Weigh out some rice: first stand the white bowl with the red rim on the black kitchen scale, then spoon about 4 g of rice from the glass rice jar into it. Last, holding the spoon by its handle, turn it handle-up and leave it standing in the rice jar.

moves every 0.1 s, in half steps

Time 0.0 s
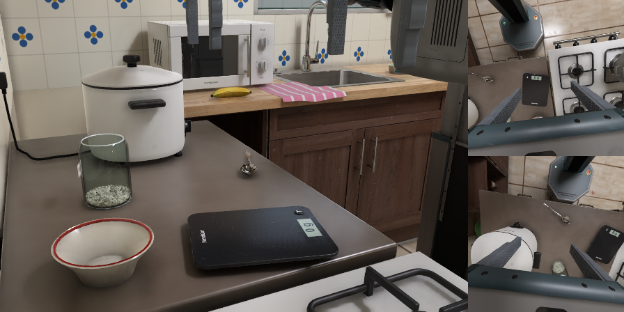C519 R484524505500600500540500408128e492475588 L544519405500600500540500408128e608465350

R502498502 L502498502
R501502492498502500500 L507498493
R499510478494508501487 L515498480
R495522448488516502500 L530498453
R490538417482526503490 L546498427
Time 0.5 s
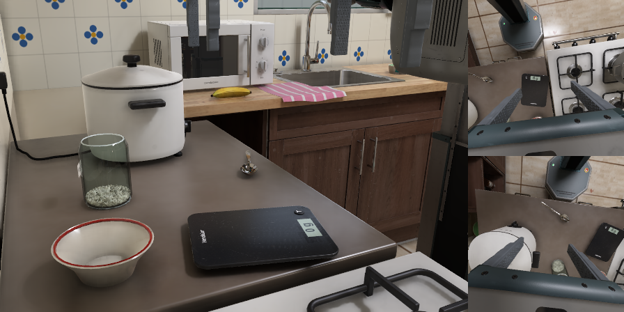C519 R483526502500600498537498407115e492476587 L546519402500600500540500408128e610466349

R487550391476532503500 L561498403
R482556373472538504490 L569500387
R481560365470540504500 L574500380
R478560362468542504490 L572498383e610528480
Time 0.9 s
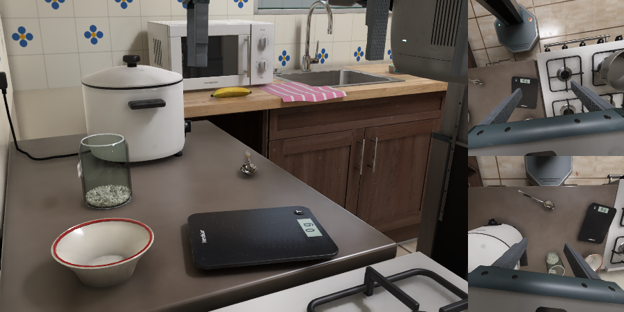C519 R480534484497599485519486403095e489482578 L555519386500600501540501408128e627471344

R478562362468542504500 L562498398
R477562362468542504490 L550498422
R477562362468542504500e492552426 L533498451
R475562362466544505490 Le518504499
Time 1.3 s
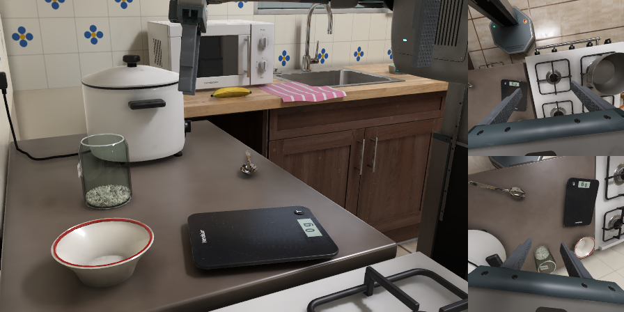C519 R477544463490595472498471404075e487490567 L564519372500600501540501408128e640474342

R475562364466544505500
R475560364466544505490
R477560364466542505500
R477560364466542505490
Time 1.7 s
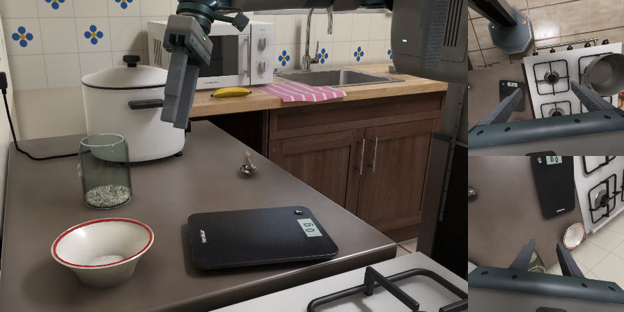C519 R473554441480589459477456413055e487498554 L564519370500600500540500408128e641474342

R475560366468542504500
R475562368469542506495
R473566379473538506500
R473574393477532505500
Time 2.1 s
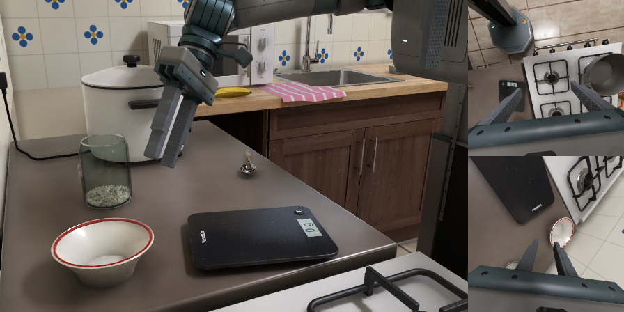C519 R469564420469582452460443428040e490509539 L564519370500600500540500408128e641474342

R474572417482522504500
R480564444488514504500
R486546470
hold
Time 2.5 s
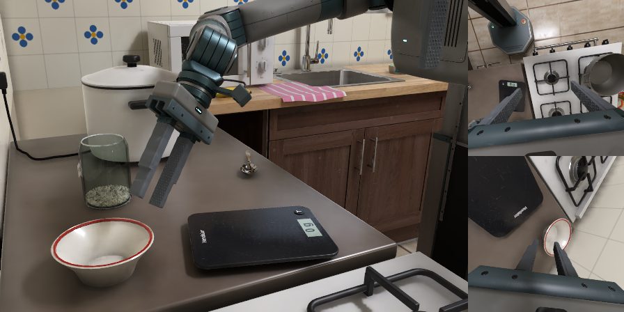C519 R465574409463578449454437437040e494518529 L564519370500600500540500408128e641474342

hold
hold
hold
hold
hold
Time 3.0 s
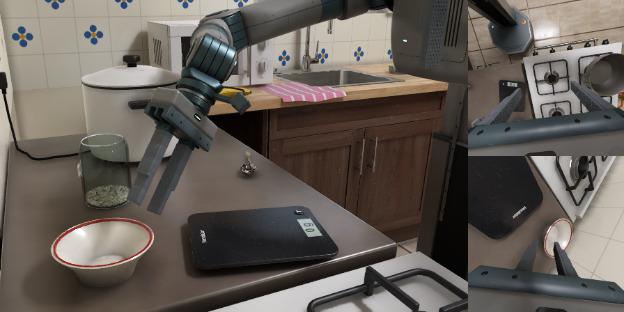C519 R465576408462577449455436438040e495519528 L564519370500600500540500408128e641474342

hold
R503496504 L503496506
R503496506
hold
R501496504
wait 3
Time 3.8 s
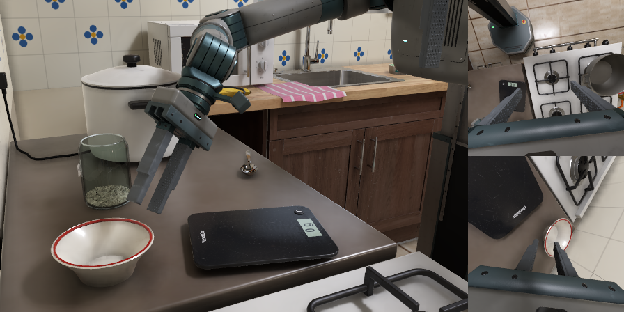C519 R465576408462577449455436438040e495519528 L565519371500600500540500408128e641474342

R500506498
R495518493
R490532485
R485540480
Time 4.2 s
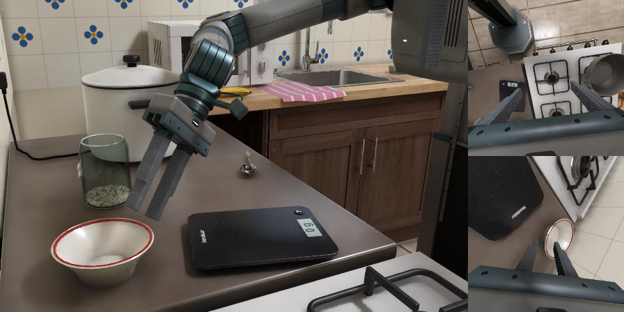C519 R464579407462577449455437437040e496520527 L565519371500600500540500408128e641474342

R484542476498500498500
R483538478
R487530482
R490522487 L501496504
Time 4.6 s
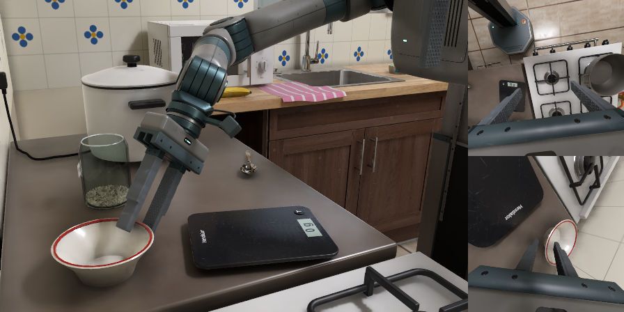C519 R461585403463577448454436438040e498523523 L565519370500600500540500408128e641474342

R495514493
hold
hold
hold
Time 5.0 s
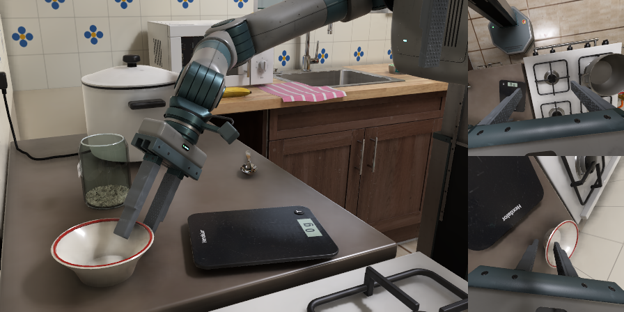C519 R461587402463577448454436438040e499524521 L565519370500600500540500408128e641474342

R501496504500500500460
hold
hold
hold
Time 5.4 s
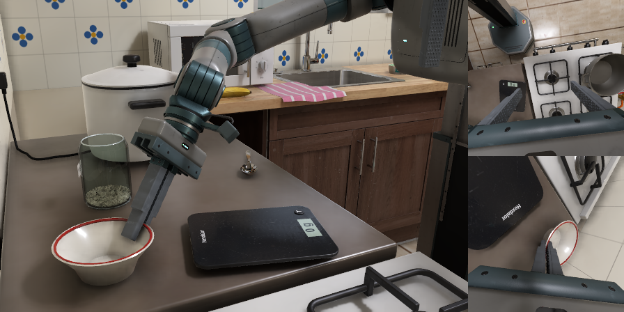C519 R461586402463577448454436438004e499523521 L565519370500600500540500408128e641474342

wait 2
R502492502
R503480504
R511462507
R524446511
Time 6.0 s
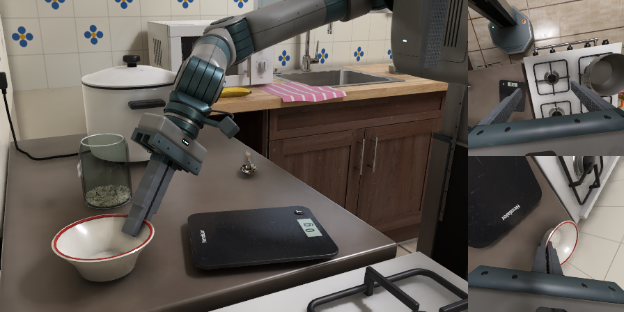C519 R461584402463578449454437438004e498522521 L564519370500600500540500408128e641474342

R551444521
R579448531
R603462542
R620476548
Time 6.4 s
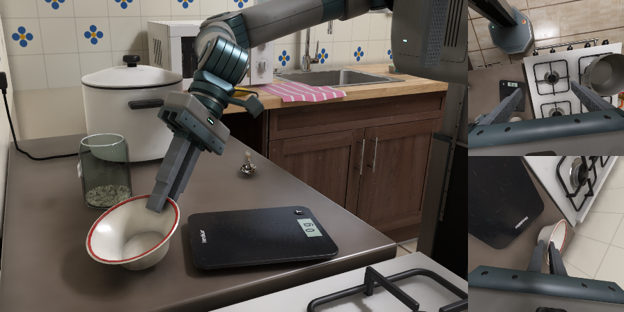C519 R473576407463577449454437438016e496520526 L565519371500600500540500408128e641474342

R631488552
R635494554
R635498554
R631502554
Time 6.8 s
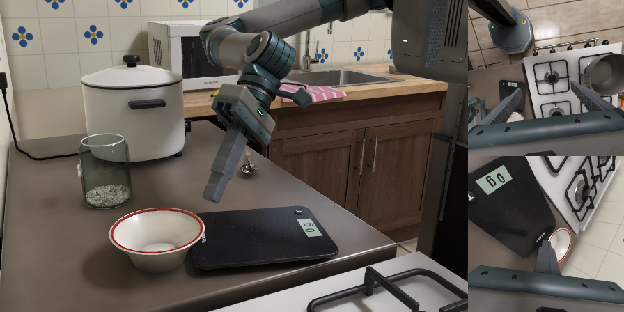C519 R493575415463577448454436438000e495523531 L565519371500600500540500408128e641474342

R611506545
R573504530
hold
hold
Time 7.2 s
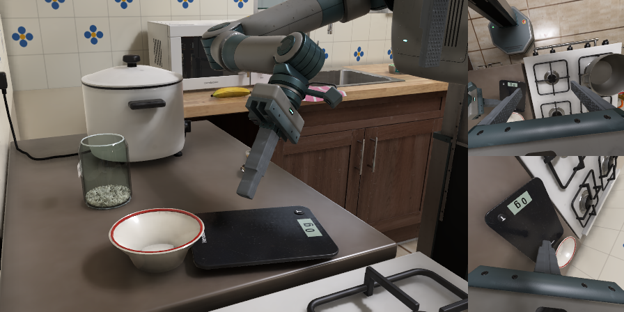C519 R504576419463577448454436438000e496526532 L565519371500600500540500408128e641474342

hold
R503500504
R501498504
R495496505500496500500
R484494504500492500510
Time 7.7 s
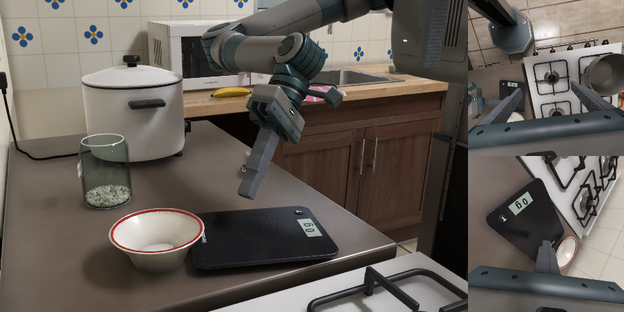C519 R504576419463577449454437438000e496526532 L564519371500600500540500408128e641474342

R467488507500482500500
R447484511500472500520
R430480516500462500500
R420478517498456500528
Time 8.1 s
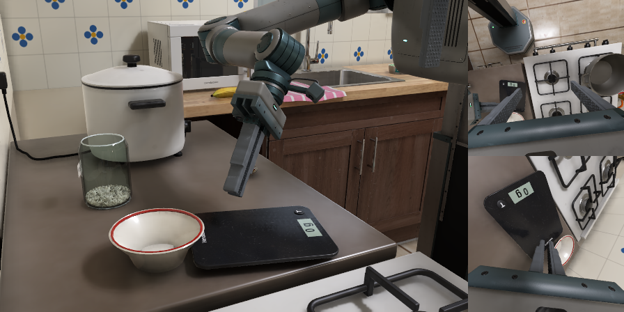C519 R498575420470578445462437432020e493522539 L565519370500600500540500408128e641474342

R414476518498454500500
R412474519498452500509
R412474519500452500500
R412476519498452500503
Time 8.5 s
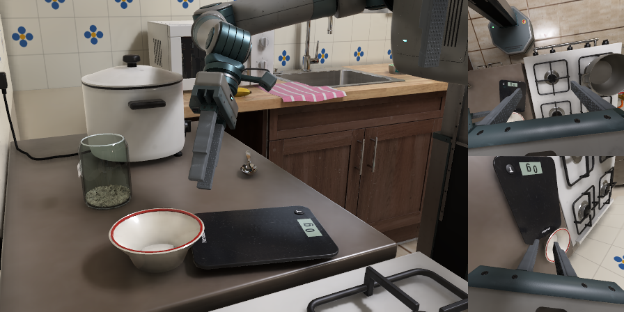C519 R484572423485578439480437425037e490514549 L564519371500600500540500408128e641474342

R421490511498458500500
R436510501498466500500
R456528490498476502500
R476538485
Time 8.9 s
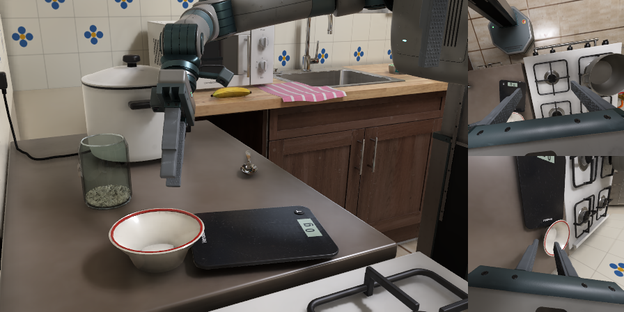C519 R473572423497577437496437423040e489511550 L564519371500600500540500408128e641474342

R492534487
hold
hold
R500500502500500500500
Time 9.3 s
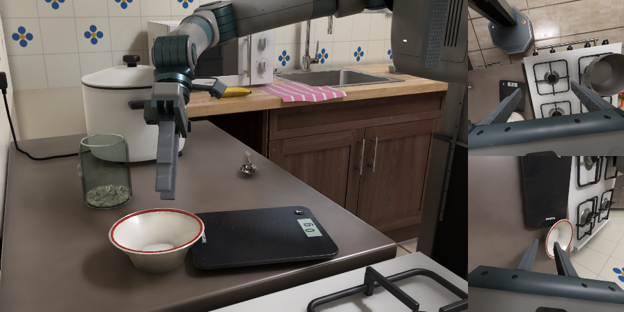C519 R471576421498577436498436423040e490514548 L565519370500600500540500408128e641474342

hold
hold
R502500500
R503510492
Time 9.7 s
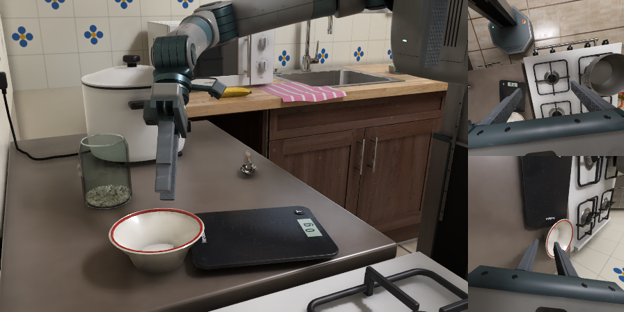C519 R471577421499577436498436423040e490514547 L564519371500600500540500408128e641474342

R501522482
R502538469
R501548462
R501546462
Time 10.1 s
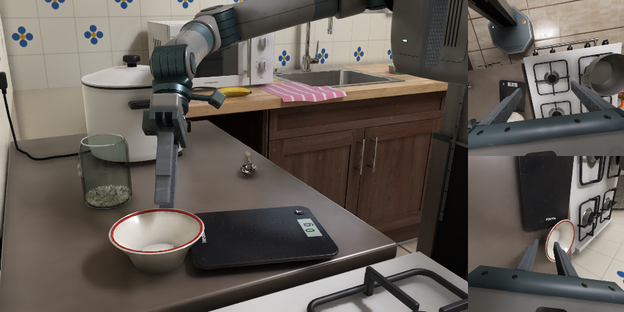C519 R471582417499577437498436423040e491517542 L565519371500600500540500408128e641474342

R502536469
R501520482
R501510494
hold
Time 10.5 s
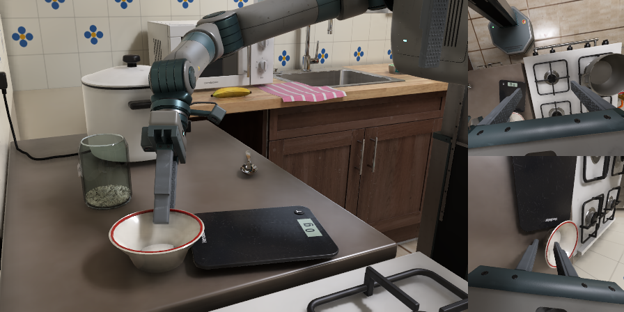C519 R471586413499577436498436423040e493520538 L564519370500600500540500408128e641474342

hold
hold
R502498502500500500460
hold
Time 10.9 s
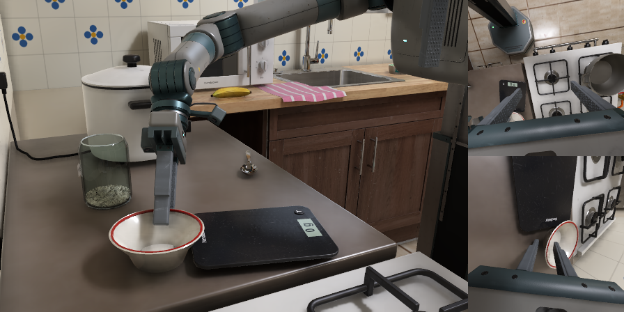C519 R471587412499577436498436423038e493520537 L564519371500600500540500408128e641474342

hold
hold
hold
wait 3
R501490504
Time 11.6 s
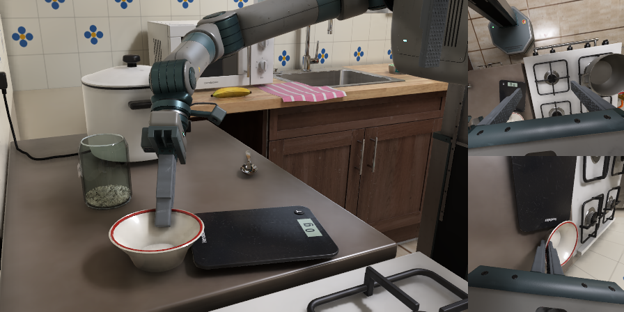C519 R471586412499577436498436423005e493520537 L565519370500600500540500408128e641474342

R503478506
R513460508
R530442510
R559442520
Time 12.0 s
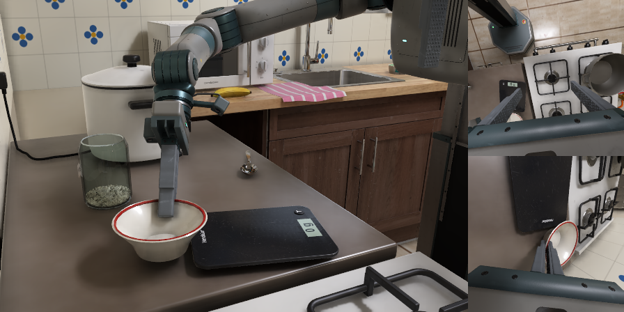C519 R474581413499578437498437423005e492517539 L564519370500600500540500408128e641474342

R587448530
R615464540
R629480544
R627496545
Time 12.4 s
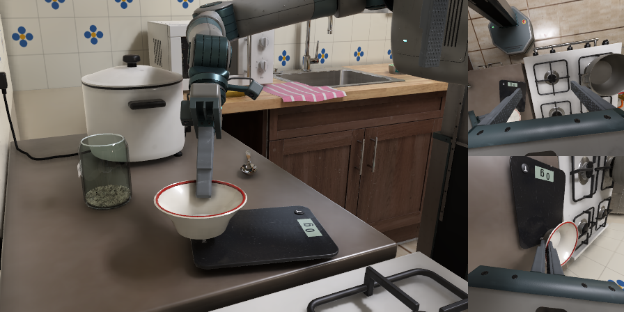C519 R487576418498577437498437423005e490514546 L565519371500600500540500408128e641474342

R615508540e502518528
R589512532e503518518
R564512523e503516510
R536506515e503510504
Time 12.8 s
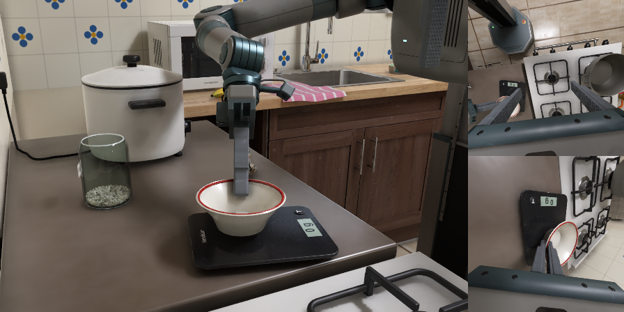C519 R503578423498577437498437423005e490517550 L565519371500600500540500408128e641474342

hold
hold
R505498503
R502498502498500500500
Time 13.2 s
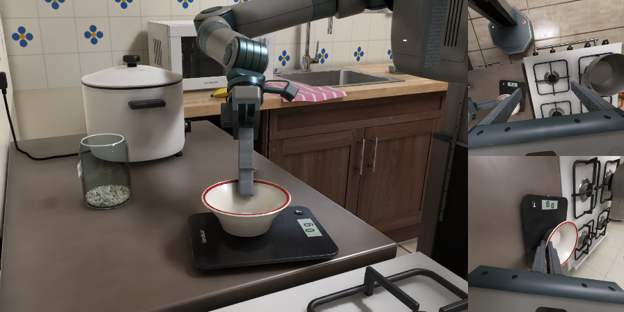C519 R505578424499578437498437423005e491517550 L564519371500600500540500408128e641474342

hold
hold
R501500504
R501504504
R503512504
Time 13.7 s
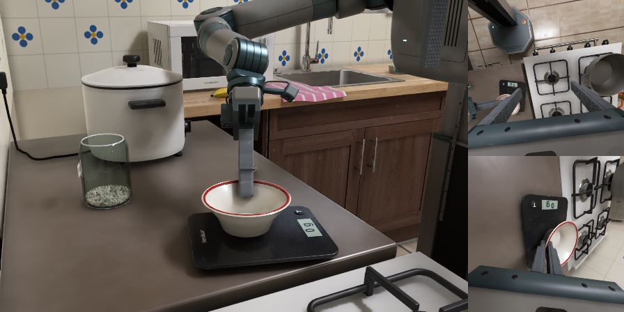C519 R505579424499577436498436423005e491518550 L564519370500600500540500408128e641474342

R503516504
R502516502
R500512502
hold
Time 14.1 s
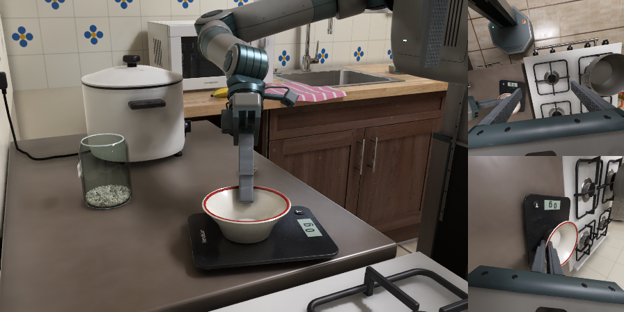C519 R505581424499577436498436423005e491520550 L564519371500600500540500408128e641474342

R501502504500500500535
hold
hold
hold
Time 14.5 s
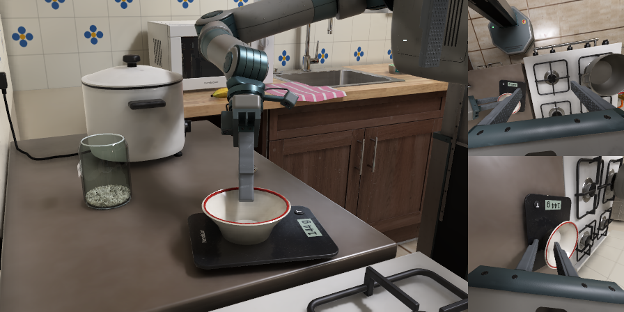C519 R505582424499577437498437423040e491520550 L565519371500600500540500408128e641474342

hold
hold
R501488510
R503474520
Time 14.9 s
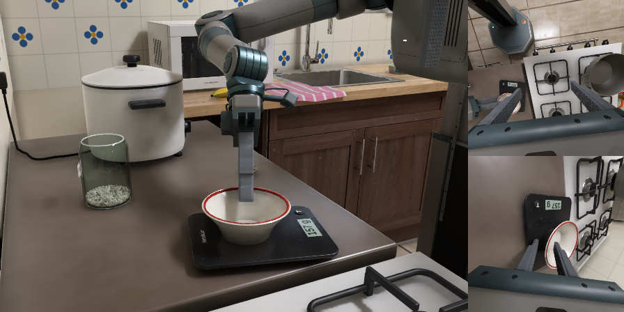C519 R505582424499577437498437423040e491520550 L564519370500600500540500408128e641474342

R503452536500504498500
R503434548501510496500
R502426556505520489500
R500430559506530485500
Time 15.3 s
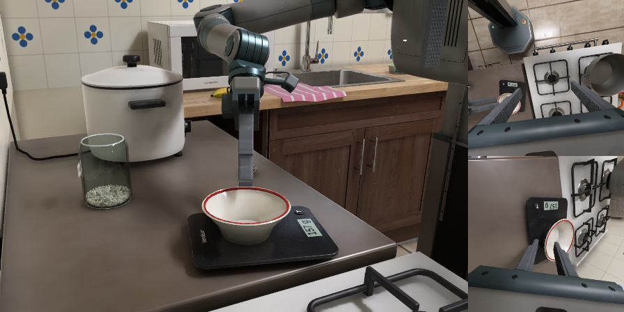C519 R505574430497578437493437423040e490516556 L564519371500600500540500408128e641474342

R502448568507538479500
R503470578509542477497e497484551
R503490591509544475500e502496558
R504500598509544475500e505498564
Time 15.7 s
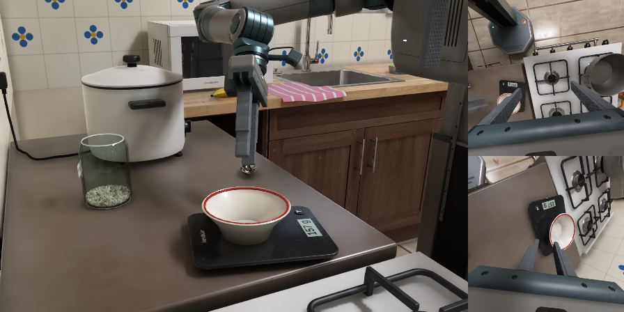C519 R505568439494580441473442423037e489513563 L565519370500600500540500408128e641474342

R504506602509546475500
R507510604511546474500
R507512604511546476500
R507512604511546476497
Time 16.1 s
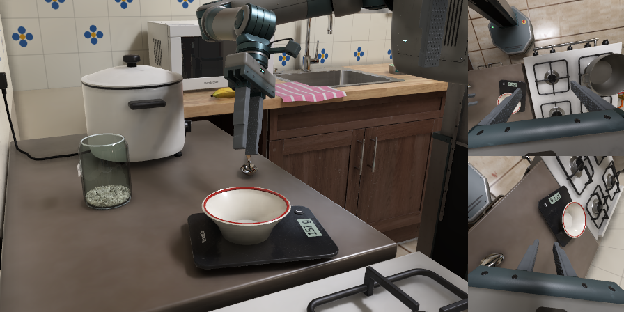C519 R506569457491585447445452432037e491513575 L564519371500600500540500408128e641474342

R507510604511546476497
R507510604511546474500
R507510606509544475500
R507510604509544475500e521492578
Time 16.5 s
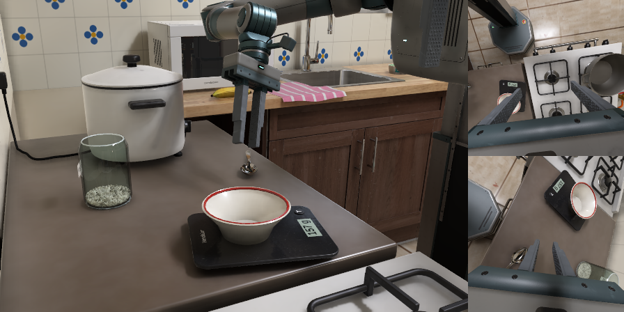C519 R506571472491588454424464446034e493514586 L565519371500600500540500408128e641474342

R507510606509546475500
R509510604511546474497
R509510604511546474500
R509510604511544474500
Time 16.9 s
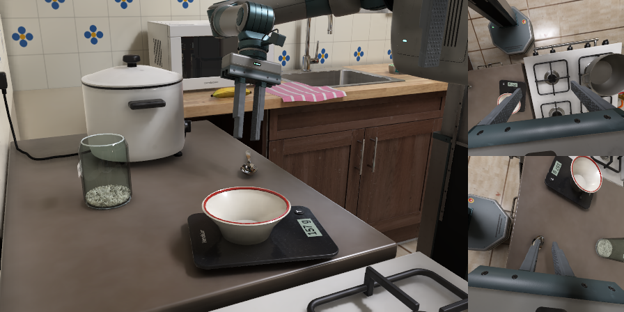C519 R507572488492592461409478465031e497513599 L564519371500600500540500408128e641474342

R509510604511546476500
R508512602511544476500
R510518598509544477500
R509526590509540479500
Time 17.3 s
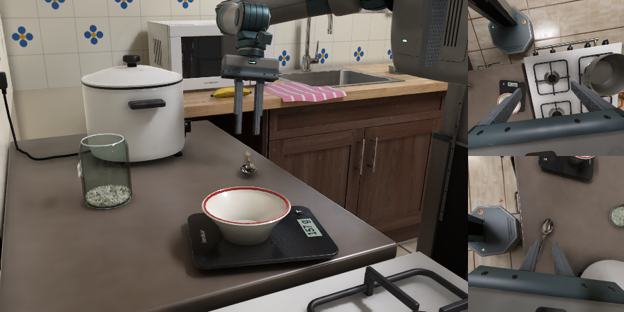C519 R508575504496594467401491488031e503512611 L564519371500600500540500408128e641474342

R508544570506530483500
R505560548505520489500e525512533
R504566528503512494500
R502556514
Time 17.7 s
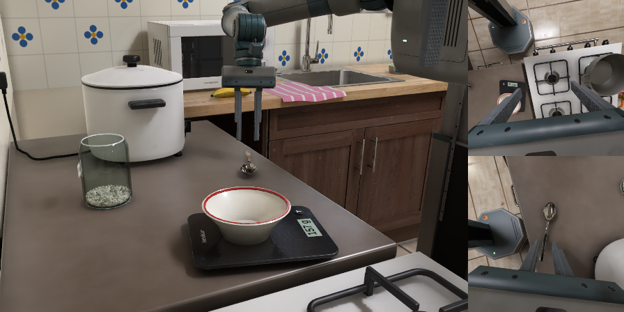C519 R509582513499595470400499501031e508513618 L564519371500600500540500408128e641474342

R501536506
R502518502
hold
hold
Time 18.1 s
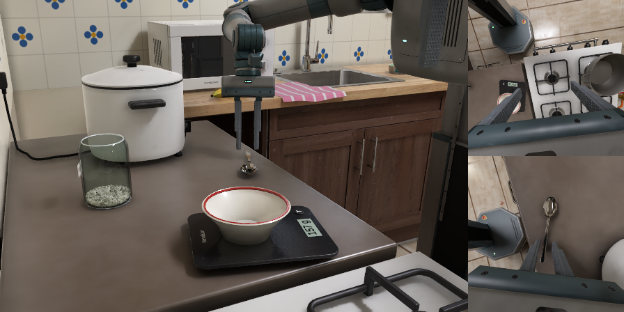C519 R509587514499596471400500503031e509515618 L564519371500600500540500408128e641474342

hold
hold
hold
hold
R502500500
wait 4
R502500502
R502504502
R504510501
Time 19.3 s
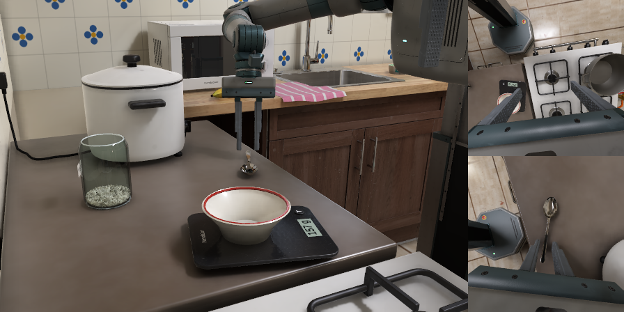C519 R509588513499596471400500503031e509515618 L564519371500600500540500408128e641474342

R504512501
R504514501
R502514502
R502514502
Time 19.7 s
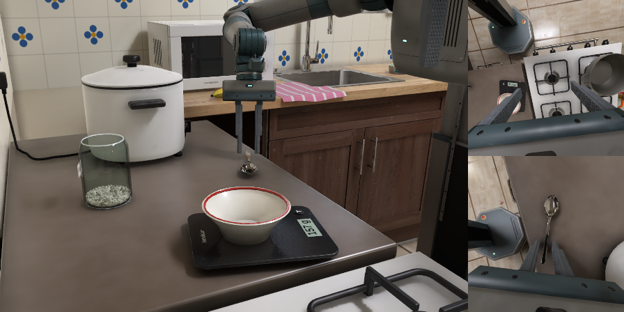C519 R509590513499596471400500503031e509517618 L564519371500600500540500408128e641474342

R502514500
R502516500
R502516500
R502516502
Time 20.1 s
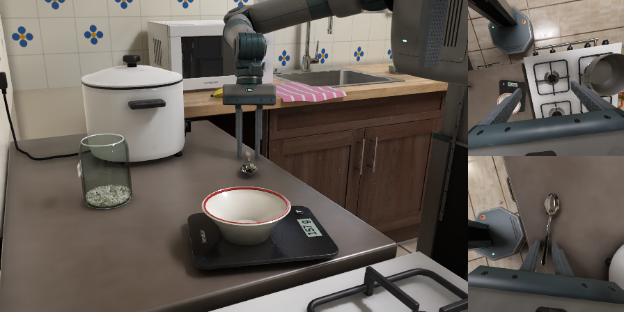C519 R510592513499596471400500503031e509518618 L564519371500600500540500408128e641474342

R502498502
hold
hold
hold
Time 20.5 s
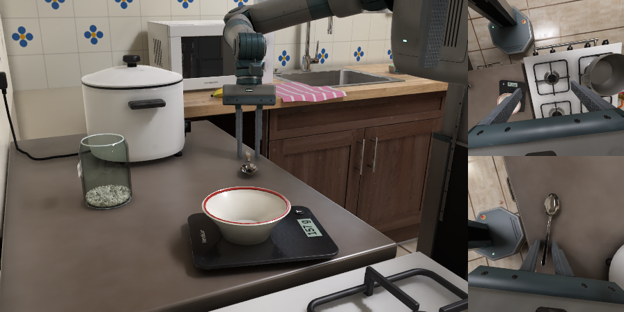C519 R510592513499596471400500503031e509518618 L564519371500600500540500408128e641474342

hold
hold
R500498502500500500469
hold
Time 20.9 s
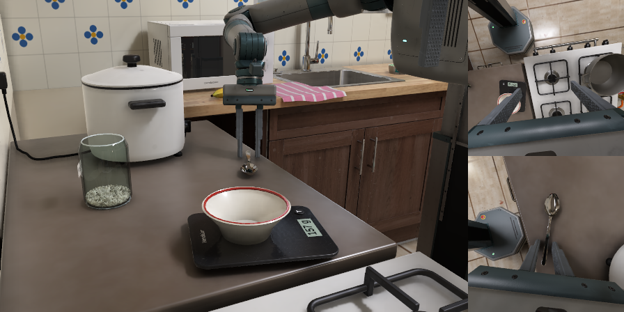C519 R510592513499596471400500503031e509518618 L564519371500600500540500408128e641474342

hold
hold
hold
hold
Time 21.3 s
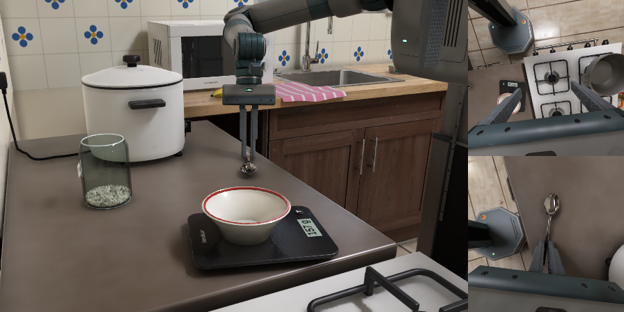C519 R509592513499596471400500503010e509518618 L564519371500600500540500408128e641474342

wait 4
R500488500
R498474498502498502500
R484450490506494503500
R467432478511488507500
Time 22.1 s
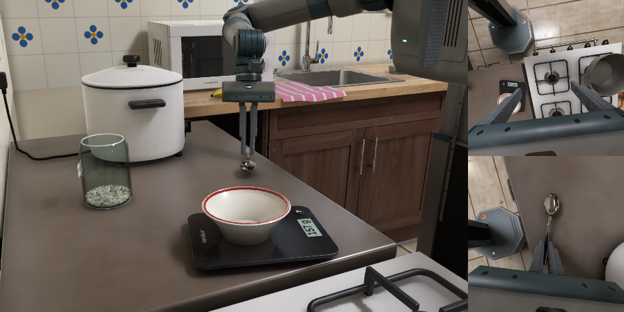C519 R509589513499596472400499502010e508517617 L564519371500600500540500408128e641474342

R441418466519482509500
R421414453528474514500
R407410444532470516500e423440369
R401410439535468517500
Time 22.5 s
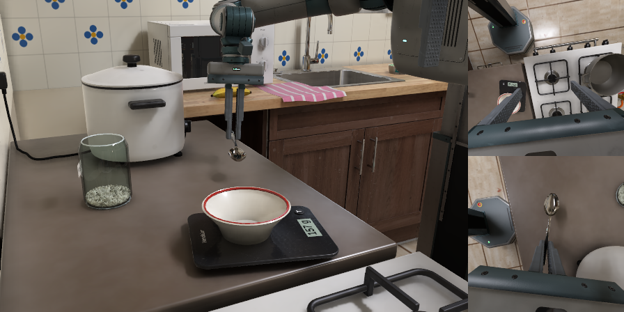C519 R498577507496599483401494490010e499510603 L564519371500600500540500408128e641474342

R397408440535468517500
R397408442535468519500
R397406442535468519500
R395406440535468519500
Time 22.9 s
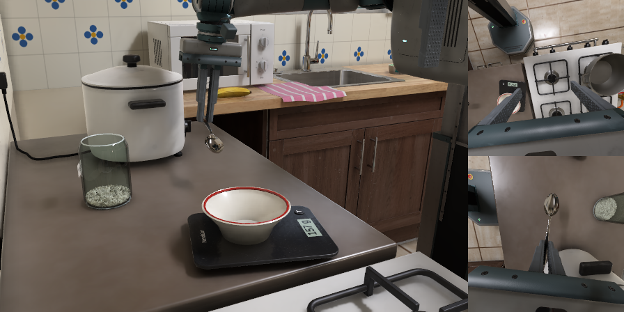C519 R482563497488599501405489471010e490499582 L564519371500600500540500408128e641474342

R395406440535466519500e477420364 Le496498501
R394406438535466519500e487398363
R394406438535466519500e497390365
R394404438535468519500e508384370
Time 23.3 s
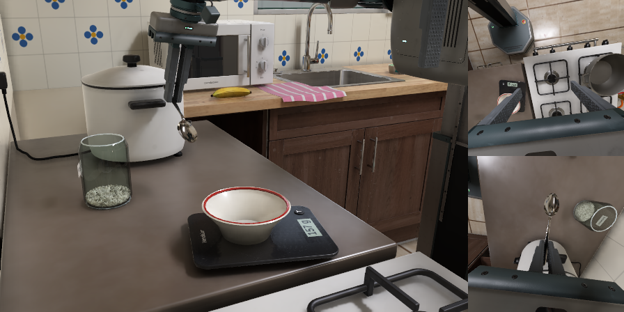C519 R467551488479597515412488454010e487485561 L564519371500600500540500408128e641474342

R393404440535468519500e518396366
R390406439535466521500
R388418437535466521500
R384434436535466521500
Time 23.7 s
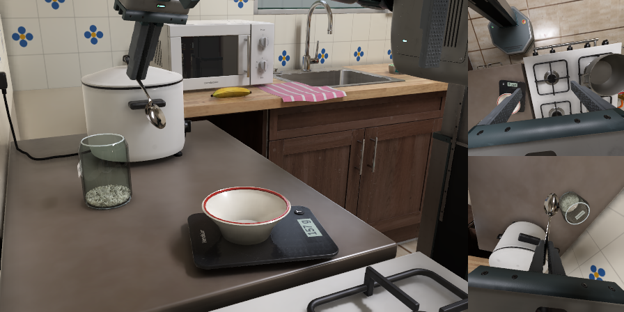C519 R448535477465589530424491436010e490471541 L565519370500600500540500408128e641474342

R384458434533468520500
R386478433531468518500
R403494443527474516500
R427500458520480513500
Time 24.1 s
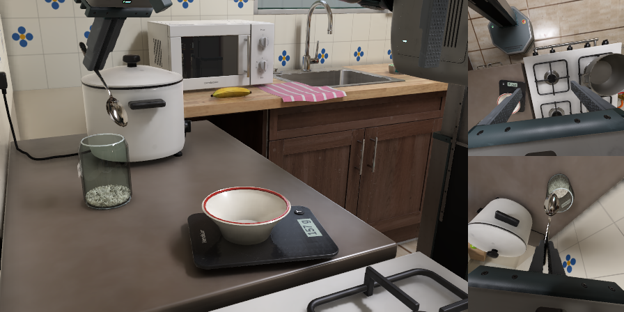C519 R431530466452580538436498423010e496470520 L564519370500600500540500408128e641474342

R454502476511486509500
R477500491505492505500
R492502501
hold
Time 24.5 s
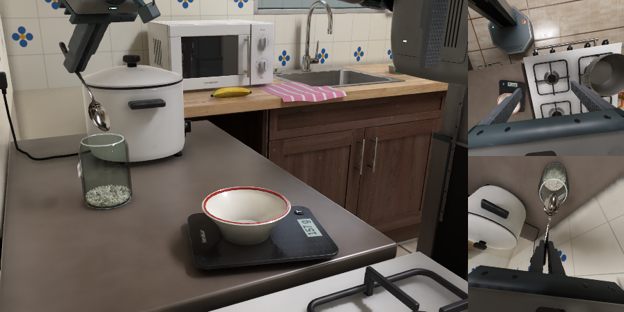C519 R425530463447575539440500420010e498472514 L565519371500600500540500408128e641474342

hold
hold
hold
hold
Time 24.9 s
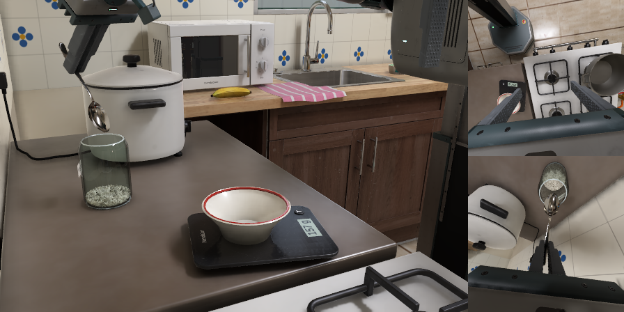C519 R425530463447575539440500420010e498472514 L565519370500600500540500408128e641474342

hold
R501500508
hold
hold
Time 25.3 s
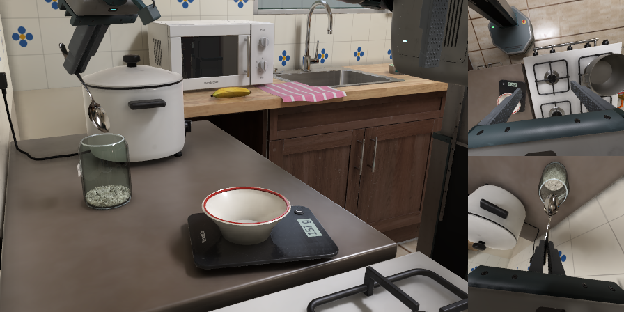C519 R425531463447575539440500420010e498472514 L565519371500600500540500408128e641474342

R503498504
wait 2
R504522501508500511500
R506548499517500524500
R509576495525500533500
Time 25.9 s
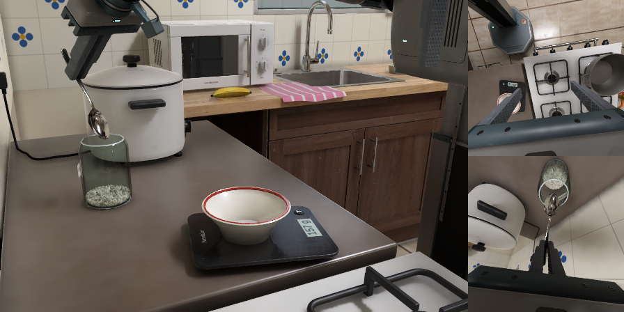C519 R426535463442570542440500420010e498474513 L565519371500600500540500408128e641474342

R513588492528500539500
R520590487528498539500
R526586486528498539500
R528576486523498533500
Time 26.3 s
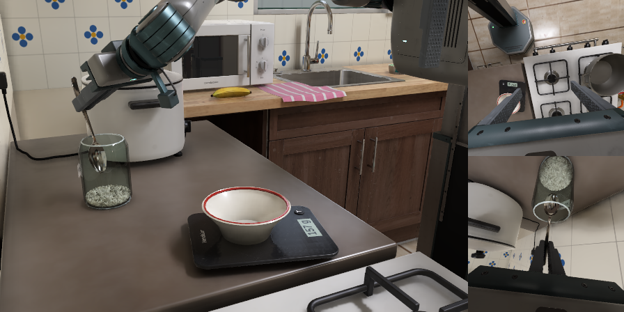C519 R428549460430550551441500419010e501485504 L564519370500600500540500408128e641474342

R526564486518500526500
R521548489510500517500
R517536494
R512524496498500498500
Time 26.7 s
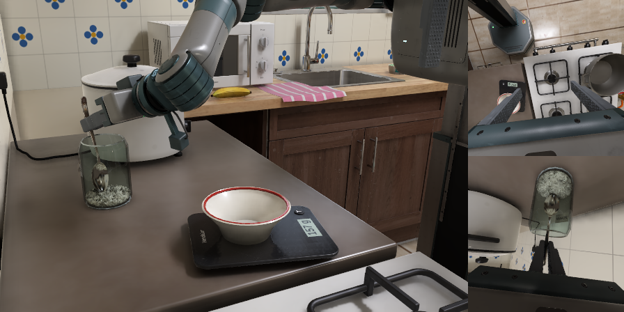C519 R431557458426539554441499419010e506495497 L565519370500600500540500408128e641474342

R510516499492500489500
R506510499485500480500
R502508502482500474500
R504508501481500476500
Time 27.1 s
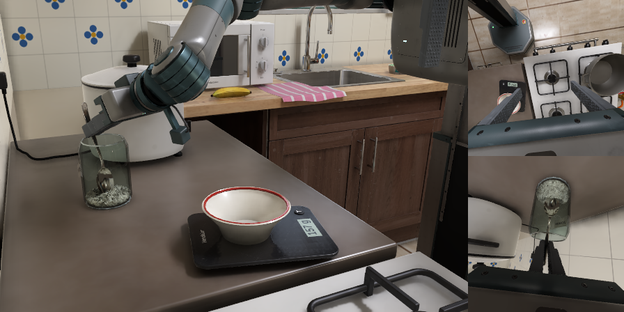C519 R432559458430550551441499420010e505494499 L565519371500600500540500408128e641474342

R506508501483500478500
R508508499485500482500
R506506499488500484500
R506502499490500485500
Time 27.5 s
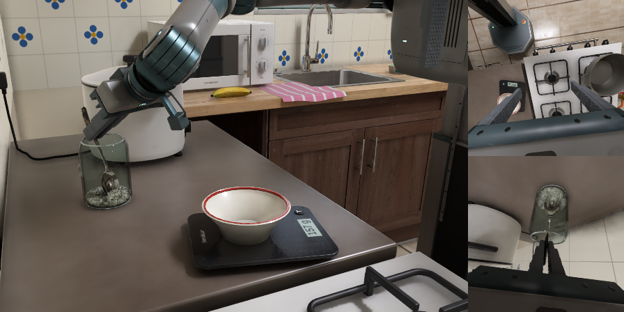C519 R432561457436561547441499420010e502492503 L565519371500600500540500408128e641474342

R504500501490500485500
R503498504488500486500
R499498506488500484500
R497494508488500486500
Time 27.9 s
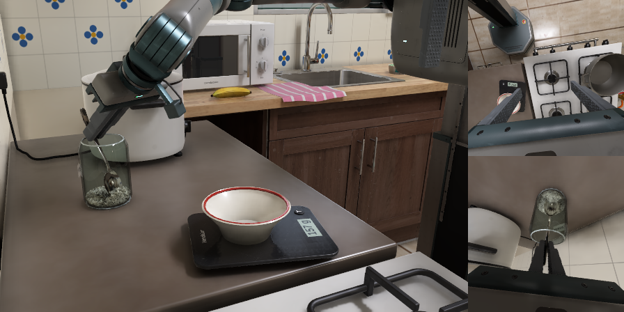C519 R432561457441568543441499420010e500491506 L564519370500600500540500408128e641474342

R497490508488500486500
R495486511488502488500
R492486513486502488500
R490486516484504486500
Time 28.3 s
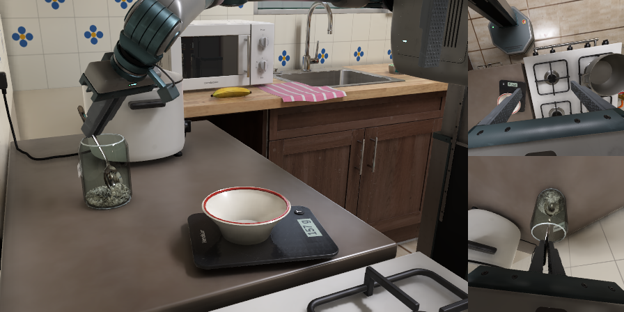C519 R431559458446575539440498420010e498489509 L565519370500600500540500408128e641474342

R487486520481504482500
R485484522479506481500
R485484524477506481500
R484484527473506480500
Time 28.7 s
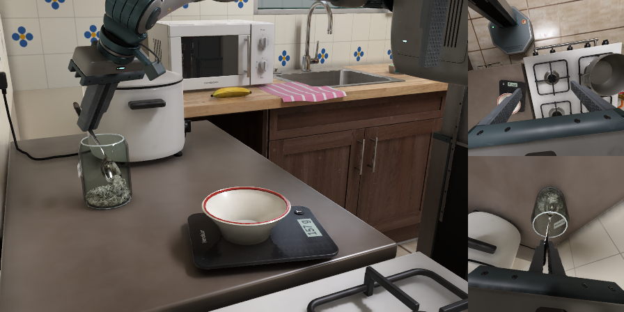C519 R429557461455584532437496422010e495486516 L564519371500600500540500408128e641474342

R484486531471508480500
R483490535466508476500
R483492537464508475500
R483486535467508478500
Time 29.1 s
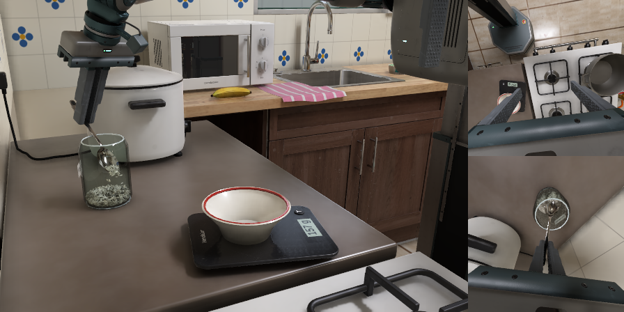C519 R426556466467593518433491426010e492485526 L565519371500600500540500408128e641474342

R484478532471506482500
R486466526476504485500
R485458524480502487500
R487452522482500484500
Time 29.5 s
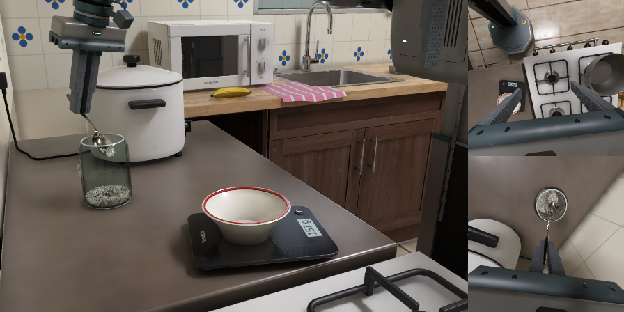C519 R423551470476597506431487429010e489484535 L565519371500600500540500408128e642474342

R487450522482500484500
R490462516
hold
hold
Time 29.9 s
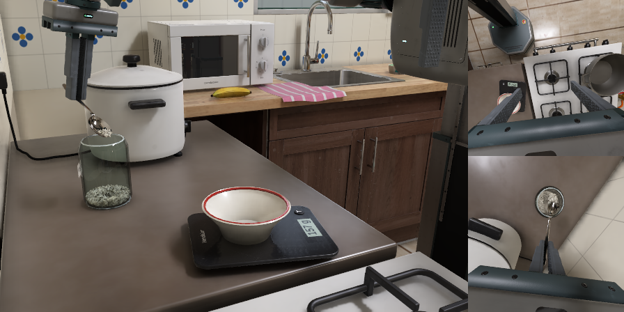C519 R422546472482598500430487430010e489482538 L564519371500600500540500408128e642474342

R501494504
R503496504
hold
R505498503
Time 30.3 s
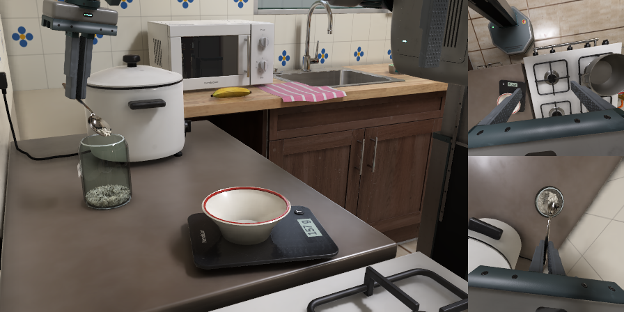C519 R421546472482598500430487430010e489482538 L565519370500600500540500408128e642474342

R508498497497498496500
R514500488497494494500
R527502474495490491500
R541506460494484487500
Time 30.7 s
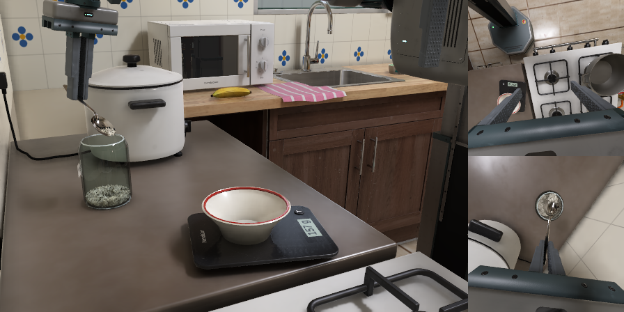C519 R424546469485599498432488428010e489482537 L564519371500600500540500408128e642474342

R555508444491478481500
R563510433489472479500
R568512426489470479500
R570514423492468483500
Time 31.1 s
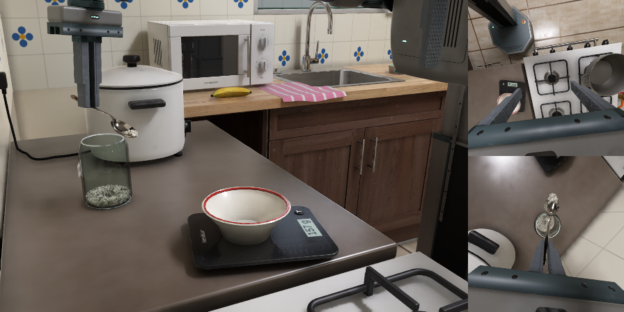C519 R433548459496600491441491419010e490485531 L565519370500600500540500408128e642474342

R572516423494468489500
R572518423497468494500
R570520423498468500500
R570522422498468502500
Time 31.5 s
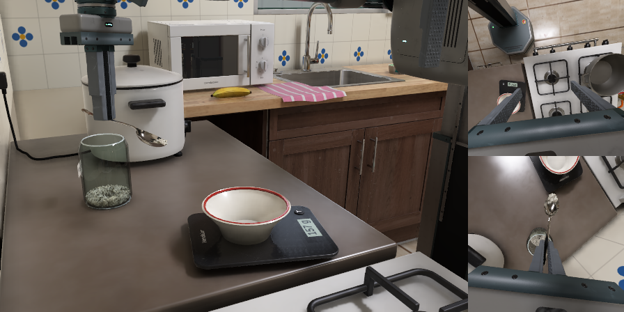C519 R443551446501599490456491411010e492487524 L565519370500600500540500408128e641474342

R570524422501468504500
R570524422501468504500
R570524423499468506500
R572522425497468508500
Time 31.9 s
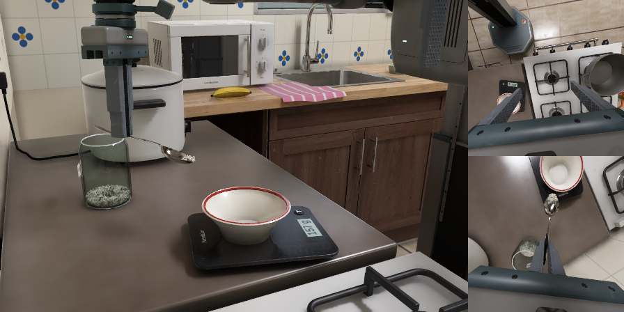C519 R454555433500600490472490404010e495489516 L565519370500600500540500408128e641474342

R577518429496470513500
R577516431492472515500
R580512434488474518500
R578510438487476522500
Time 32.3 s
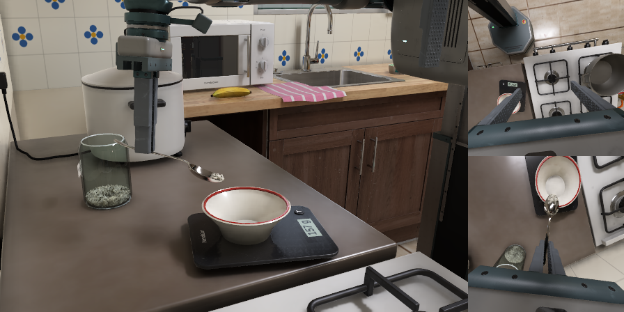C519 R465558422493599486488485402010e496490514 L565519370500600500540500408128e641474342

R572506450489480526500
R563502461492484531500
R551496475497490537500
R542492484500494542500
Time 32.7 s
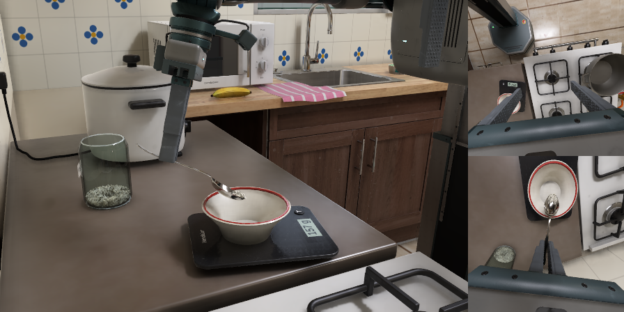C519 R475559416477596481499481402010e496489514 L565519370500600500540500408128e641474342

R535488493502496544500
R532482496504498546500
R532480499505500548500
R532474499505500550500
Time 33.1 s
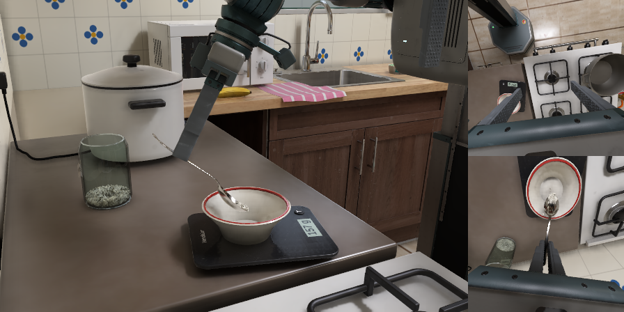C519 R479557415454587483505483402010e498485511 L565519371500600500540500408128e641474342

R536472499505500550500
R540470498507500550500
R542472498507502550500
R544472500507502550500
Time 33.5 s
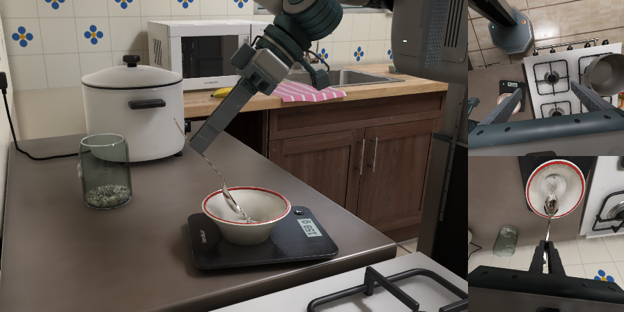C519 R485553414433572486509488401010e503480502 L565519371500600500540500408128e641474342

R546474498505500550500
R550476499505500550500
R548478499504500546500e554510428
R544482498504500542500
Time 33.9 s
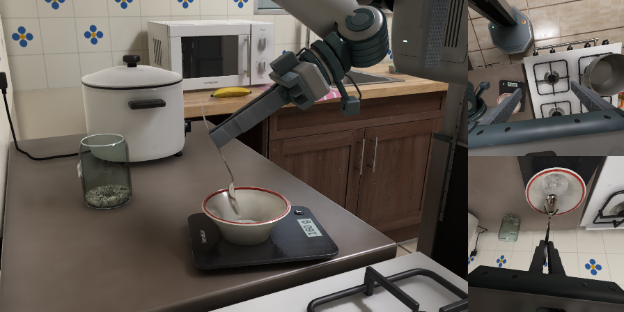C519 R493550413416553487511494401010e511478491 L565519370500600500540500408128e641474342

R536486499502500532500
R526490500503500524500
R516492502
hold
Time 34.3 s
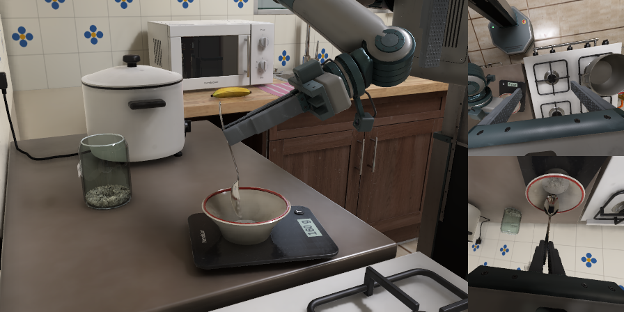C519 R497549413410542488512497401010e516480485 L565519370500600500540500408128e641474342

hold
hold
R495498505497500496500
R485498506498502488500
R469498512497504478500
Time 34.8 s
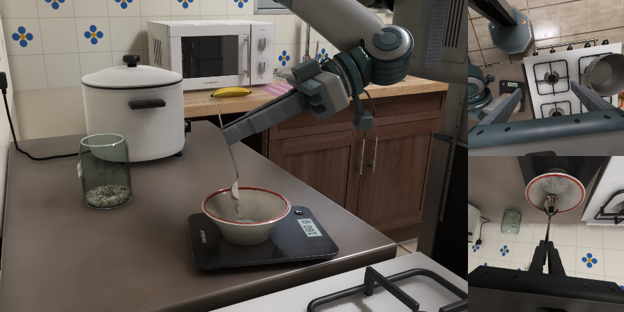C519 R496549413411544488511496401010e516480485 L565519370500600500540500408128e641474342

R454498517497504466500
R442500518498504458500
R436498519497504452500
R436498519497504450500
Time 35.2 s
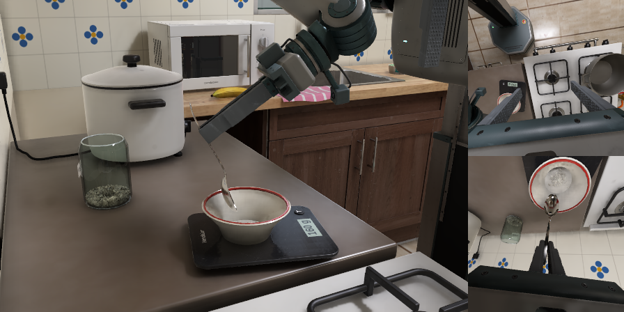C519 R487549415423563490507493400010e508478494 L564519371500600500540500408128e641474342

R436496519497504450500
R436496519495504450500
R436494519495506450500
R437492523495506452500
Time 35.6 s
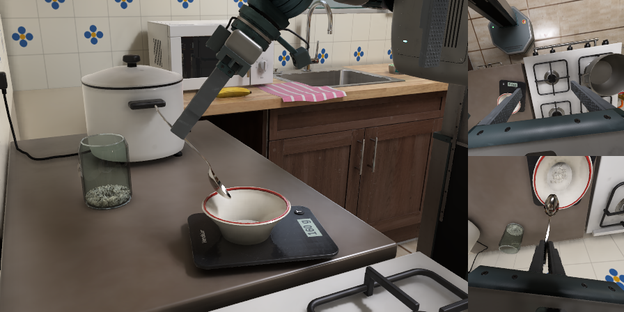C519 R478549418440579491503491400010e501477506 L565519370500600500540500408128e641474342

R435490527496508454500
R429484542497514462500
R421476558496522472500
R412468579498530484500
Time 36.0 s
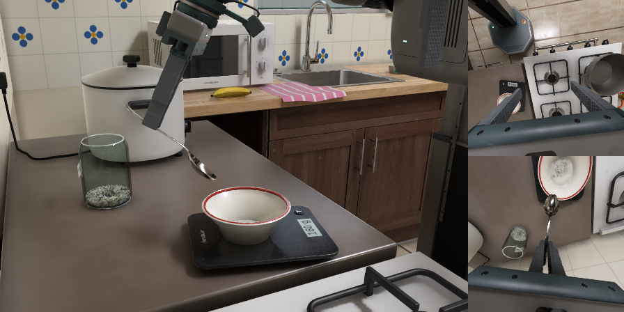C519 R465546424459591494492489401010e497478513 L564519370500600500540500408128e641474342

R404460596501536492500
R402456605501540496500
R402454611504542497500
R402454611504544499500
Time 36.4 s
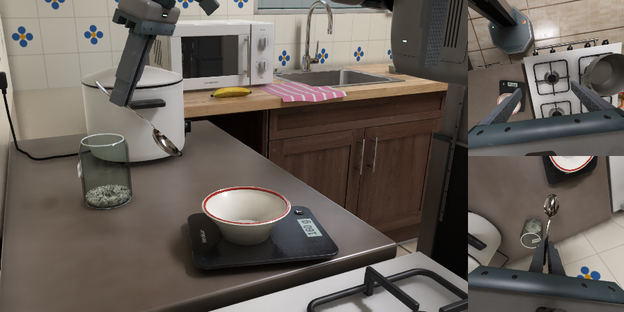C519 R452541437461592501474490404010e494476521 L564519371500600500540500408128e641474342

R403458613504544499500
R403468613504546499500
R403480613504544499500
R410490604506542503500
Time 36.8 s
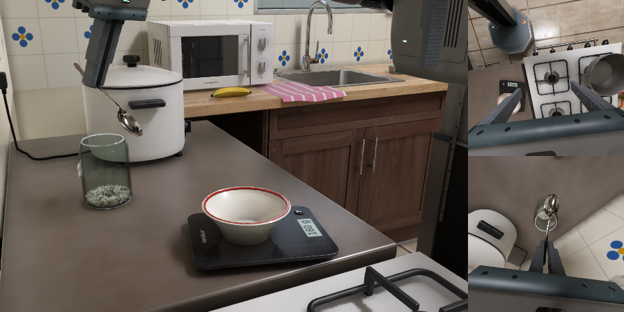C519 R434536456464592514449493414010e493474525 L565519371500600500540500408128e641474342

R420496590509536507500
R444492562516524514500
R466484533521514521500
R487474508528504528500
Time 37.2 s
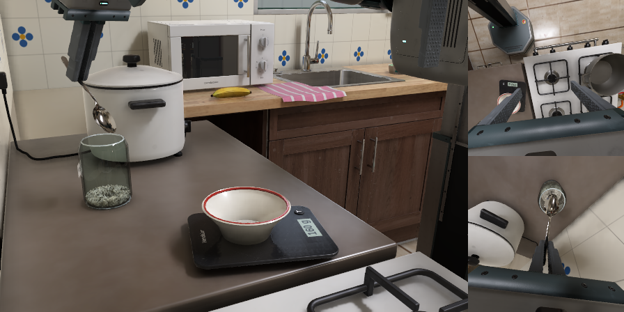C519 R425535465461588526438496421010e494474523 L564519371500600500540500408128e641474342

R499470492530498530500
R504472487528496526500
R507478489521496519500
hold
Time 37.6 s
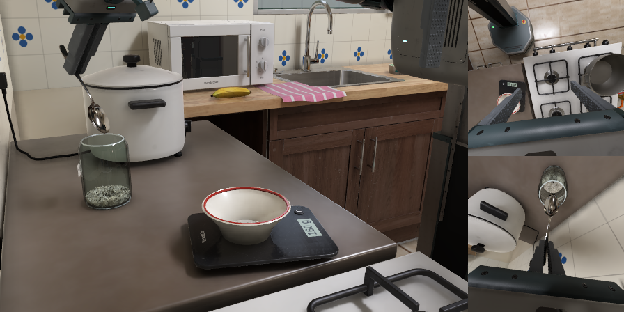C519 R425531463449577537440499420010e497473516 L565519370500600500540500408128e641474342

hold
R503496504
hold
hold
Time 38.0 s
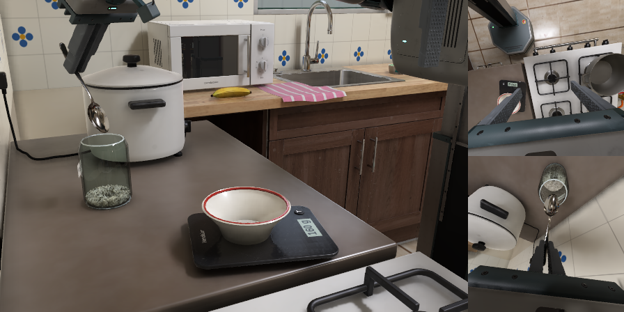C519 R425531463448576538440499420010e497472515 L564519371500600500540500408128e641474342

R502498502
R502502502502500502500
R502526502510500513500
R504552499517500524500
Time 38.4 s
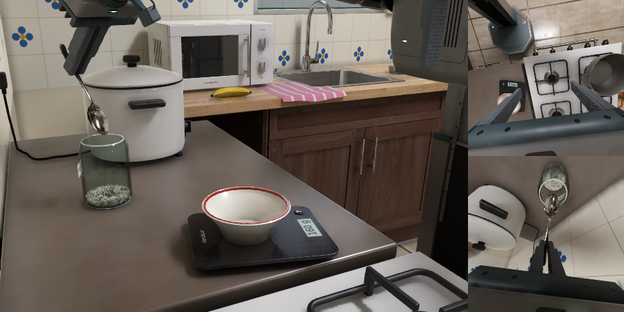C519 R425532463446574540440500420010e498473514 L565519371500600500540500408128e641474342

R509578495525498533500
R513588492527498537500
R520590487528500539500
R526586486528500539500
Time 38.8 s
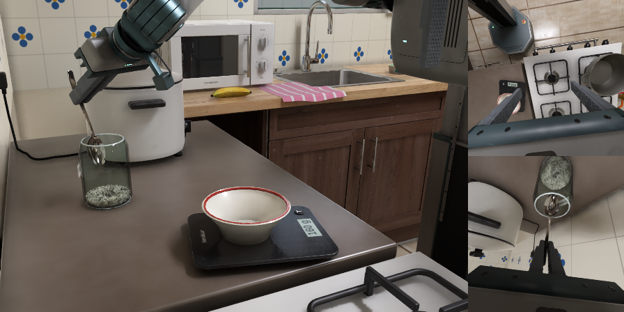C519 R427546461433556549441500419010e500482507 L564519370500600500540500408128e641474342

R528576486523500533500
R526564486518498526500
R521548489510500517500
R515536494505500507500
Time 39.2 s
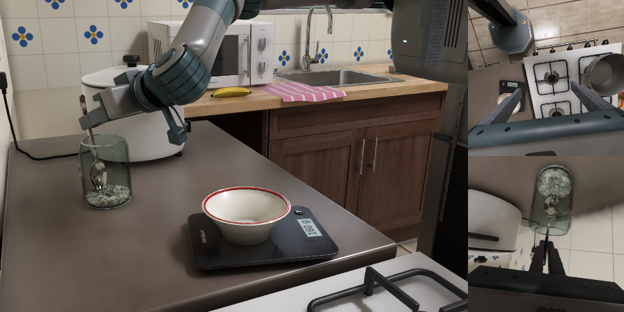C519 R431556458426541554441499419010e505494498 L565519370500600500540500408128e641474342

R512524496498500498500
R510516499492500489500
R508510499487500482500
R506508501483500478500
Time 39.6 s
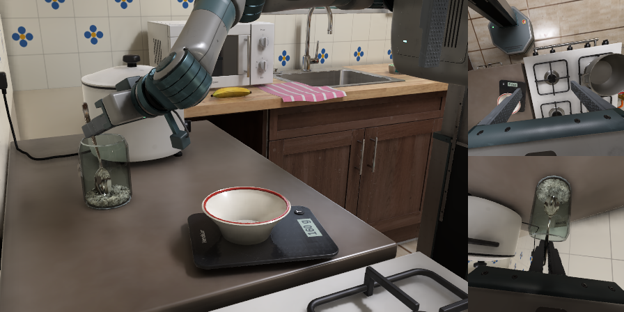C519 R432559458429547552441500419010e505496498 L565519371500600500540500408128e641474342

R504506501483500478500
R504506501485500480500
R504506501485500482500
R504508501487500482500
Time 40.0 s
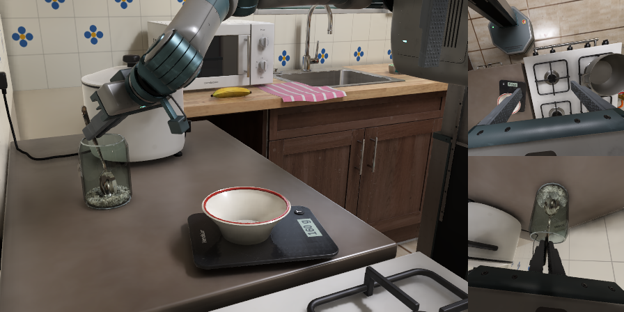C519 R432561457434558548441499419010e503493501 L564519371500600500540500408128e641474342

R504504501488500486500
R504502501490500487500
R502498502490500487500
R499494506490500485500
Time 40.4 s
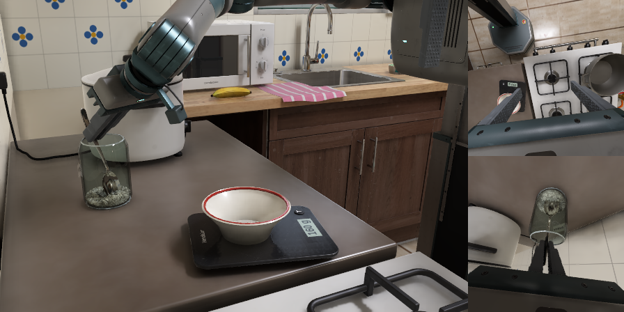C519 R432561457439565545441500420010e501492504 L564519370500600500540500408128e641474342

R497490508488500486500
R495488511488500488500
R494488513486502486500
R490488516486504486500
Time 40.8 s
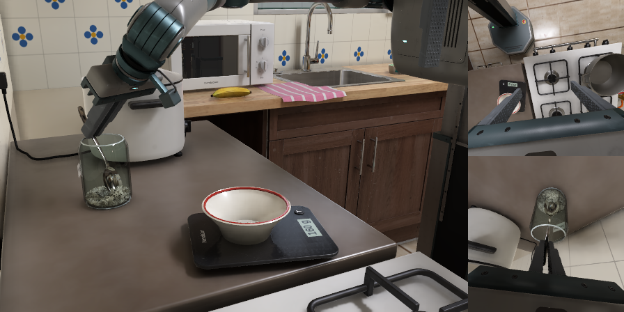C519 R431560458444573540440499420010e499489508 L564519371500600500540500408128e641474342

R488486516484504484500
R488484518482504484500
R487482522480504485500
R487482524477506483500
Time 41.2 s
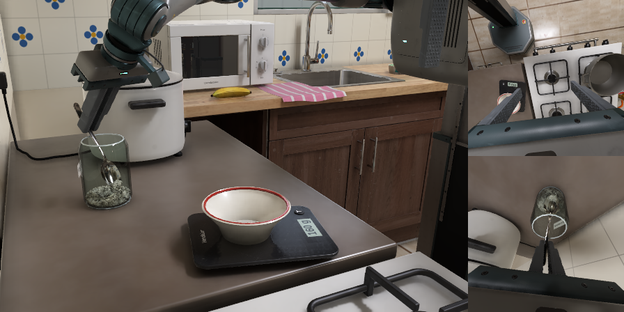C519 R429558461452581534438497421010e496487514 L564519370500600500540500408128e641474342

R484482527475506481500
R482486531471508478500
R480490533466508474500
R481492537462508473500
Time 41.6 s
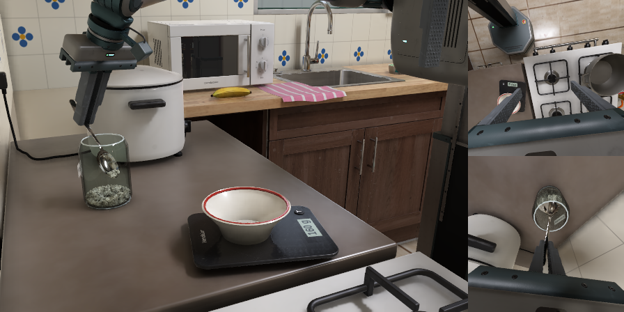C519 R427556464462589525435493424010e493485523 L565519370500600500540500408128e641474342

R481488537464508477500
R483480535469506480500
R486470528475504483500
R487460522480502485500
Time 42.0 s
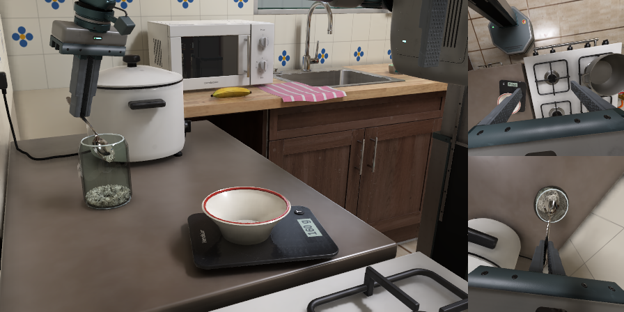C519 R423553469474596508431488429010e490485534 L564519371500600500540500408128e641474342

R490452518480500485500
R490450518482500484500
R494462513486500488500
hold
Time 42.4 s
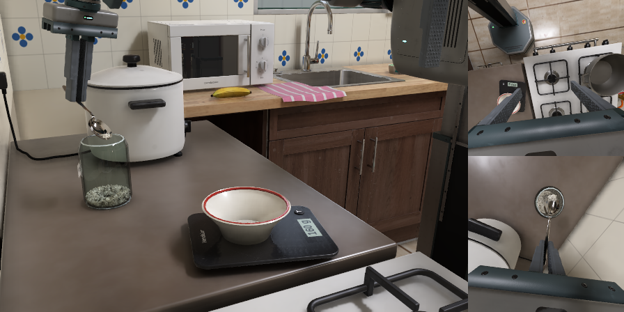C519 R421547471482598500430487430010e489483537 L565519371500600500540500408128e642474342

hold
R503494504
hold
hold
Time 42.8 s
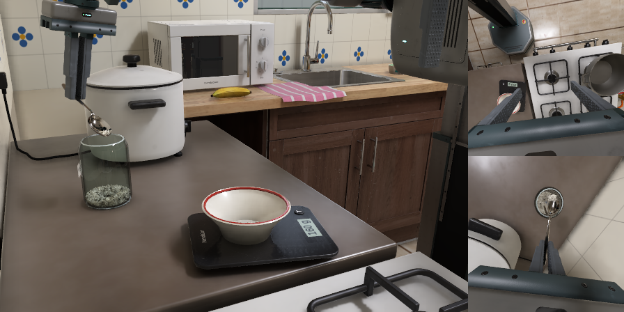C519 R421546471483598499430487430010e489482537 L564519370500600500540500408128e641474342

hold
hold
R508500497498498498500
R514500488497494494500
R528504472495488491500
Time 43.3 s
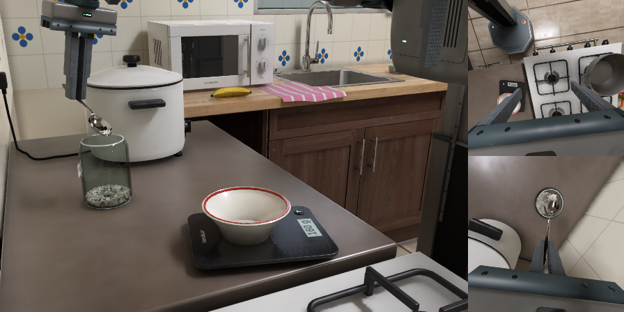C519 R422546471483599498430487429010e489483537 L564519371500600500540500408128e641474342

R541504458492482487500
R555508444492478483500
R563508433489474479500
R569512428491470479500
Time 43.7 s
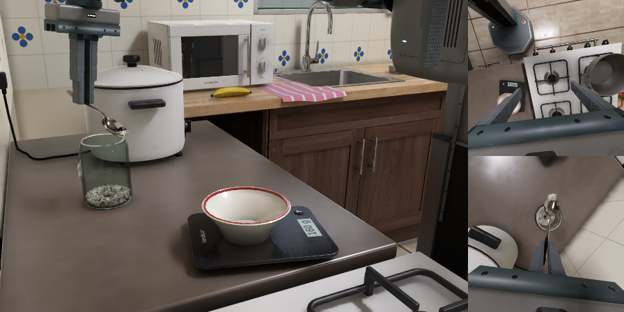C519 R429547463492599493437490423010e490484533 L565519371500600500540500408128e642474342

R570514423492468483500
R572516423494468489500
R572518423495468495500
R572522423498468498500
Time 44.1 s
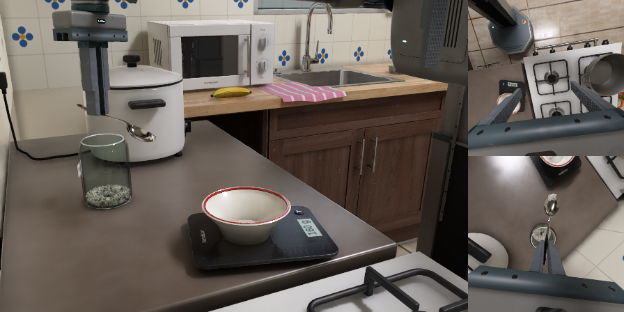C519 R439550450501599489450491414010e492487525 L564519370500600500540500408128e641474342

R570524423500468502500
R570524423501468504500
R570524422501468506500
R570522423499468508500
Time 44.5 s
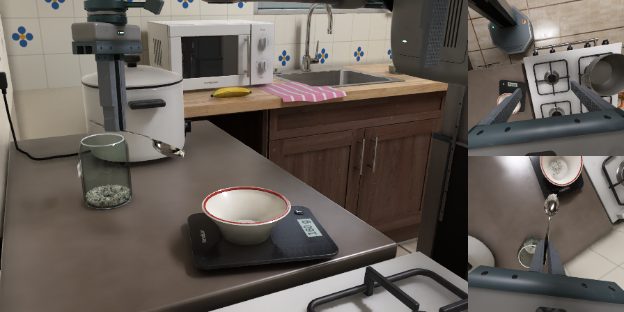C519 R450554438501599490466491406010e494489518 L564519370500600500540500408128e641474342

R572522425497468508500
R575520429495470511500
R577516433492472513500
R580512434488474518500
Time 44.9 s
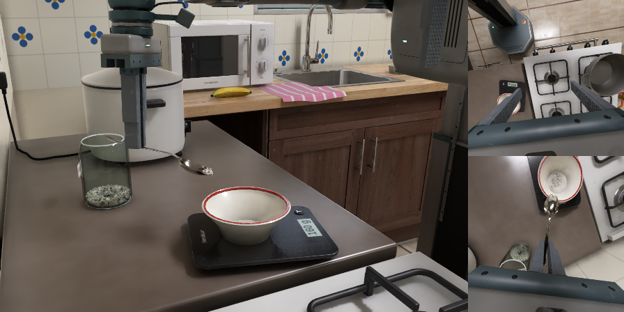C519 R459557427498599489481489402010e496491513 L565519370500600500540500408128e641474342

R578508438487476522500
R572506450489480526500
R563504461492484531500
R551498475497490537500
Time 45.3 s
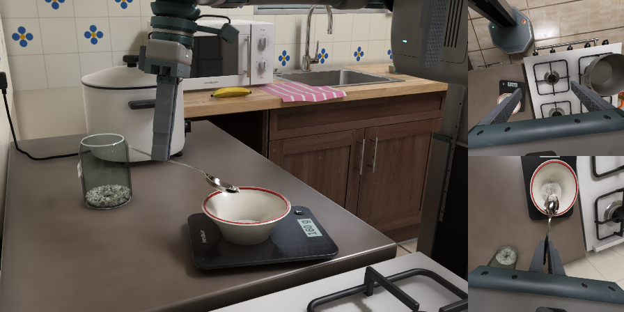C519 R471559418488598483495482402010e496491514 L565519371500600500540500408128e641474342

R542494484500494542500
R535488493502496544500e509480481
R532484496505498548500e516478468
R532478499505500548500
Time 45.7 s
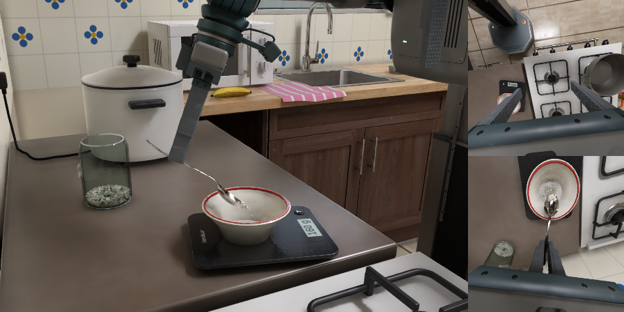C519 R478559415464591482503482402010e497487512 L565519370500600500540500408128e641474342

R532474499505500550500
R536472499505500550500
R540472498507500550500
R542472498507500550500
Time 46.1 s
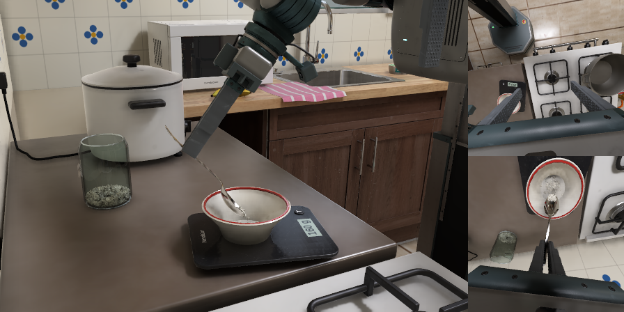C519 R483555414441579485508486401010e501482505 L565519371500600500540500408128e641473342

R544472498507500550500
R546474500505500550500
R548476499505500550500
R548478497504500546500
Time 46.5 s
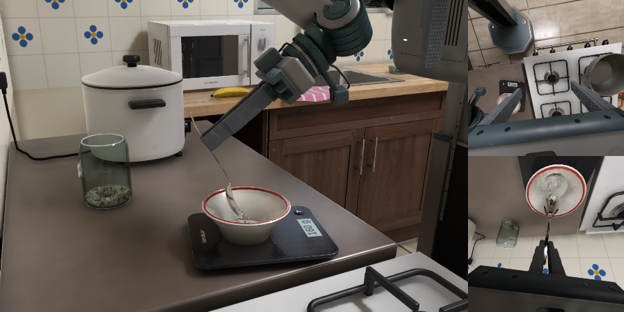C519 R490551414422561487511492401010e508480495 L565519370500600500540500408128e641473342

R546482498504500542500
R536486499502500532500
R526490500501500522500
R514492502500502514500
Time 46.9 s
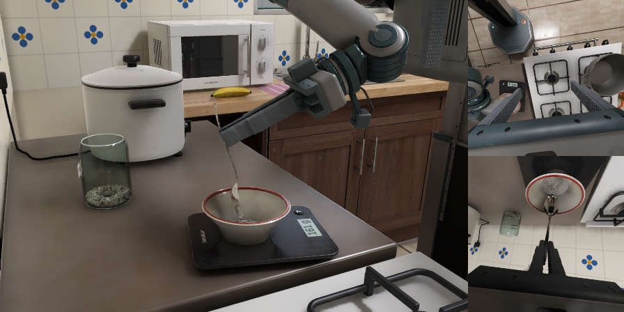C519 R496549413412545488512496401010e515480486 L565519370500600500540500408128e641473342

hold
hold
R503498504
hold
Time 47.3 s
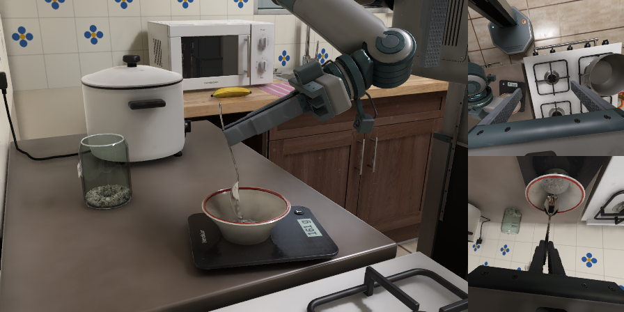C519 R497549413410542488511497401010e516481484 L564519371500600500540500408128e641473342

hold
hold
R495498505499500494500
R485498506500500488500
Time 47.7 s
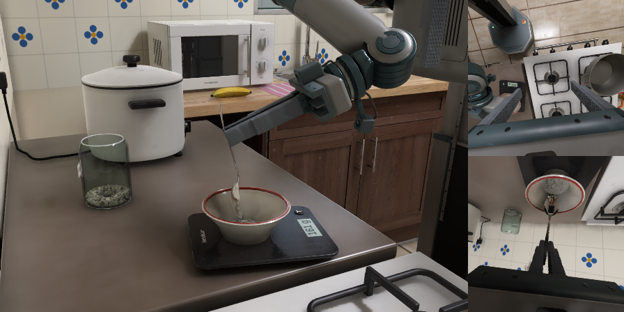C519 R497549413410542488511497401010e516481484 L565519370500600500540500408128e641473342

R467498511499502476500
R454498517499504466500
R444498518498504458500
R438498519498504454500
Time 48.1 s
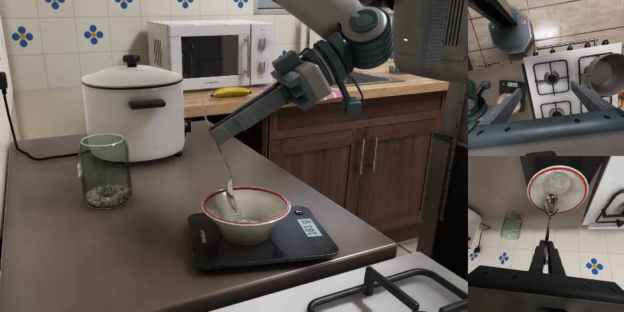C519 R492549414416553489509495401010e510479492 L565519370500600500540500408128e641473342

R436498519497504452500
R436496519495506450500
R436496519495506450500
R436494519495506450500
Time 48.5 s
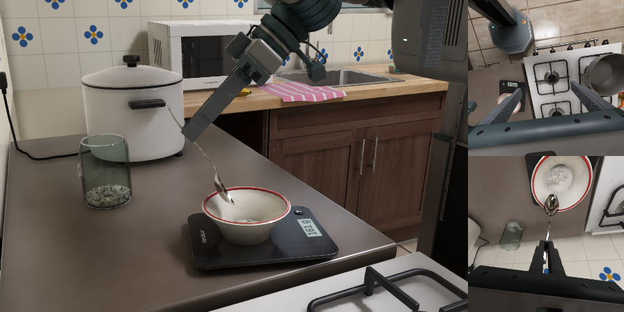C519 R480549417435575491504492400010e503478503 L564519371500600500540500408128e641473342

R437492523495506452500
R435490527496508454500
R429482542497514462500
R421476558496520472500
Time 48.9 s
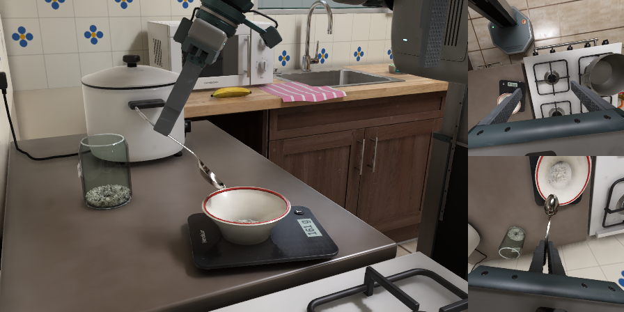C519 R472549420453588492499490401010e498479511 L564519371500600500540500408128e641473342

R412466579497528482500
R404460594501536492500
R402454605501540496500
R400454609504544497500
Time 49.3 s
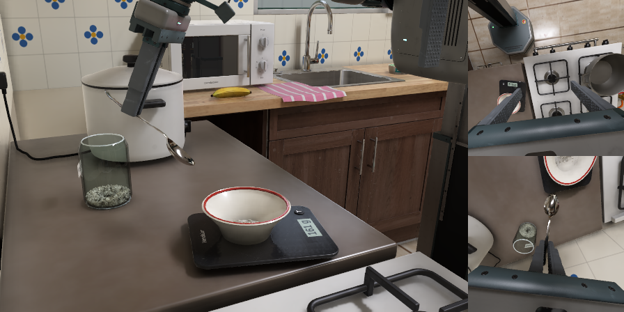C519 R456543433462592499480490403010e495477519 L564519371500600500540500408128e641473342

R402454611504544499500
R402458611504544499500
R403466613504544499500
R403478613504544499500
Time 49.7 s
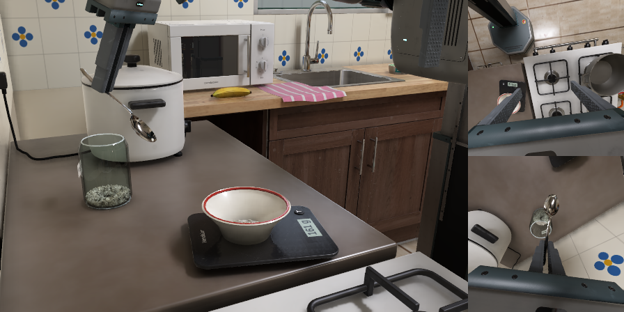C519 R440537449464593509458492410010e493474524 L565519370500600500540500408128e641473342

R410490606505542503500
R420496592509536507500
R442494563516526514500
R466486533523514521500
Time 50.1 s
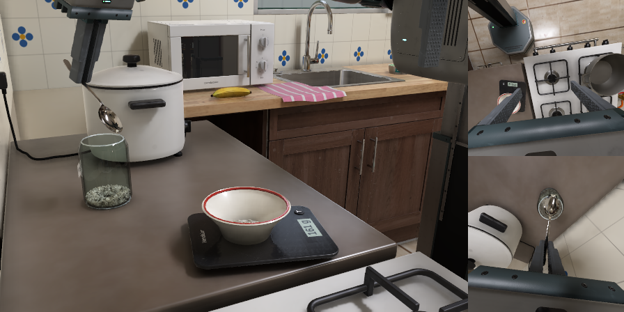C519 R426536464465591520440495420010e493474525 L564519371500600500540500408128e642473342

R487476506528504528500
R499470490530498530500
R504472487526496527500
R505478489521496519500
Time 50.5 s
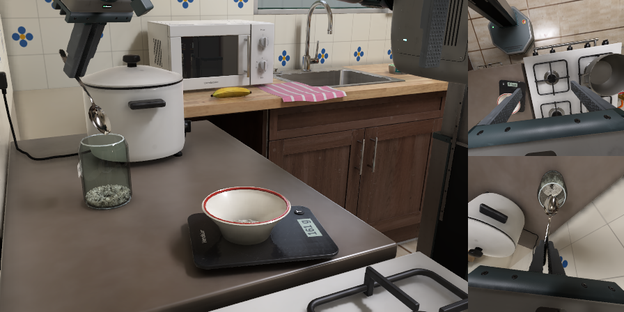C519 R425533464454583533439498420010e496473517 L565519370500600500540500408128e642473342

R503486495
hold
hold
hold
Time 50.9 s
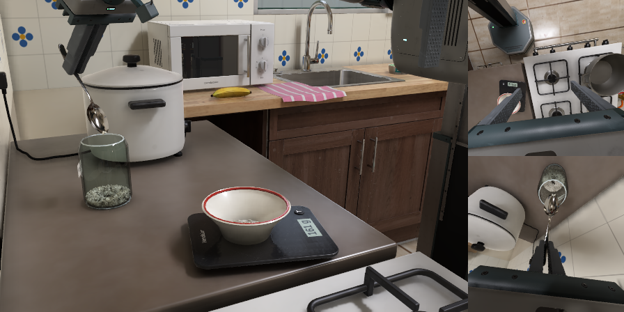C519 R425531463448577538440500420010e497473514 L564519371500600500540500408128e641473342

hold
hold
hold
R506508501503500506500
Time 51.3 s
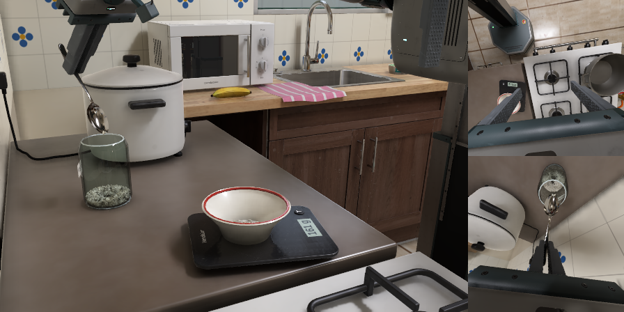C519 R425531462448577538441499420010e497473514 L565519370500600500540500408128e641473342

R512522498508500511500
R521540493515500520500
R527554488520500527500
R528568486523500531500
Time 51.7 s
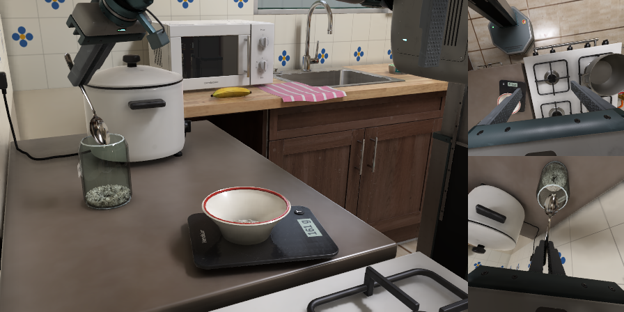C519 R427536461442570542441499420010e498476512 L564519371500600500540500408128e641473342

R528578486522500529500
R526586486520500525500
R521590489515500520500
R513582494
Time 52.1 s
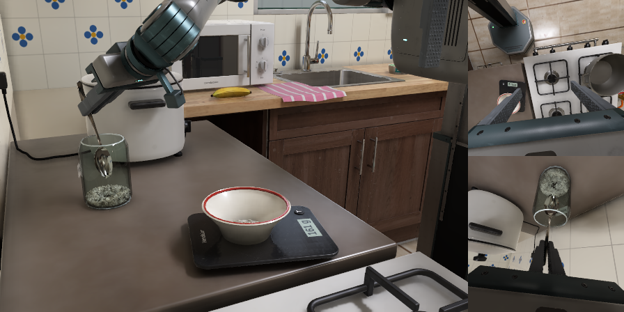C519 R431551458432554550440500420010e502486503 L564519370500600500540500408128e641473342

R508566501503498508500
R505544503
R503530506
hold
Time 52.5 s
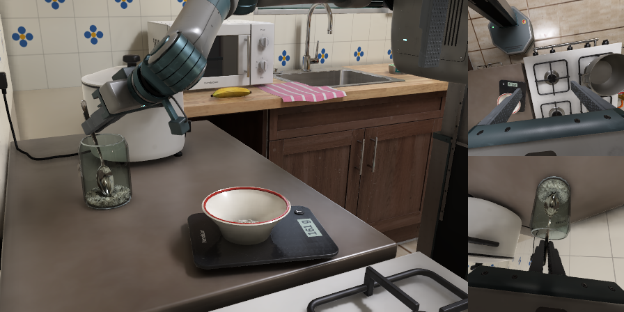C519 R432558458431552550441499419010e503492501 L564519371500600500540500408128e641473342

R501506504500500500514
hold
hold
hold
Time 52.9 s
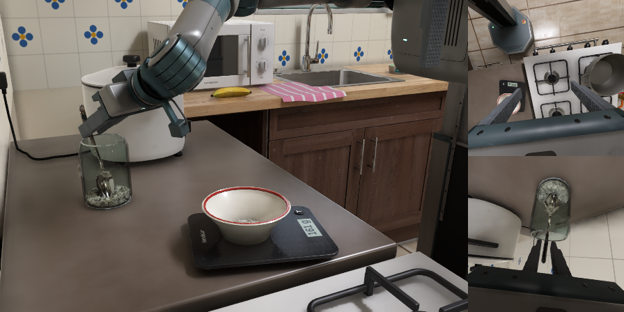C519 R431559458431552550441499419024e503493501 L565519370500600500540500408128e641473342

hold
hold
hold
hold
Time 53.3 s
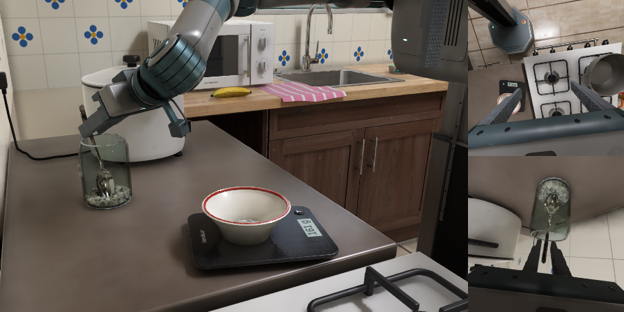C519 R431559458431552550441499419024e503493501 L565519371500600500540500408128e641473342

hold
hold
hold
R506490501
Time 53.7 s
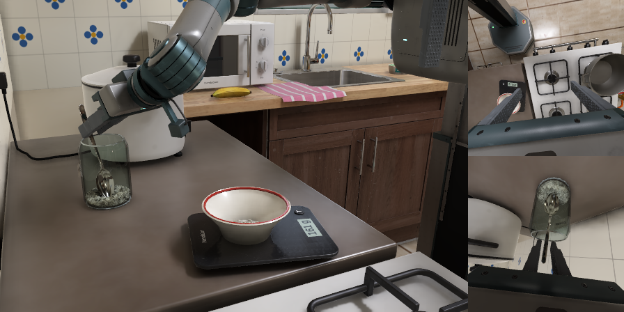C519 R431559458431552550441499419024e503493501 L565519370500600500540500408128e641473342

R514482496
R527466488
R538452483500500500513e507480489
R550432481
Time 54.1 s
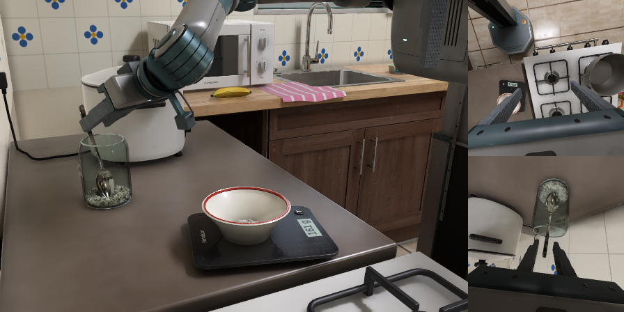C519 R434555457431552550441499419037e503490501 L564519371500600500540500408128e641473342

R560416483500502500515
R567400489
R570390492500502500514e514410496
R570388496500500500500e519396493
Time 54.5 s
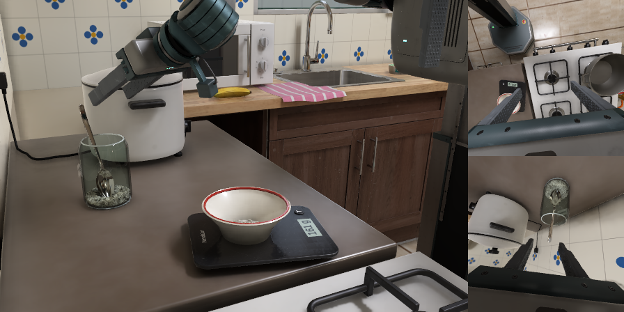C519 R445539454431552550441499419066e503481501 L564519371500600500540500408128e641474342

R568392496500500500504e527390492
R556410498e531406488
R542432500e530426484
R527460502e522456485
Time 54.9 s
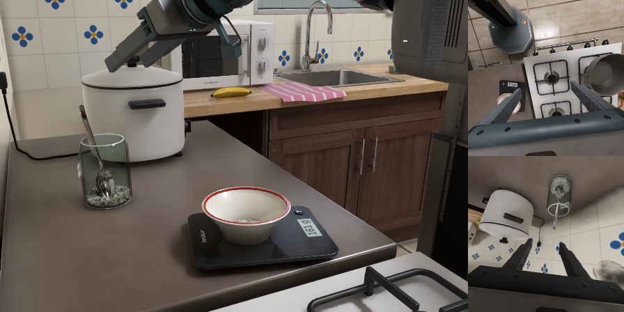C519 R453527453430552550441499419070e507464501 L565519371500600500540500408128e641474342

R514480502500502498500e514478488
hold
hold
hold
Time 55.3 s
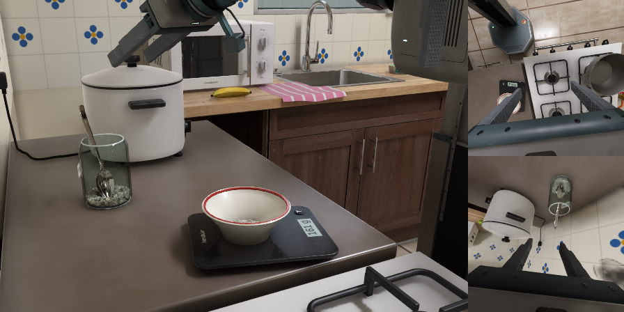C519 R454525453431553550441499419070e509461500 L564519371500600500540500408128e641473342

hold
hold
hold
R501498504
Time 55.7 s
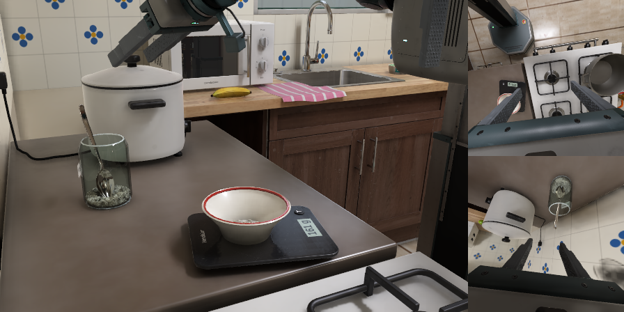C519 R454525453431553550441499419070e509461500 L565519370500600500540500408128e641474342

hold
hold
hold
hold
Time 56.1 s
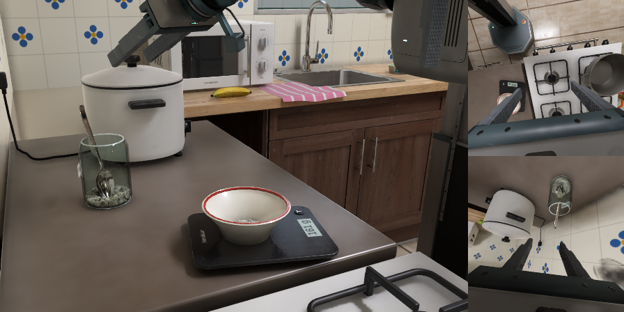C519 R454525453431553550441499419070e509461500 L564519370500600500540500408128e641474342

done
